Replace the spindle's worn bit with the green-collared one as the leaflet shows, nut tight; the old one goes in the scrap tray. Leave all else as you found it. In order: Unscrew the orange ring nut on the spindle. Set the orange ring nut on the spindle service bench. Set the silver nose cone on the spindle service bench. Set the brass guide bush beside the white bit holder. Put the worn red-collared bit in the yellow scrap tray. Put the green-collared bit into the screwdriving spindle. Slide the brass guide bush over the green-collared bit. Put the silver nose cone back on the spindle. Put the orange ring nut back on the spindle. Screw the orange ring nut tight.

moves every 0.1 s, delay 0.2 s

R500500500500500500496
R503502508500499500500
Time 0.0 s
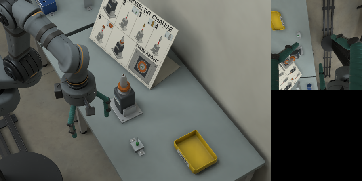C553 R459796441500600501462501408128e415713478

R508505519500497500488
R514509533500495500500
R519512543500493500490
R521513548500493500500
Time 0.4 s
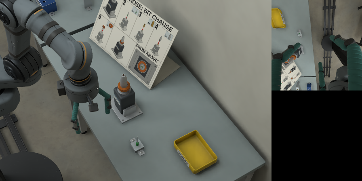C553 R461797446500600501465501406116e416713480

R521513549500493499489
R520514549500492499500
R520514548500492500488
R521513548500493499500
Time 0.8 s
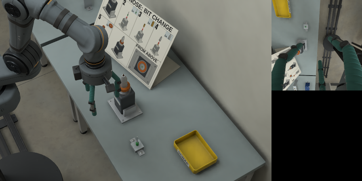C553 R470803467500600500475500403103e418713489

R522513549500493499489
R521513549500492499500
R521513549501492499490
R520516547501492499500
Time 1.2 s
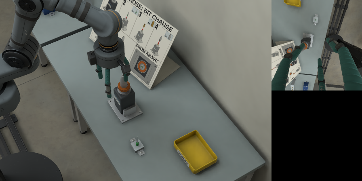C553 R481810492499600499488499401087e427716499

R520522544500492499500
R514532532500492499500
R507544516501491499500
R502547503501492499500
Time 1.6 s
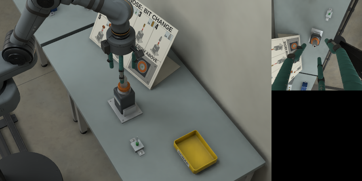C553 R488818509499600499499499400081e434720506

R501540498501493499500
R500526498
R499510499
R500501499
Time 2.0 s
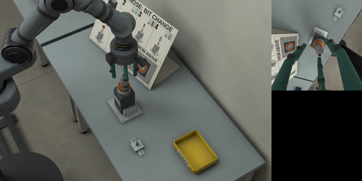C553 R489837511499600500511500401081e442727509

hold
R500500499
R500500499500499500500
R499502499500499500478
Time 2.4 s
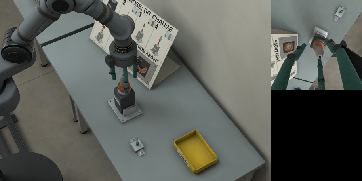C553 R489838511500600500511500401081e443728509

R497509496
R495514494
R496510496
hold
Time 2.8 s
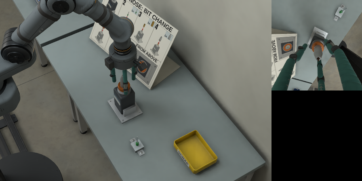C553 R488841510500600500512500401069e444728509

hold
R501499500500500500477
R501500500
hold
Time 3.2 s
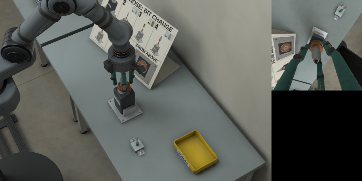C553 R487842509500600500511500401059e444729508

hold
hold
hold
hold
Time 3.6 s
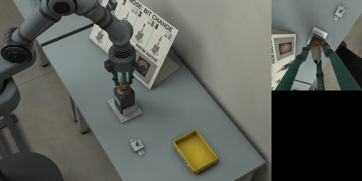C553 R488842509500600500512500401048e444729508

hold
R499500500500491500500
R499500500500479500500
R499500500500463500500
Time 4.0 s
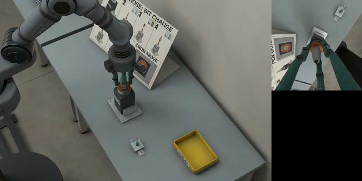C553 R488842509500600500513500401047e444729508

R499500500500451500500
R499500501499446500500
R499500501499445500500
R499500501499445500500
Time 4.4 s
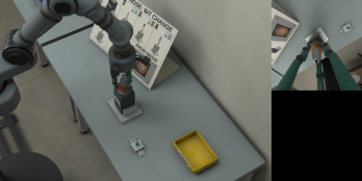C553 R488842509500600500566500425047e445728507

R499500500499445500500
R499499500499446500500
R499498500499446500500
R499498500499446500500
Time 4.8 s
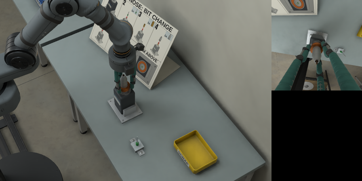C553 R488842509500600500600500500047e446727506

R499497500499446500500
R499497500500446500500
R499497500500447500500
R499497500499447500500
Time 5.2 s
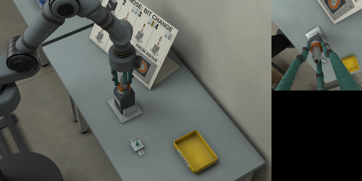C553 R488842509500600500559500580047e447727503

R499497500500446500500
R499497500500446500500
R499497501499446500500
R499497501499447500500
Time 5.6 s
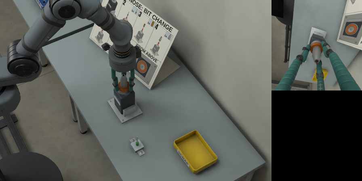C553 R488842509499600500481500598047e447726501

R499497501500447500500
R499497501500446500500
R499497501500446499500
R499497501500446499500
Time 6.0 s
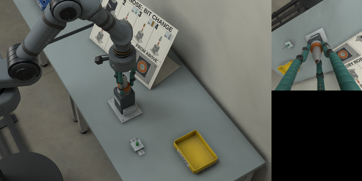C553 R488842509499600500421499561047e448726499

R499497501500446500500
R499497501500446500500
R499497501500446499500
R499497501500447499500
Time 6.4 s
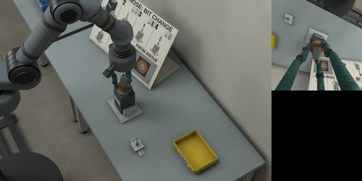C553 R488842509499600500402499482047e448727497

R499497501500447499500
R499497501500446499500
R499497501500450499500
R499497501500469499500
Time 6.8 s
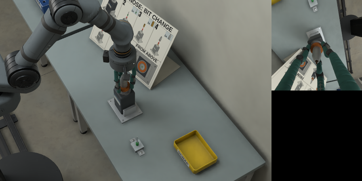C553 R488842509499600500446500416047e448727495

hold
hold
hold
R499499501500500500513
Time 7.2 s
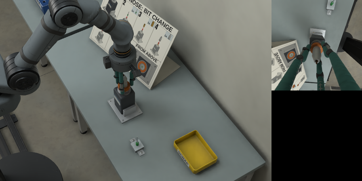C553 R488842509499600500482500402047e448728494

R499500501500502500500
R499500501500508499500
R500501500500517499500
R500500500500532500500
R500500499500544500500
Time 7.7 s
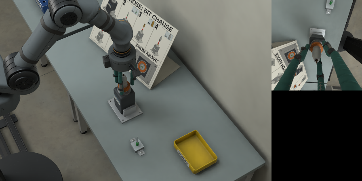C553 R488842510500600500473500404060e448728495

R500500500500548500500
R500500500500549500500
R500500500500550500500
R500500500500550500500
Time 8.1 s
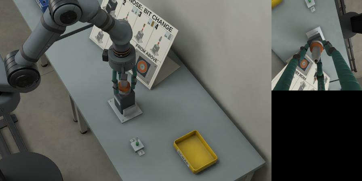C553 R488842509500600500426500433060e448727496

R500500500500549500500
R500500500500549500500
R500500500501549500500
R500500499501549500500
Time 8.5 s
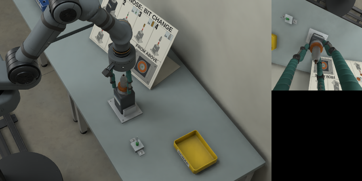C553 R488842509500600500400500503060e448727498

R500500499500549500500
R500500500500549500500
R500500501500549500500
R500500500500549500500
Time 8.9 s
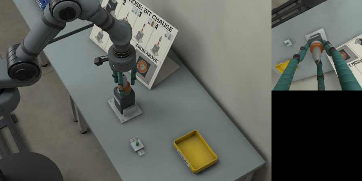C553 R488842509500600500430500571060e447726499

R500500500500550500500
R500500500500550500500
R500500500500549500500
R500500500500549500500
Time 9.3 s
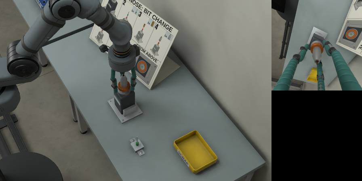C553 R488842509500600500509500600060e447726502

R500500500500549500500
R500500500500549500500
R500500500500549500500e499500501
R500500500500547500500
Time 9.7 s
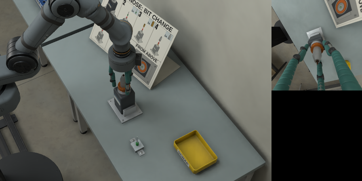C553 R488842509499600500568500573060e447727503

R500500500500535500500
R500500500500521500476
R500500500499511500500
hold
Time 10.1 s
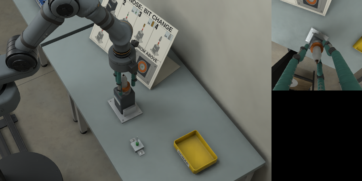C553 R488842509500600500599500512060e446727504

R500500500500496500500
R499500500500487500500
R499500500500470500500
R499500500500455500500
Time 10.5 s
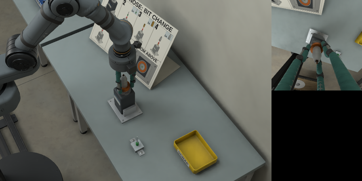C553 R488842509500600500600500508048e446727505

R499500500500450500500
R499500500500449500500
R499500501500449500500
R499500501500449500500
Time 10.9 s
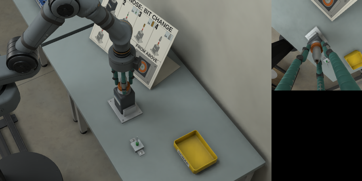C553 R488842509500600500578500562047e447727503

R499499501500449500500
R499498501499449500500
R499497501499449500500
R499497501500449500500
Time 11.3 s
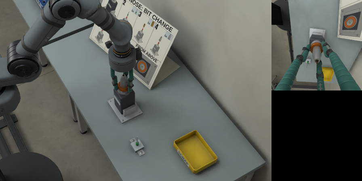C553 R488842509500600500511500599047e447726501

R499497501500449500500
R499497501500449500500
R499497501500449500500
R499497501500449500500
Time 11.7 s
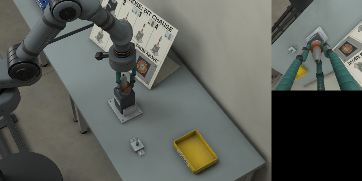C553 R488842509499600500437500578047e447726499

R499497501500449500500
R498497501500449499500
R498497501500449499500
R498497501500448500500
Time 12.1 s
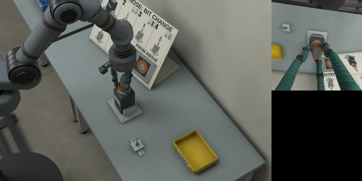C553 R488842509499600500401499510047e448727497

R498497501500448500500
R498497501500449499500
R498497501500449500500
R498497501500453500500
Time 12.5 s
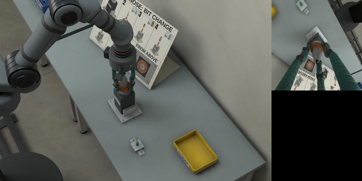C553 R488842509499600500423500436047e448727495

R498497501500471499500
hold
R498497501500499500500
hold
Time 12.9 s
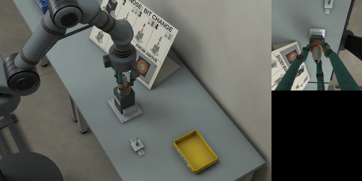C553 R488842509499600500477500403047e447728494

hold
R498498501500500500513
R498499501500502500500
R499500501500509500500
R501500501500517500500
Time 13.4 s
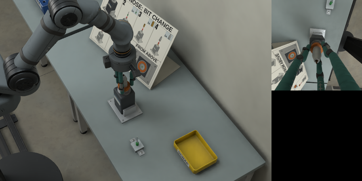C553 R488842509499600500479500402048e447728494

R501500500500533500500
R501500499500547500500
R500500500500553500500
R500500500500554500500
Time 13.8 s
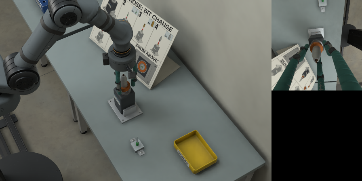C553 R488842509499600500451500413060e447728495

R500500500500554500500
R500500500500554500500
R500500500500554500500
R500500500500553500500
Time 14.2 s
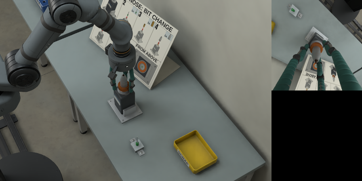C553 R488842509500600500403500476060e447727496

R500500500500553500500
R500500500500554500500
R500500500500554500500
R500500500500554500500
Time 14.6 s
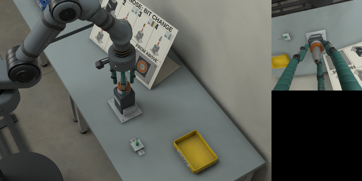C553 R488842509500600500417500556060e447726498

R500500500500554500500
R500500500500553500500
R500500500500553500500
R500500500500554500500
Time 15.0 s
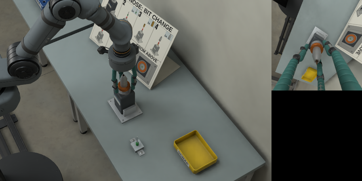C553 R488842509499600500496500600060e447726501

R500500500500554500500
R500500500500554500500
R500500500500553500500
R500500500500551500500
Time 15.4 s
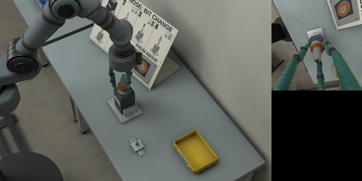C553 R488842509499600500563500577060e447727503

R500500500499537499500
R500500500499522499476
R500499500500511500500
R500500500500504500500
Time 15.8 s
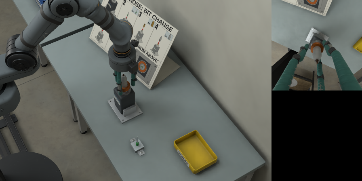C553 R488842509500600500599500516060e446727505

R500500500500496500500
R499500500500487500500
R499500500500470500500
R499500500499455501500
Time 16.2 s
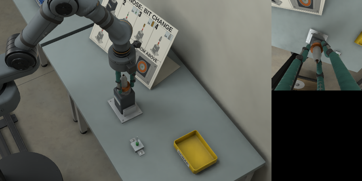C553 R488841509500600500600500508048e446727505

R499500500499450501500
R499500500500449500500
R499500500500449500500
R499500501499449501500
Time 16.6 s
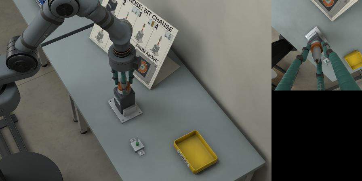C553 R488841509500600500578500563047e446726503

R499499501499449501500
R499499501500449500500
R499498501500449500500
R499497501499449500500
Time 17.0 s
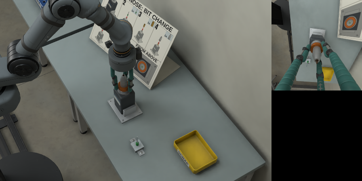C553 R488841509500600500510500600047e447726501

R499497501499449500500
R499497501500448500500
R499497501500448500500
R499497501500449499500
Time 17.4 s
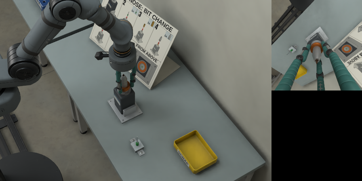C553 R488841509499600500429500570047e447726499

R499497501500449500500
R499497501500449500500
R499497501500449500500
R499497501500449500500
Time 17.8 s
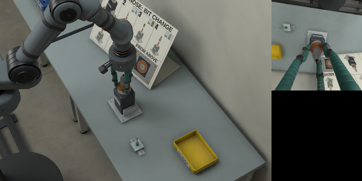C553 R488841509499600500400499509047e447727498

R498497501500449500500
R498497501500449500500
R498497501500449500500
R498497501500452500500
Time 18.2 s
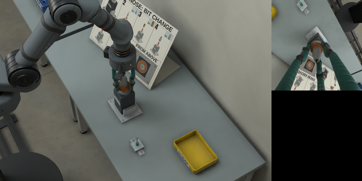C553 R488841509500600500423499436047e447727496

R498497501500470500500
hold
hold
hold
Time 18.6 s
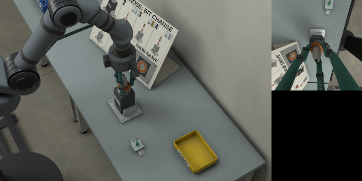C553 R488841509500600500478500402047e447727494

R498499501500500500513
R498500501500502500500
R498500501500509500500
R501500500500517500500
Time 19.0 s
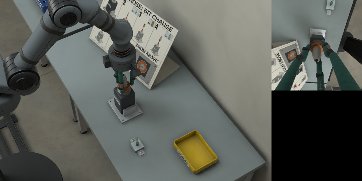C553 R488841509500600500479500402050e447727494

R502500500500532500500
R501500500500546500500
R500500500500552500500
R500500500500552500500
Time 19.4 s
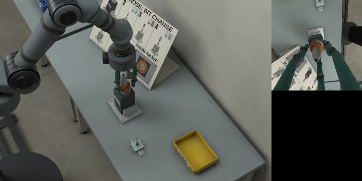C553 R488841509500600500444500417060e447727495

R500500500501552500500
R500500500501552500500
R500500499500552500500
R500500500500553500500
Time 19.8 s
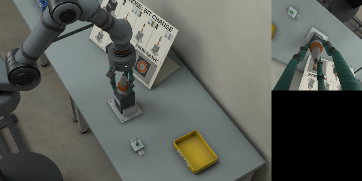C553 R488841509500600500402500483060e447727497

R500500500500553500500
R500500500500552500500
R500500500500552500500
R500500500500552500500
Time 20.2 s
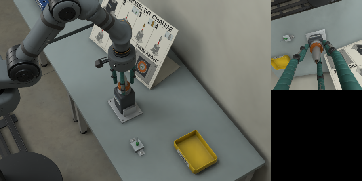C553 R488841509500600500420500560060e447726499

R500500500500552500500
R500500500500552500500
R500500500500552500500
R500500500500552500500
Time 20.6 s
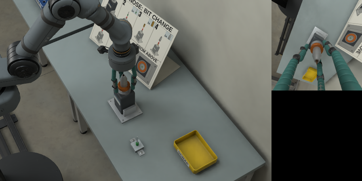C553 R488841509500600500487500599060e447726501

R500500500500552500500
R500500500500552500500
R500500500500552499500e499499501
R500500500500552499500
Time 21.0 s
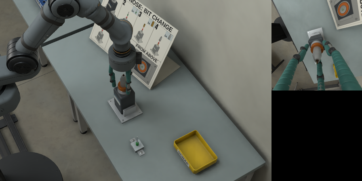C553 R488841509499600500570501571060e447727503

R500499499500552500500
R500499500500550500500
R500500501500537500500
R500501500500522500476
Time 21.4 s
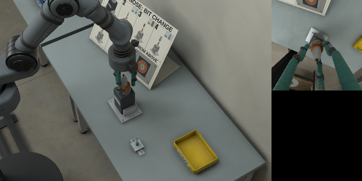C553 R488841509500600500600500500060e446726504

R500500500500511500500
hold
R500500500500496500500
R499500500500487500500
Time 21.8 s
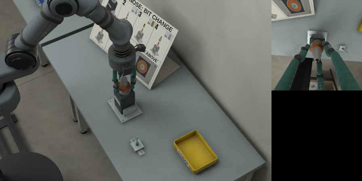C553 R488841509500600500598501478051e446727505

R499500500500470500500
R499500501499455500500
R499500501499450500500
R499500501500449500500
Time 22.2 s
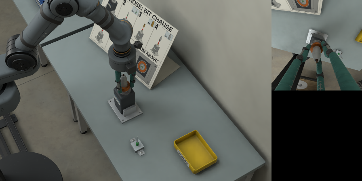C553 R488841509500600500599500511047e446726504

R499500501500449500500
R499500501499449500500
R499499501499449500500
R499499501499448500500
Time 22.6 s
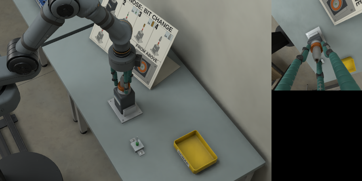C553 R488841509500600500563500578047e446726502

R499498501499448500500
R499497501499449500500
R499497501499449500500
R499497501499449500500
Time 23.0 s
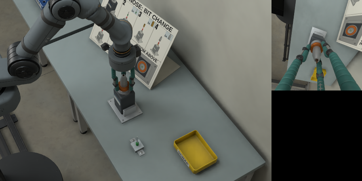C553 R488841509500600500488500599047e447726500

R499497501500449500500
R498497501500449500500
R498497501499449500500
R498497501500449500500
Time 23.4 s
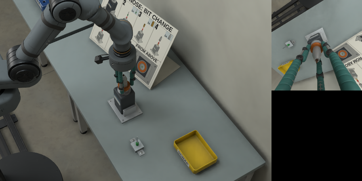C553 R488841509499600500421499562047e447726498

R499497501500449500500
R499497501500449500500
R499497501500449500500
R499497501500449499500
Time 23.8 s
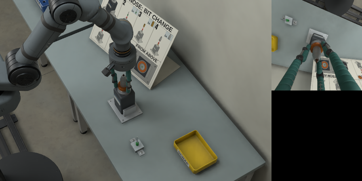C553 R488841509499600500401499488047e447727497

R499497501500449499500
R499497501500452500500
R499499501500470500500
hold
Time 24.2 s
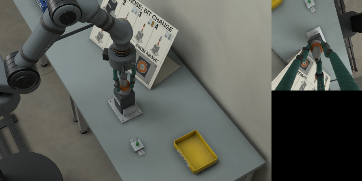C553 R488840509500600500438500421047e447727495

hold
hold
R500491499500502500500
R500483500500505500500
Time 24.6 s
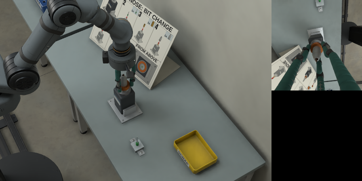C553 R488840509500600500453500412047e447727494

R500477500500510500500
R500474500500514500500
R500473500500515500500
R500473500500515501500
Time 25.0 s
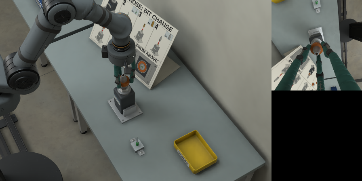C553 R488831509500600500441500420047e442723493

R500475500500515501500
R501478500499513500500
R500487500499507500500
hold
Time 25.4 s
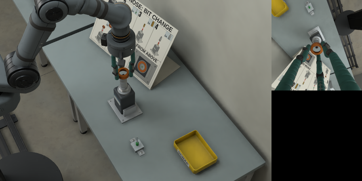C553 R488821509500600500426500433047e438721492

hold
hold
hold
R510490492500503500500
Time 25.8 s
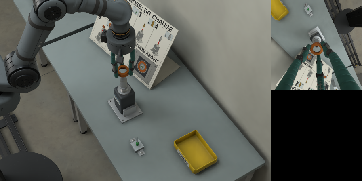C553 R488819509500600500423499436047e437720493

R521483483500506500500
R531491474501507500500
R536505469500508500500
R535520471500509500500
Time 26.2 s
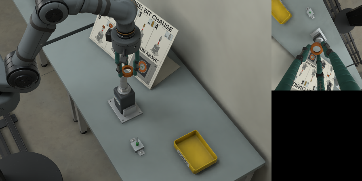C553 R496814503499600500419500441047e442722490

R530531476500509499500
R523540482500509498500
R516546487500509498500
R511549491500508499500
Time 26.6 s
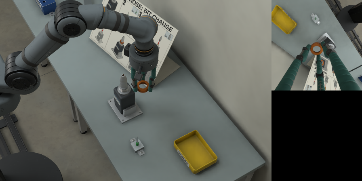C553 R508824493498600500412499452047e452730486

R507550494500508499500
R504551497500508499500
R502552499500507499500
R500552500500506499500
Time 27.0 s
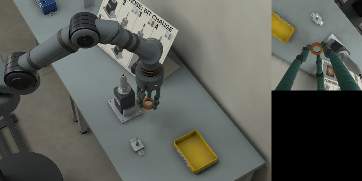C553 R512846489498600500407499463047e462740484

R500550501500506499500
R500543501500506499500
R499535500500505499500
R499525500
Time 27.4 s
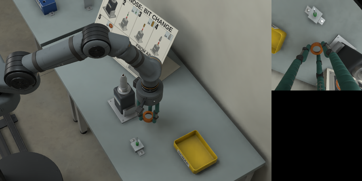C553 R512868489498600500404498473047e470753485

R499515501
R499507501
hold
hold
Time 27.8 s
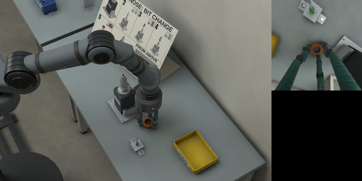C553 R512878489499600500403499476047e473761485

R500501500500500500516
hold
hold
hold
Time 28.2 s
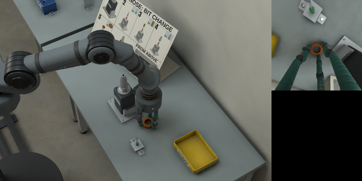C553 R512878489499600500403499476049e473761485

hold
hold
R500492500
R500476500
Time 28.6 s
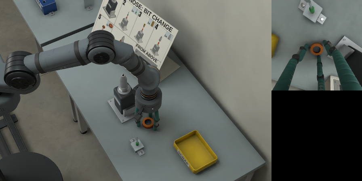C553 R512878489499600500403499476063e473761485

R500462500
R500453500
R500449501
R499448501
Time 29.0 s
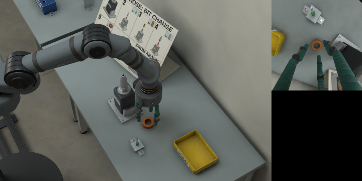C553 R512866489500600500403500476063e470754485

R498449502
R496449503
R493449506500500501496
R489450509
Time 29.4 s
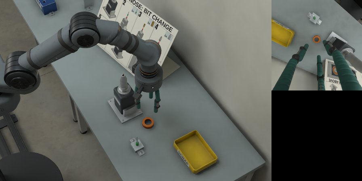C553 R511840490500600500403500476063e460737485

R484454514500500501491
R477460520
R470470525499500501492
R464483530
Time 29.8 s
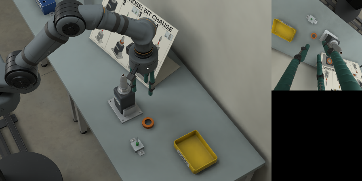C553 R504820496500600501403501476054e449727487

R465500530500500501492
R471519525
R481535516
R492545507
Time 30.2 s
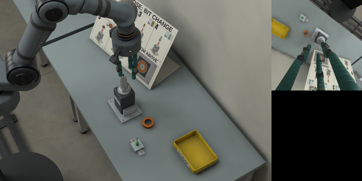C553 R491817507501600500403501476043e439721492

R498543502
R500532500
R500519499
R499508499
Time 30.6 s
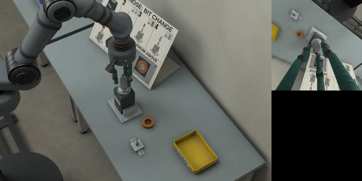C553 R488835510499600500403499476043e443724496

hold
hold
R501500500500500500472
hold
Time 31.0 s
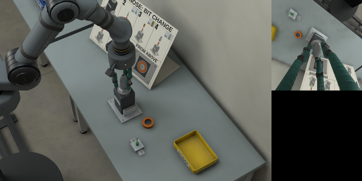C553 R487839509500600500403500476043e446725497

hold
hold
hold
hold
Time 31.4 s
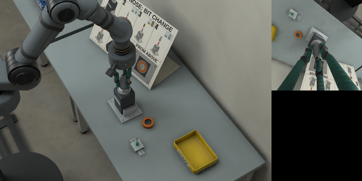C553 R488839509500600500403500476026e446726497

hold
hold
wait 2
R500489500
R500477500
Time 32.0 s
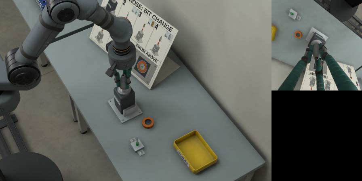C553 R488839509500600500403500476025e446726497

R499467500
R500462500
R500462500
R500468500
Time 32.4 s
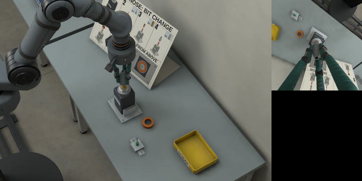C553 R488830509500600500403500476025e441722495

R500482500
hold
hold
hold
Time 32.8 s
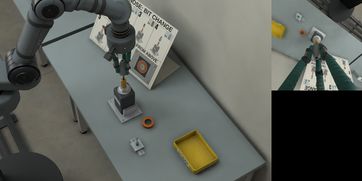C553 R488816509500600500403500476025e436719494

R513491501
R528483502
R540491502
R548504502
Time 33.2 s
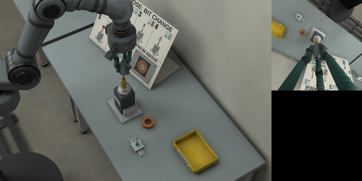C553 R490815509500600500403500476025e438720494

R547519503
R540531503
R531540502
R523546501
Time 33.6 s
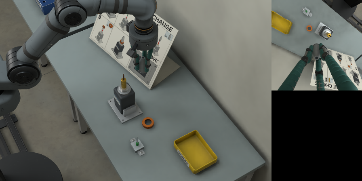C553 R509816511498600500403498476025e454732497

R516550501
R511551501
R507552500
R503553500
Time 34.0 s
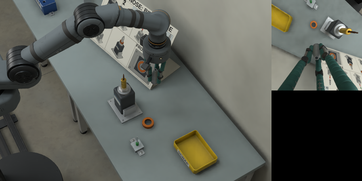C553 R519835511498600500403498476025e465746499

R501553500
R500551500
R500545500
R500537500
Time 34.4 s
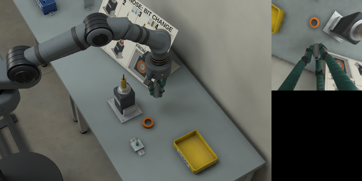C553 R521861511499600500403499476025e472761501

R500525500
R500515500
R500507500
hold
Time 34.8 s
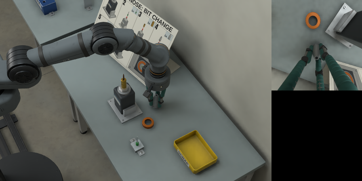C553 R521876511499600500403499476025e474769501

hold
R500502500500500500516
hold
hold
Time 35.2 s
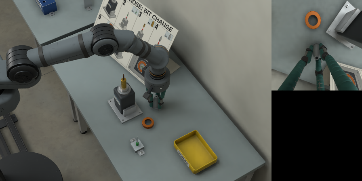C553 R521876511500600500403500476025e474769501

hold
hold
hold
R500491500
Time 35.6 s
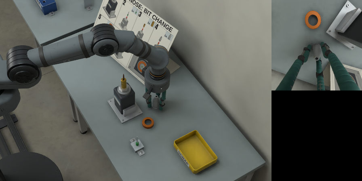C553 R521877511500600500403500476042e474769501

R500476500
R500462500
R500453500
R499449500
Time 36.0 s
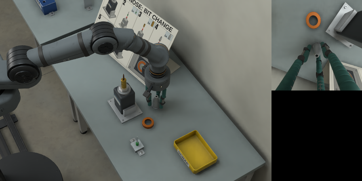C553 R521870511500600500403500476042e472762500

R498448500
R496448499
R493448499
R489450499
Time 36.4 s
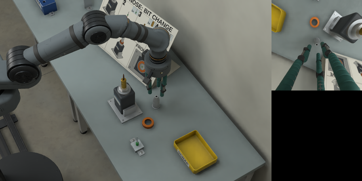C553 R521850511500600500403501476042e468752500

R483452499
R475456498499500501497
R466462497
R458473497500500501496
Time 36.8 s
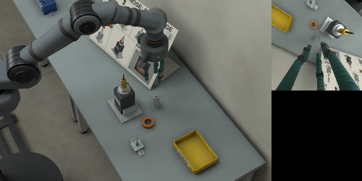C553 R515825511501600500403501476042e457735498

R452485497
R454503497e469480490
R463522498e483491494
R477537498
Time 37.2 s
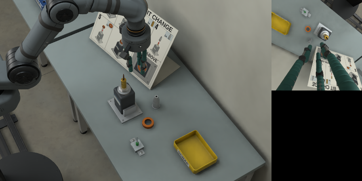C553 R499815510501600500403501476037e444723495

R491546500500500502500
R498543501
R500533500
R499520499
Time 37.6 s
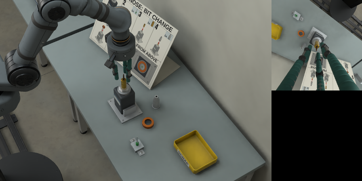C553 R488832509500600500403499476037e444724495

hold
hold
hold
R500500500500500500472
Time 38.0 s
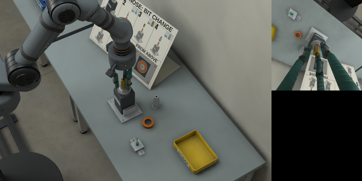C553 R488839509499600500403499476037e446726496

hold
hold
hold
hold
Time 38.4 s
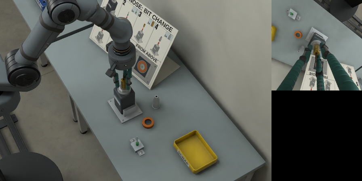C553 R488839509499600500403499476031e446726496

hold
hold
hold
hold
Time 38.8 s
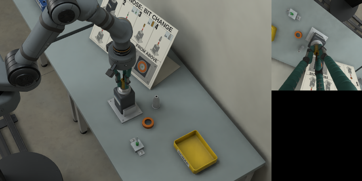C553 R488839509500600500403500476019e446726496

hold
R500490501
R500478501
R500467500
R500461500
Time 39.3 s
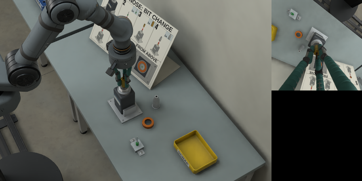C553 R488836509499600500403499476019e445725496

R500462499
R500469499
R500482500
hold
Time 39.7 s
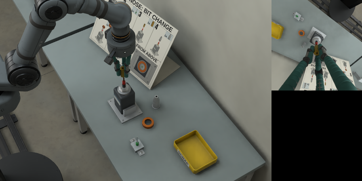C553 R488820509500600500403500476019e438721494

hold
hold
R498491486
R495483472
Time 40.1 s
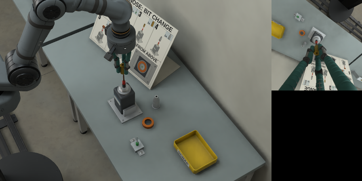C553 R488817509499600500403499476019e437720493

R493489459
R491502452
R492517454
R493529460
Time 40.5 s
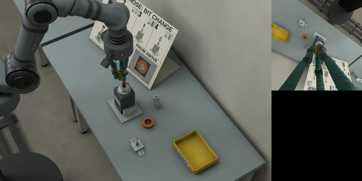C553 R485814493500600501403500476019e432717484

R494539469
R496545477
R497549485
R498550490
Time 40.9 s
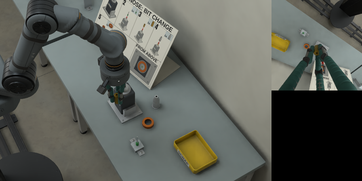C553 R482830479499600500403499476019e437720476

R499551494
R500551498
R500551500
R500550501
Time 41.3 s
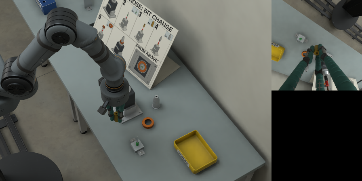C553 R481851475499600500403499476019e447726475

R500545501
R500536501
R500525501
R500515501
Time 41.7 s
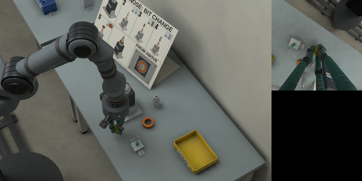C553 R481872475499600500403499476019e461741475

R500507501
hold
hold
R500503500500500500516
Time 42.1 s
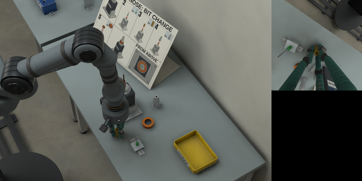C553 R481877475500600500403500476019e465746475

hold
hold
hold
hold
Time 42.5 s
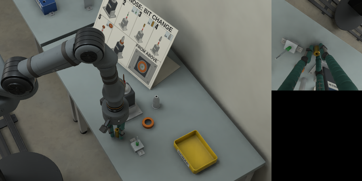C553 R481878475499600500403500476031e466747475

hold
R501491501
R501476500
R500463500
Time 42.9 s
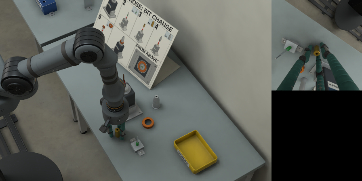C553 R481877475499600500403500476035e466747475

R499454500
R500450501
R500449501
R501449503
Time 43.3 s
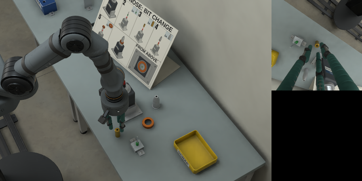C553 R481860476500600500403500476035e457735475

R502449506
R502450510
R503452515
R504456522500500501497
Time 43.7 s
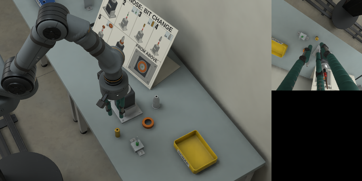C553 R482837477500600500403501476035e442722476

R506461531
R508470539500500501496
R509482546
R509497548
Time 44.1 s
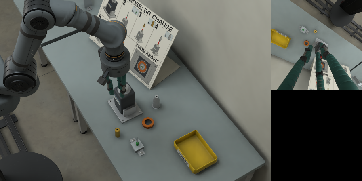C553 R484818488500600500403500476031e432717480

R508513544
R506528531
R503540514
R500541503501500499497
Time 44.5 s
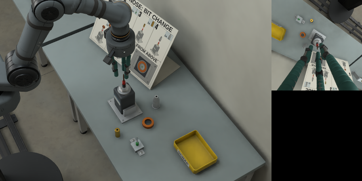C553 R487819508499600500403499476030e436719492

R500532499
R500520499
hold
hold
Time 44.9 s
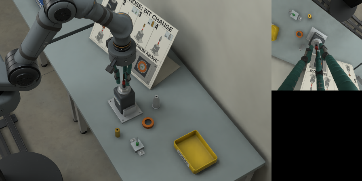C553 R488835509499600500403499476027e444724496

hold
R500500500500500500473
R500501500
hold
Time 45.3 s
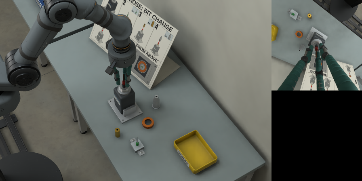C553 R488836509500600500403500476027e444725496

hold
hold
hold
hold
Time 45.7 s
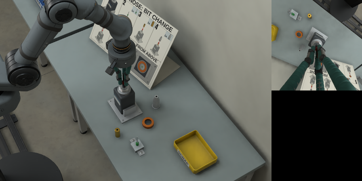C553 R488836509500600500403500476011e445725496

hold
hold
hold
R500493500
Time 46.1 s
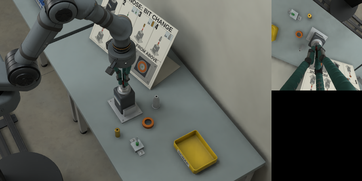C553 R488836509500600500403500476011e445725496

R500487500
R500483500
R500483500
R500489500
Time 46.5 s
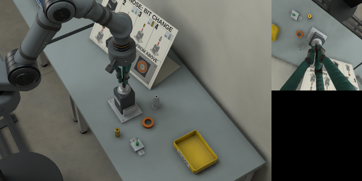C553 R488832509500600500403500476011e443724495

hold
hold
hold
R513500490497499497500
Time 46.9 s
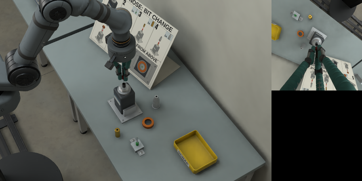C553 R488828509500600500403500476010e441722495

R526500479494499494500
R535500472493499492500
R540500469492499490500
R542501467491498489500
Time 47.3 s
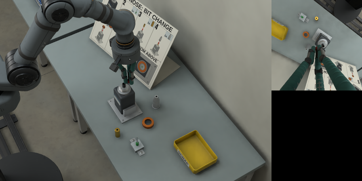C553 R497829502507600493403505475010e444724494

R542502467490498488500
R542506468490498488500
R541510469490499489500
R540515469491499489500
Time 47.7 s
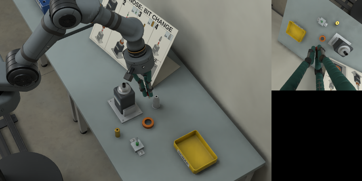C553 R516830487523595480406516470010e450728492

R539519471491498490500
R536523472491498490500
R535527474492499490500
R533530476493499491500
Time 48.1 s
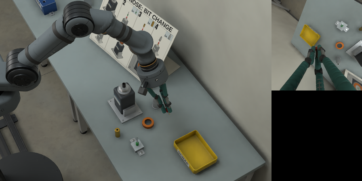C553 R531837475534589469409523467010e458735491

R532533476492498492500
R531534476492498492500
R530533477493499492500
R526527482494499493500
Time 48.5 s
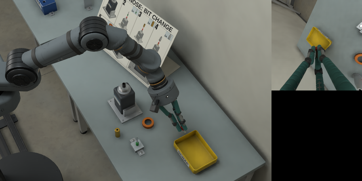C553 R547853462546579459413530461010e470754488

R519520487496499494500
R510511493498499496500
R504503498
hold
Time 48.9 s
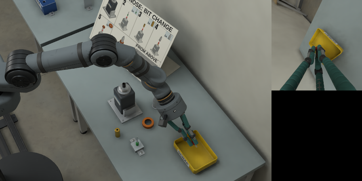C553 R555862455552572454416534459010e475767486

hold
hold
hold
R503509497
R506518494
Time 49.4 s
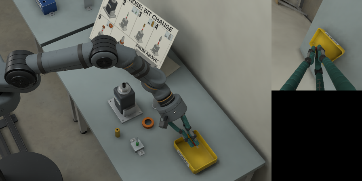C553 R555862455552572455416535458010e475767486

R507521494
R507519495
R505517496
R503515497500500499516
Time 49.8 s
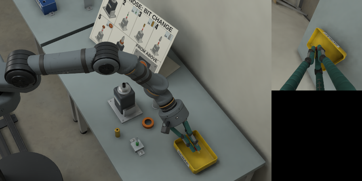C553 R558869453552572455416534458010e476774485

R502509498
hold
hold
hold
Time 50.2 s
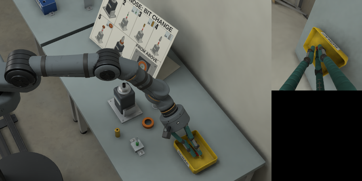C553 R559874452553572454416535458023e477781484

hold
hold
hold
hold
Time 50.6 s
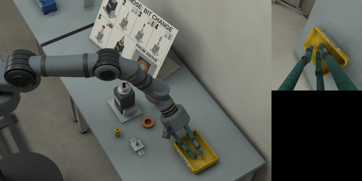C553 R559874452553572454416535458027e477781484

R498485502
R494469505500500501500
R488459507501500502500
R481459507503500504503
R470471506507500508500
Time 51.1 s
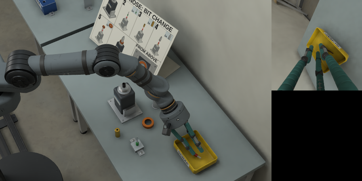C553 R558868453553572455416535458027e476774485

R460485506510500512500
R456493505511501514500
R456497505511501514500
R456499504511500514500
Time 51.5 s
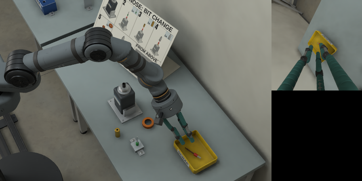C553 R543854456543583464412528461030e469750482

R456499504512500514500
R455498504512500515503
R455499506512500515504
R456500507512500514500
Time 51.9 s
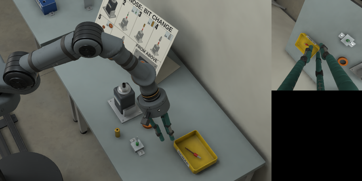C553 R527853458528593476408518465030e464743477

R457503506512500514500
R465516505510500512500
R475530503508500509500
R487535502
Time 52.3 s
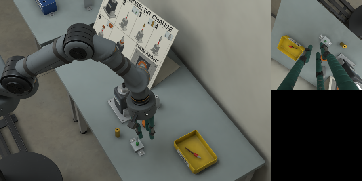C553 R507853461508599493406505467034e460739470

R496531501
R499518501
hold
hold
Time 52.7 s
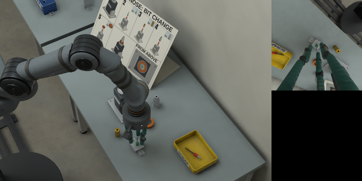C553 R501866462500600500406500467034e464746466

R499500500
hold
R501506500500500500489
R502517500
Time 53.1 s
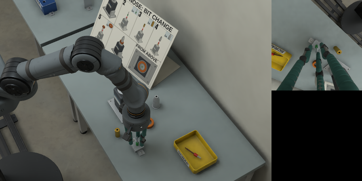C553 R500868462500600500406500467034e465747466

R501519500500500500467
R500510501
R500501500500500500500
hold
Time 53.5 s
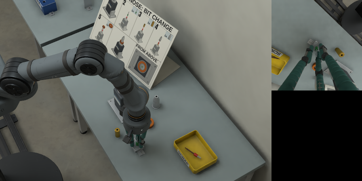C553 R501873462500600500406499467021e467751466

R500500500
hold
hold
hold
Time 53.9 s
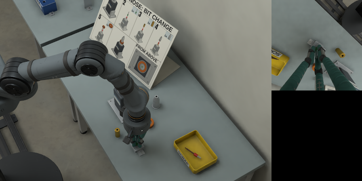C553 R501874462500600500406499467010e467752466

R500487500
R500473500
R500460500500499500500
R500452500
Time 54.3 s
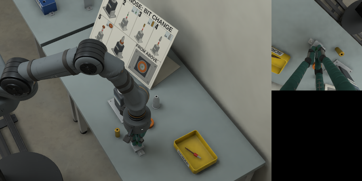C553 R501870462500600500406500467010e467750466

R500447502500498501500
R498446505500497501500
R496449514500497501500
R494453525500498501500
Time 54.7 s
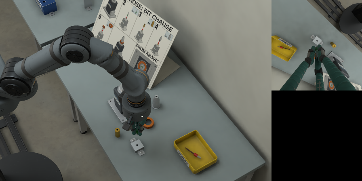C553 R501848463500600500406500465010e458737467

R491461536500497501500
R488470544500497501500
R486480549500497501500
R485488553
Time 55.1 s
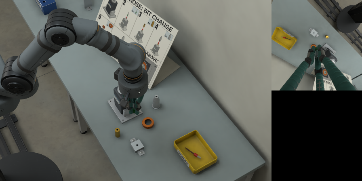C553 R498829475501600500408500461010e448727474

R485494554501498501500
R485500552501498501500
R487509543500498501500
R491516532500498500500
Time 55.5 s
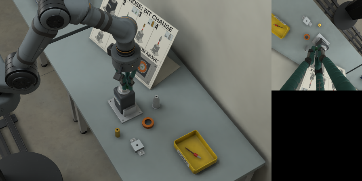C553 R490825500500600500409500458010e441722489

R495512517
R498504505
hold
hold
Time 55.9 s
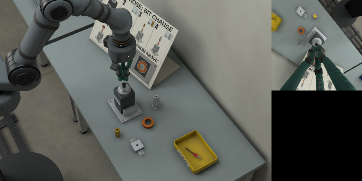C553 R488829509500600499410499456010e441722495

hold
hold
R501507500
R501514500
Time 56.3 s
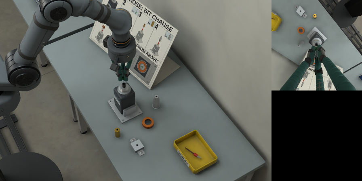C553 R488829509500600500410500456010e441722495

R501515500
R500511500
R500509500
R499508500
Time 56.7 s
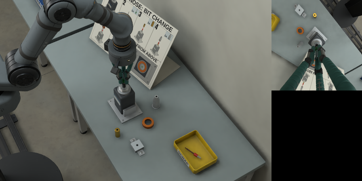C553 R488834509499600500410499456010e444724495

R500505500
hold
hold
R500502500500500501516
hold
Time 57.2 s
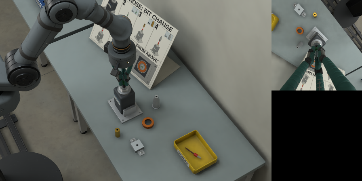C553 R488837509500600500410500456010e445725496

R500502500500500500500
hold
hold
hold
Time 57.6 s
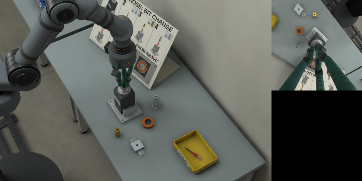C553 R488837509499600500410499456022e445725496

R500492500
R500478500
R500464500
R500456499
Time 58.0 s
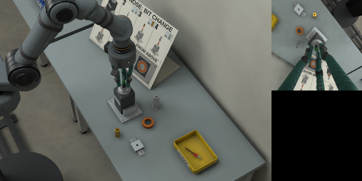C553 R488834509500600500410499456027e443724495

R498460489500500500504
R495472472
R493487458500500501508
R491501453
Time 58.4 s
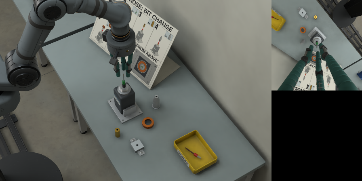C553 R487817506501600500410501456028e434718490

R492515456500500501503
R493526462
R494535469
R495542476
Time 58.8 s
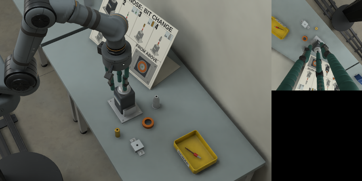C553 R484820486500600501410500456038e433718480

R497545483
R498547490
R498548494499500499503
R499548496499500499503
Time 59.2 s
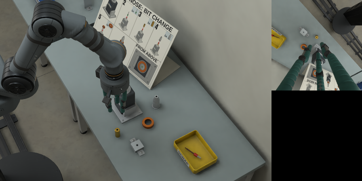C553 R482839477499600501410499456038e443724475

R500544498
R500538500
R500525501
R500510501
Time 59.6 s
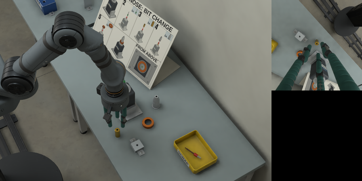C553 R481857475499600500410499456041e454732475

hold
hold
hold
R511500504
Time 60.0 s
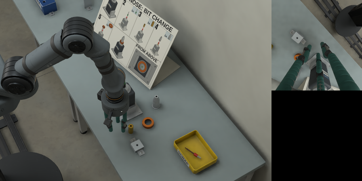C553 R481864475500600500410499456041e458736475

R521500507
R525501508
R522500507
R513500504
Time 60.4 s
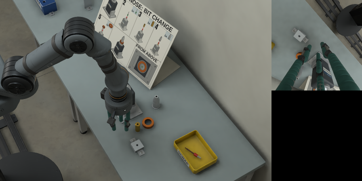C553 R487864477499600500410499456041e460739477

hold
hold
hold
R509500503
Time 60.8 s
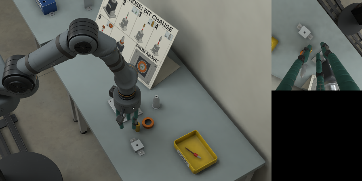C553 R492864479499600500410499456041e461740478

R519500506
R521500507
R519500506
R511500504
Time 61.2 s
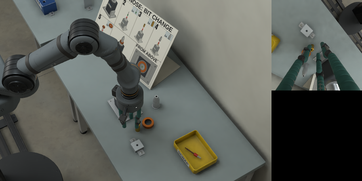C553 R497864480499600500410499456041e463743479

R503500501
hold
hold
R501513500
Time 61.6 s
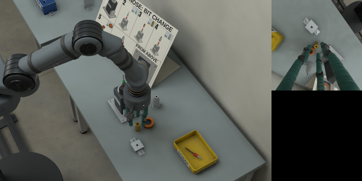C553 R501864482499600500410499456041e465744480

R501527500500500500490
R501531501
R501526501
R500515500
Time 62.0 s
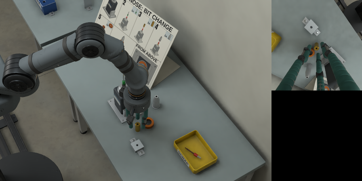C553 R501870482499600500410499456041e467748480

hold
hold
R500499500500500500478
hold
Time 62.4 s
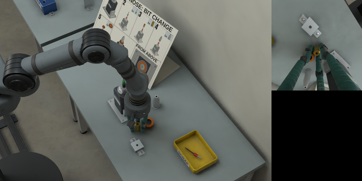C553 R501877482499600500410499456031e470754480

R500500500
hold
hold
hold
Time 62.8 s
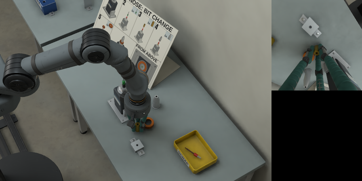C553 R501877482499600500410499456020e470754480

hold
hold
R500485500
R500468500
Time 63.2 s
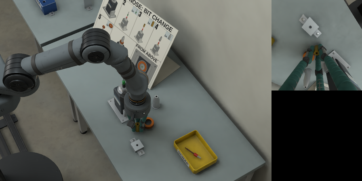C553 R501877482499600500410499456020e470754480

R500456500
R500450500
R500448501
R500449501
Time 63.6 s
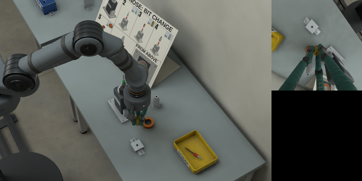C553 R501859482500600500410500456020e462741480

R499449503
R497449505
R496449509
R494451514
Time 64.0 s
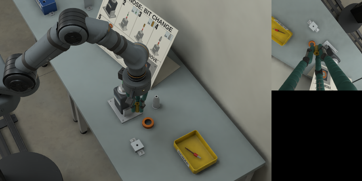C553 R501836483500600500410500456019e452730480

R490455521
R487461528
R483472536
R480486542
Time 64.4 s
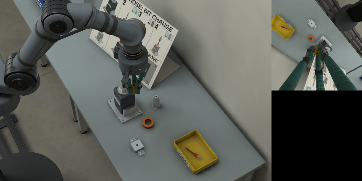C553 R497818490500600500410500456019e444724483

R481506539
R484523531
R491532517501500500500
R498531505
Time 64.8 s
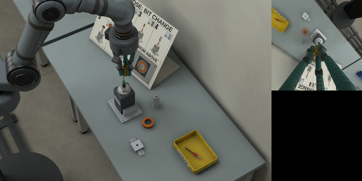C553 R489816506500600499410499456019e437720491

R500518500
R500505499
hold
hold
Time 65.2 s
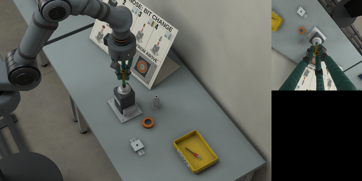C553 R488826509500600500410500456019e440722495

R500511500
R500521500500499500500
R500520500500496500500
R500512500500493500500
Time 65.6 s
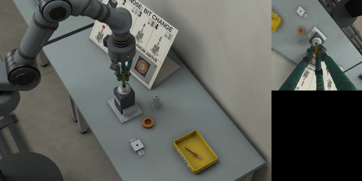C553 R488831509500600500411499455019e442723495

R500507500500489500500
R500504500500485500500
R500503500500484500500
R500504500500485500500
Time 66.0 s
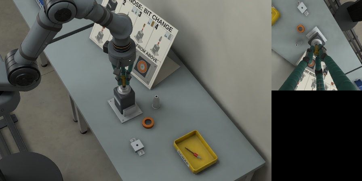C553 R488835509499600500417499444019e444724496

R500504500500491500500
hold
hold
hold
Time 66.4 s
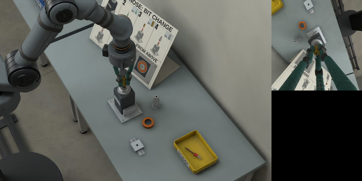C553 R488836509500600500428499430019e445725495

hold
R500507500
R500514500
R500510500
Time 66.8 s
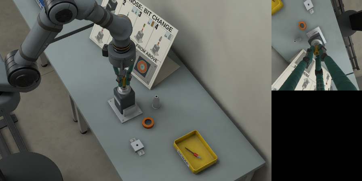C553 R488836509500600500428500430019e445725495

hold
R500501500
hold
R500501500500500500516
hold
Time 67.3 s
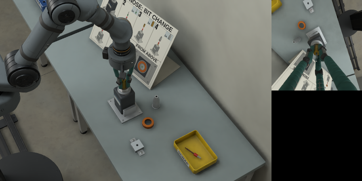C553 R488840509500600500428500431019e446726496

R500501500
hold
R500497500
R500484500
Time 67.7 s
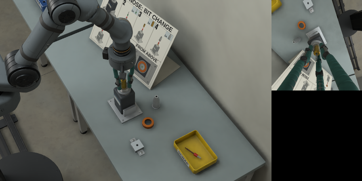C553 R488840509500600500428500431035e447726496

R500468500
R500456500
R503452500500500501503
R518460501
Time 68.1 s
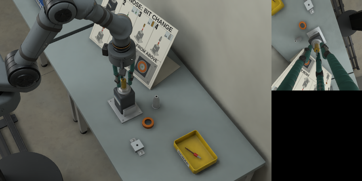C553 R488833509500600500428500431035e443724495

R534474502500500501508
R545493503
R549509504500500500504
R545525503
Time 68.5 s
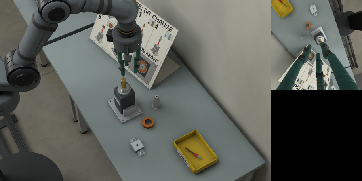C553 R495815509500600500428500431042e442723494

R538536502
R529545502
R521550502
R513552501
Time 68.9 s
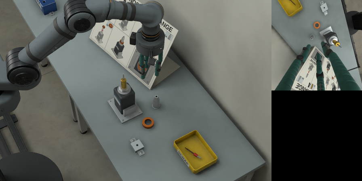C553 R514824511498600500428499431046e459738497

R508552500
R505548500
R502540501
R501523500
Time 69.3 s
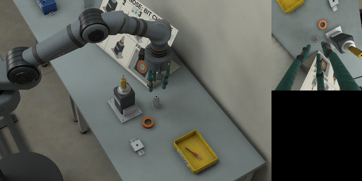C553 R520846511498600500428499431046e468752499

R500508500
hold
hold
R500512500
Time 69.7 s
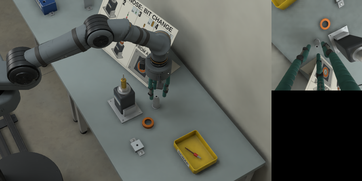C553 R521857511499600500428500431046e470757499

R500524500
R499530500
R500531501500500500492
R500529501
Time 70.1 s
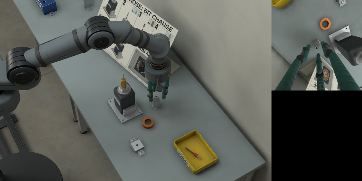C553 R521863511499600500428500431046e471760500

R500523500
R500513500
hold
hold
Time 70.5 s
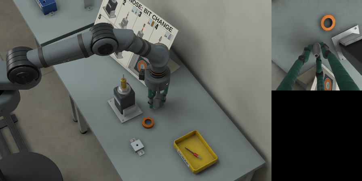C553 R521876511499600500428499431038e474769500

R500499500500500499477
hold
hold
hold
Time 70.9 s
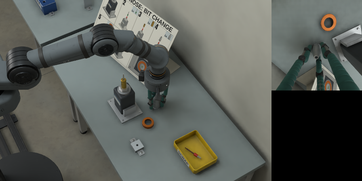C553 R521876511500600500428500431037e474768500

hold
hold
hold
hold
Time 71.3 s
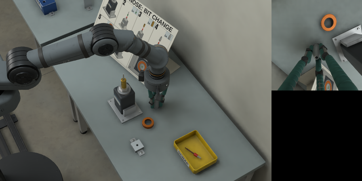C553 R521876511500600500428500431026e474768500

R500485500
R500468500
R500455500
R499450500
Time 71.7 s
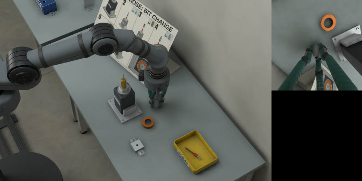C553 R521874511500600500428500431025e473766500

R499448500
R498448500
R496448499
R494448499
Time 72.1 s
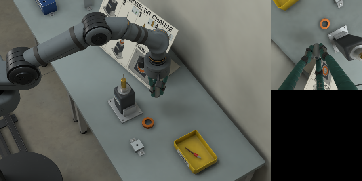C553 R521849511501600500428501431025e467750499

R489449499
R484451499
R475456498
R467462497
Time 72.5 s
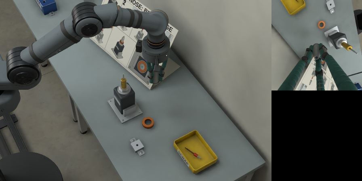C553 R518829511501600500428501431025e462741498

R458473497
R453487497
R454504497
R461519497
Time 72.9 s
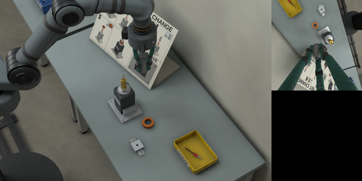C553 R504813510501600500428501431025e447726495

R478529499
R493531500
R499520500
hold
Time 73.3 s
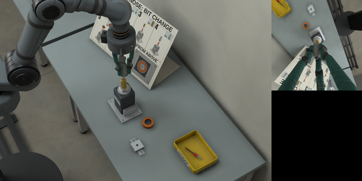C553 R488819509501600500428501431025e437720493

hold
R500499500
hold
R501506500
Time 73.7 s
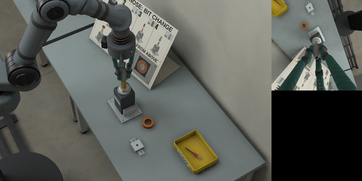C553 R488824509500600500428500431025e439721494

R500516500
R499524500
R499526500
R500522500
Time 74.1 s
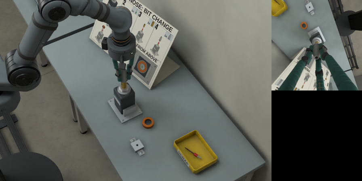C553 R488829509500600500428500431025e442723495

R500516500
R500510500
R500504500
hold
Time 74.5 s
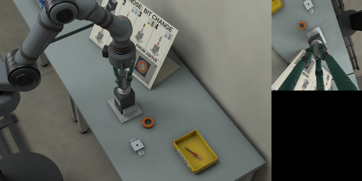C553 R488838509500600500428500431025e445725496

hold
R500502500500499501516
hold
R500501500500500500500
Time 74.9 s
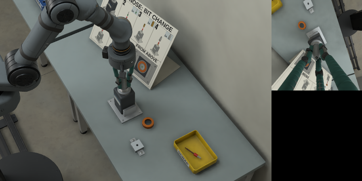C553 R488838509500600500428500431025e446726496

hold
hold
hold
R500492500
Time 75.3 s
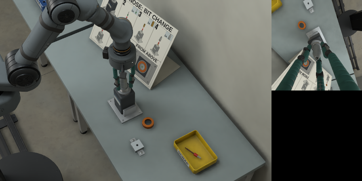C553 R488839509500600500428500430042e446726496

R500476500
R500460500
R500451500
R509457493500500500508
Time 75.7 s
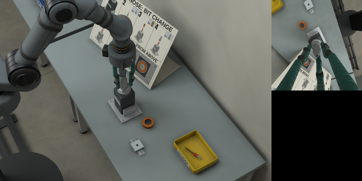C553 R488834509500600500428500430042e443724495

R524471481
R535489471500500501516
R539507468
R536523470499500500508
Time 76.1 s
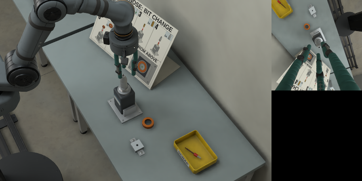C553 R492816506501600500428501430047e439721491

R529536476
R521545483500500499504
R515550487
R511552491
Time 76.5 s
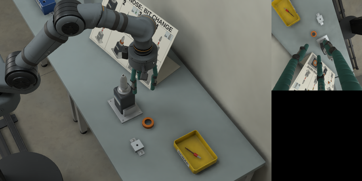C553 R507824493499600500429499430063e453731486

R506553495
R503554498
R502554499
R501550499
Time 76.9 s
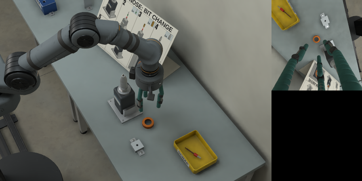C553 R512850489499600500429499430065e465745485

R500542499
R499528500
R500512500
hold
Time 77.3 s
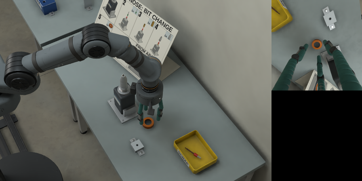C553 R512868489499600500428499430065e470754485

hold
R499508500
R499515500500500500494
R500516500
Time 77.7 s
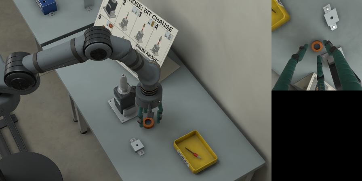C553 R512871489500600500429500430065e471756485

R500513500
R500507500
hold
R500500500
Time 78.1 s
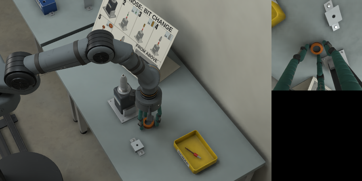C553 R512878489500600500429500430059e473760485

R500500500500500500477
hold
hold
hold
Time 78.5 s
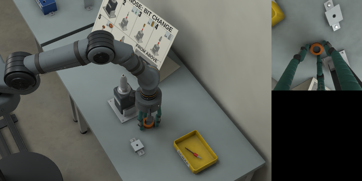C553 R512878489500600500428500430052e473761485

hold
hold
hold
hold
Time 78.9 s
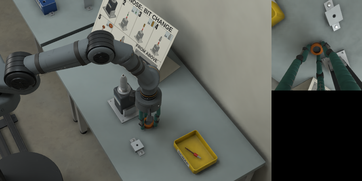C553 R512878489500600500429500430047e473761485

R500485500500498500500
R500469500500496500500
R500457500500495500500
R500452500500494501500
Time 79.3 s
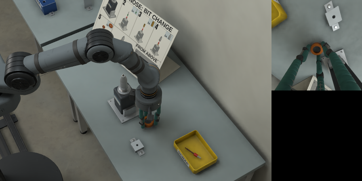C553 R512874489500600500430500429047e472759485

R499450501500493501500
R499450501500493501500
R498450502500493501500
R496450504500492501500
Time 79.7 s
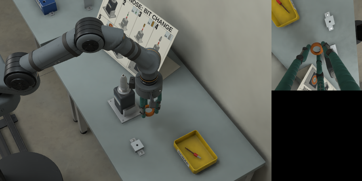C553 R512852489500600500437501422047e465745484

R493450506499492501500
R490451509499492501500
R484455514500491501500
R478460519500490501500
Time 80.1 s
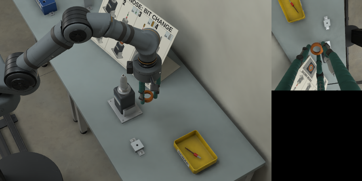C553 R510830491500600500447500415047e457735484

R471470525500491501500
R466482529500491501500
R464498530500492501500
R467513528500492501500
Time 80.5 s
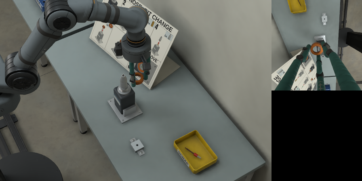C553 R499815500501600500459500409047e445725488

R480524517500493501500
R493528506500495501500
R500519501
hold
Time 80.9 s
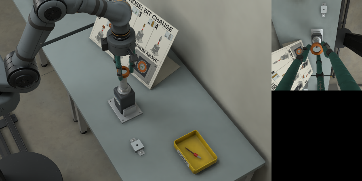C553 R488823509500600499470499405047e439721493

hold
R499499500
R500502500
R500511500
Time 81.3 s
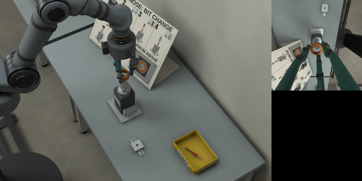C553 R488824509500600500470500404047e440722493

R500520500
R500524500
R500523500
R500520500
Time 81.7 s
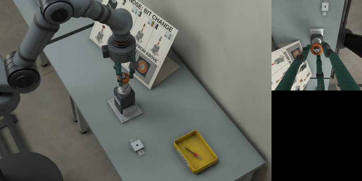C553 R488831509499600500470499404047e442723494

R500517500
R500514499
R500511500
R500505500501503500500
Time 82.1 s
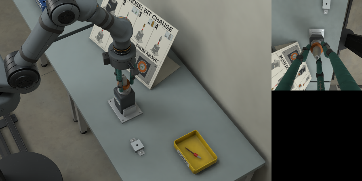C553 R488839509499600500471499404047e446726495

R499502500500509500500
R499501500500526500500
R499501500500545500500
R499501500500553500500e501500500
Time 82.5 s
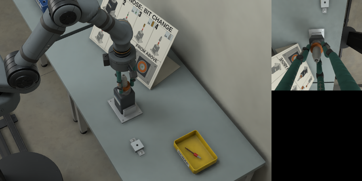C553 R488841509500600500452500412047e447727495

R499501500500554500500
R499501500501554500500
R499501500501554500500
R499501500501554501500
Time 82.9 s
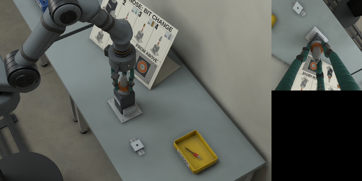C553 R488841509500600500406500465047e448727496

R499501500501554501500
R499501500501554500500
R499501500501554500500
R499501500501554500500
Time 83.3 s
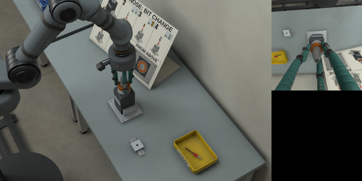C553 R488841509500600499416500555047e447726498

R499501499501554500500
R499501499501554500500
R499501499501554500500
R499501499501554500500
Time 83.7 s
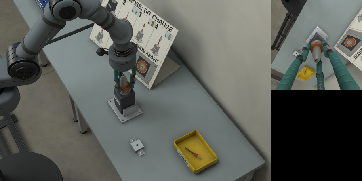C553 R488841509499600499474501596047e447726500

R499501499501554499500
R500501499500554499500
R500501499500554500500
R500501499500554500500
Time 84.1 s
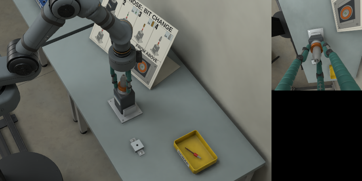C553 R488841509500600500562500579047e447726502

R500501499500554500500
R499501499500554500500
R499501499500554500500
R499501499500555500500
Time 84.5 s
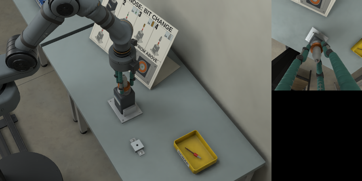C553 R488841509499600500600501507047e446727505

R499501499500554500500
R499501499500554500500
R499501499500554499500
R499501499500554499500
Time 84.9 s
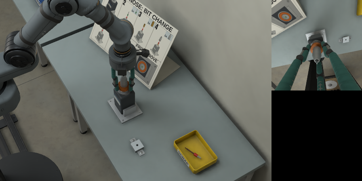C553 R488841509499600500579501439047e446727506

R499501499500550500500
R499501499500531500500
R499501499500511500500
hold
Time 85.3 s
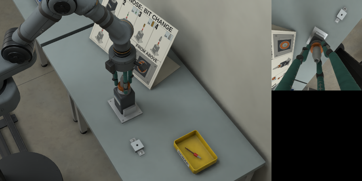C553 R488842509499600500516500401047e445728508

hold
R499500499500500500513
R499500499500498500500
R500499499500492500500
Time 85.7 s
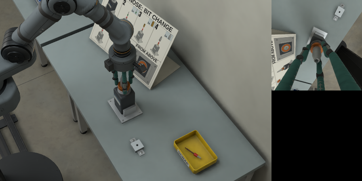C553 R488842509499600500511500401047e445729508

R501499500500483500500
R500500500500468500500
R500500500500455500500
R501500500500450500500
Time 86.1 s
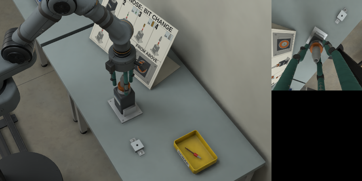C553 R488841509499600500538500408060e445728508

R500500500500450500500
R500500500500450500500
R500500500500449500500
R500500500500449500500
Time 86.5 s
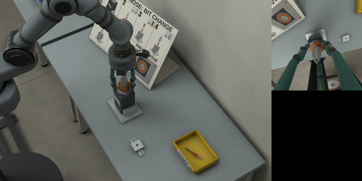C553 R488841509500600499592500461060e445727506

R500500500500450500500
R500500500500450500500
R500500500500449501500
R500500500500449501500
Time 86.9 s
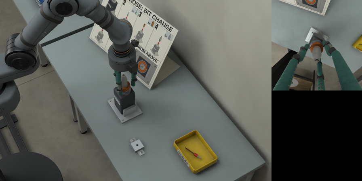C553 R488841509500600499596500528060e446727505

R500500500500450500500
R500500500501450500500
R500500500500450500500
R500500500500450500500
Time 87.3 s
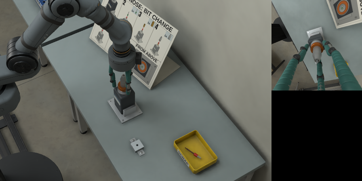C553 R488841509500600500548500588060e447726503

R500500500500449501500
R500500500500449501500
R500500500500450500500
R500500500500450500500
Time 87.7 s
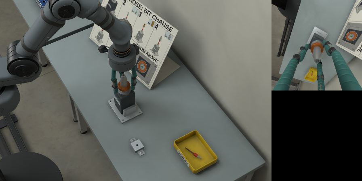C553 R488841509499600500472500596060e447726501

R500500500500449500500
R500500500500449500500
R500500500500452500500
R500500500500465500500
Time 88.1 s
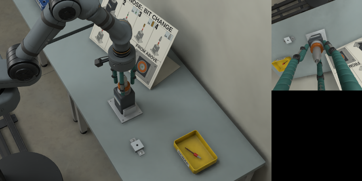C553 R488841509500600500413500549060e447726499

R500500500500479500476
R500500500500489500500
R500500500500496501500
R500500500500504501500
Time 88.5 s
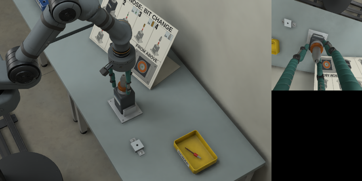C553 R488841509500600500400500502055e447726497

R500500500500514500500
R499500499500530500500
R499500499500545500500
R499500499500552500500
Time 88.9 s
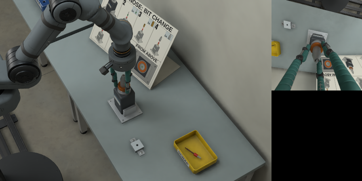C553 R488841509500600500401500517047e448726498

R499500499500553500500
R499500499501552500500
R499500499501552500500
R499500499500553500500
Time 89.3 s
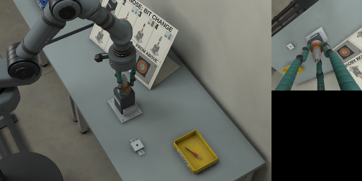C553 R488841509500600500442500582047e447726500

R499500499500553500500
R499500499501553500500
R499500499501553500500
R499500499500552500500
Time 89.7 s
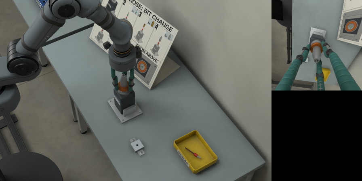C553 R488841509500600500519500598047e447726502

R499500499500552500500
R499500499500553500500
R499500499500553500500
R499500499500552500500
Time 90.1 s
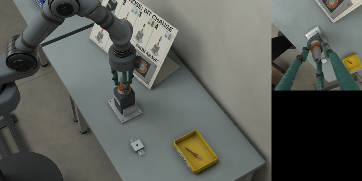C553 R488841509500600500584500554047e446726504

R499500499501552500500
R499500499501553500500
R499500499500553500500e499501500
R499500499500552500500
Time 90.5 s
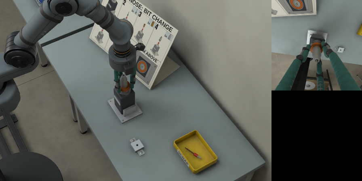C553 R488841509499600500594501466047e445727506

R500500499500552500500
R500500499500552500500
R500500499500549500500
R500500499500530500500
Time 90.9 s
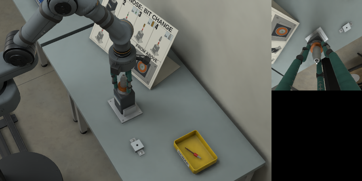C553 R488841509499600500550500413047e445728507

R500500499500510500500
hold
hold
R500500499500499500513
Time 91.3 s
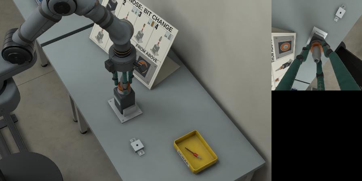C553 R488842509499600500515500401047e445729508

hold
hold
hold
R500500500500499500500
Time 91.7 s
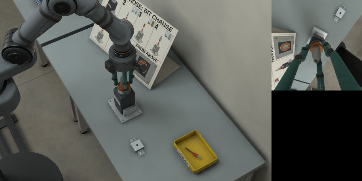C553 R488842509499600500515500401060e445729508

R500500500500493500500
R500500500500483500500
R500500500500468500500
R500500501500456500500
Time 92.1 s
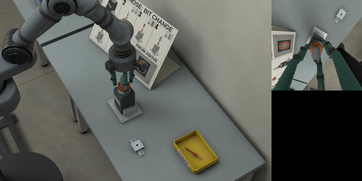C553 R488842509499600500523500403060e445729508

R500500500500451500500
R500500500500450500500
R500500500500449500500
R500500500500449500500
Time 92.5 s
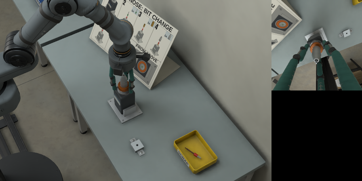C553 R488842509499600500584500446060e445728506

R500500500500450500500
R500500500501450500500
R500500500501450500500
R500500500500450500500
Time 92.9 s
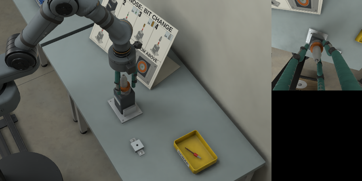C553 R488842509500600500598500521060e446727504

R500500500500450500500
R500500500500450500500
R500500500500450500500
R500500500500450500500
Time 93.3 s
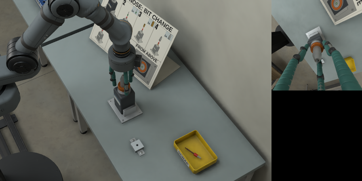C553 R488842509500600500563500578060e446726503

R500500500500450500500
R500500500500450500500
R500500500500450501500
R500500500500450501500
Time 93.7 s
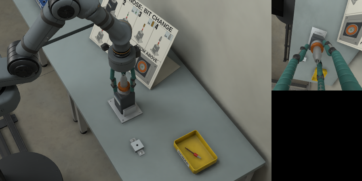C553 R488842509500600500480500598060e447726500

R500500500500450500500
R500500500500450500500
R500500500500450500500
R500500500500453500500
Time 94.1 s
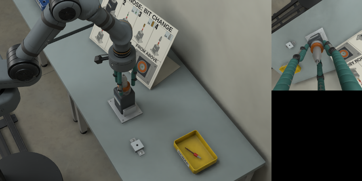C553 R488842509500600500423500564060e447726499

R500500500500465500500
R500500500500479500476
R500500501500489500500
R500500500500496500500
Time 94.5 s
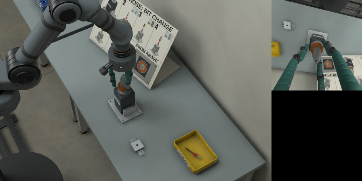C553 R488842509500600500400500508060e447727497

R500500500500504500500
R499500500500513500500
R499500500500530500500
R499501500500545500500
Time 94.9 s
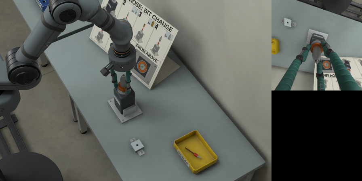C553 R488841509500600500401500510048e447727497

R500501500500552500500
R500501500501553500500
R500501499501552500500
R500501499501552500500
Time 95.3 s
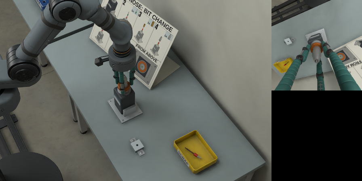C553 R488842509500600500434500575047e447726499

R500501499501552500500
R500500499501553500500
R500501499500553500500
R500501499500552500500
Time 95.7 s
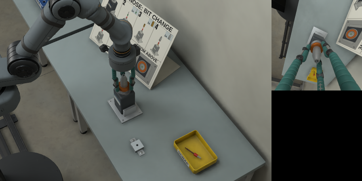C553 R488842509500600500498500600047e447726501

R500501499501552500500
R499501499501553500500
R499501499500553500500
R499501499500552500500
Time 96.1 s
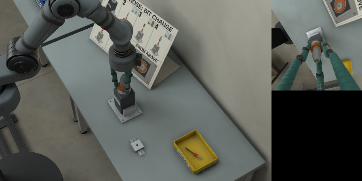C553 R488842509499600500578500562047e447727504

R499501499500552500500
R499501499500553500500
R499501499500552500500
R499501499500552500500
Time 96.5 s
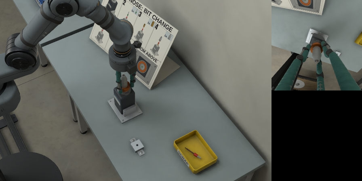C553 R488842509499600500600501497047e446727505

R499501499500553500500
R499501499500553500500
R499501499500552500500e499500501
R499501499500548500500
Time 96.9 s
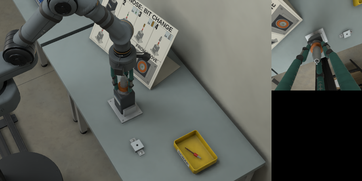C553 R488842509499600500566500425047e445728507

R499500499500530500500
hold
hold
R499500499500500500500
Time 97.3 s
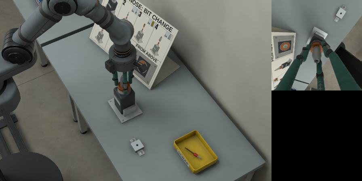C553 R488842509499600500516500401047e445729508

R499500499500500500513
hold
hold
hold
R501500500500499499500
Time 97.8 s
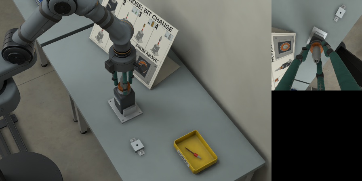C553 R488842509499600500515500401053e445729508

R501500500500492499500
R500500500500482500500
R500500500500467500500
R500501500500454500500
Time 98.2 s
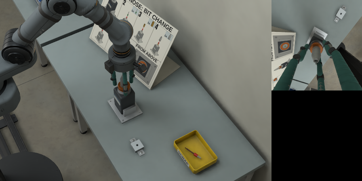C553 R488842509500600500520500402060e444728508

R500500500500448500500
R500500500500446500500
R500500500500446500500
R500500500500447500500
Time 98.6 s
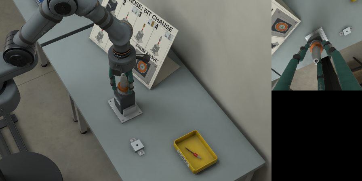C553 R488842509500600500575500434060e445728506

R500500500500447500500
R500500500500447500500
R500500500500447500500
R500500500500446500500
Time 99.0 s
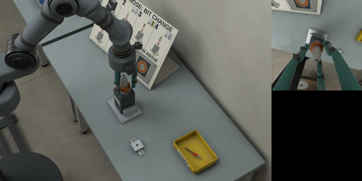C553 R488842509500600500599500510060e446727505

R500500500500446500500
R500500500500447500500
R500500501500447500500
R500500501500447500500
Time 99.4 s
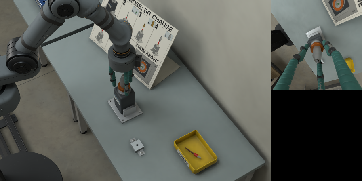C553 R488842509500600500560500580060e447726503

R500500500500447501500
R500500499500447501500
R501500500500447500500
R500500500500447500500
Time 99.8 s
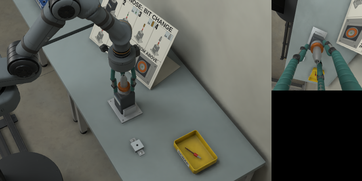C553 R488842509499600500472500596060e447726500

R500500500500446500500
R500500500500446500500
R500500500500447500500
R500500500500450500500
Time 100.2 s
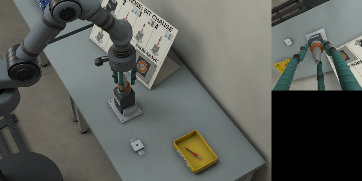C553 R488842509500600500415500553060e448727499

R500500500500463500500
R500500500500478500476
R500500500500489500500
R500500500500496500500
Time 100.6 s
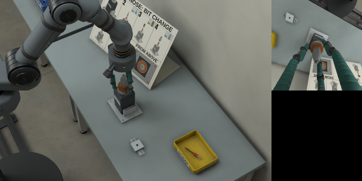C553 R488842509500600500401500484060e448727497

R500500500500504500500
R500500500500513500500
R499500500500529500500
R500500500500544500500
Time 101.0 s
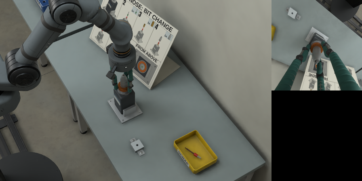C553 R488842509500600500403500477048e448727497

R500500499500550500500
R500500499500550500500
R500500499501550500500
R499500499501550500500
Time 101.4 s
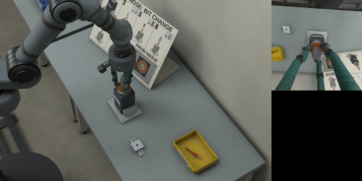C553 R488842509500600500410500543047e448727499

R499500499501551500500
R499500499501551500500
R499500499500550500500
R499500499500550500500
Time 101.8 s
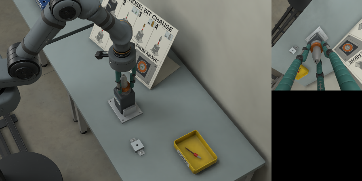C553 R488842509500600500466500594047e447726501

R499500499501550500500
R499500499500551500500
R499501499500551500500
R499501499500550500500
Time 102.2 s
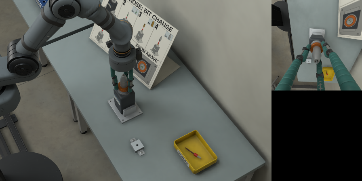C553 R488842509500600500532500595047e447727502

R499501499500550500500
R499501499500550500500
R499501499500550500500
R499501499501551500500
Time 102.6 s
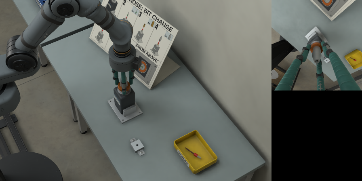C553 R488842509500600500590501544047e447727504

R499501499501551500500
R499501499500550500500
R499500499500551500500
R499500499500550500500
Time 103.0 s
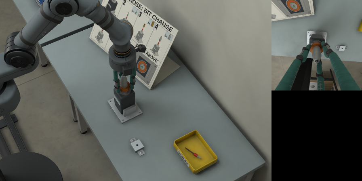C553 R488842509500600500595500469047e446728506

R499500499500540500500
R500500499500528500500
R499500499501517500500
hold
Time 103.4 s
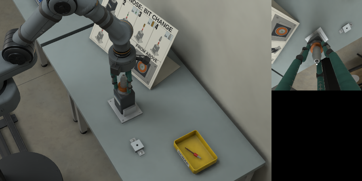C553 R488842509500600500551500414048e445729508

hold
R499500498500502500516
hold
R500500499
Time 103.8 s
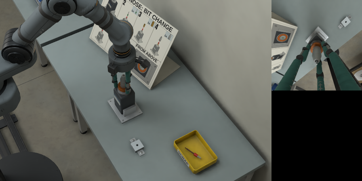C553 R488842509500600500543500410047e445729508

hold
hold
hold
R500497500500499500506
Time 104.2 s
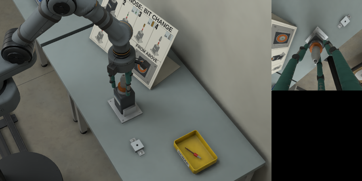C553 R488842509500600500541500409064e444729508

R500483500e494491497
R501466500500500500514e486485496
R500454500e481484497
R499450500500500500508e478485497
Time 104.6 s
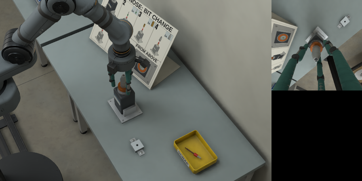C553 R488839509500600500542500409068e443727507

R500458500500497495500e472484498
R500469500499493489507e466484500
R500476500499491486500
R500480501499491485505
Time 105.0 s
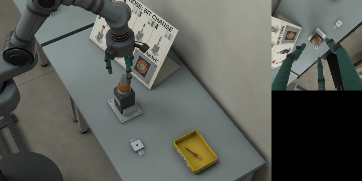C553 R488819509504600500544499410083e432719506

R500483500498491484500
R500483500498491484505
R499482500497492484500
R499482500496492484505
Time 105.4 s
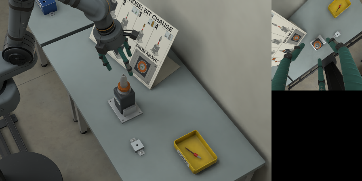C553 R488810509527596500554485417091e415713507

R499483501496492484500
R500484500496493485500
R500490499497496491500
hold
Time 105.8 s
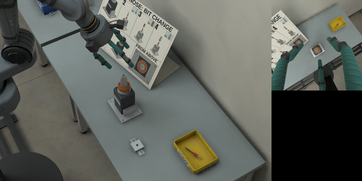C553 R488802509551586501558467426100e398712507

hold
hold
hold
hold
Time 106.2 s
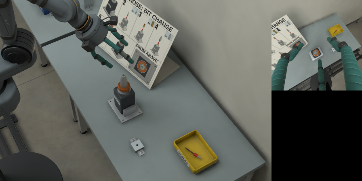C553 R488800509558582501557460429100e393712507

hold
hold
hold
hold
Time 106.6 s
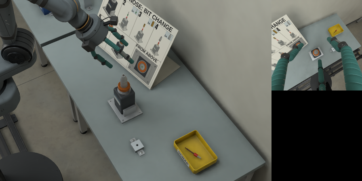C553 R488800509557582501558460429100e393712507

hold
hold
hold
hold
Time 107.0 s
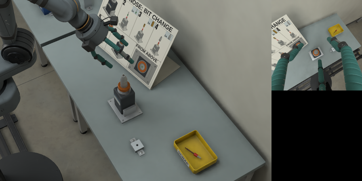C553 R488800509557582501558460429100e393712507

hold
hold
hold
hold
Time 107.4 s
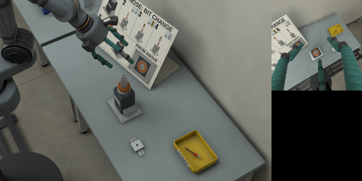C553 R488800509557582501558460429100e393712507

done
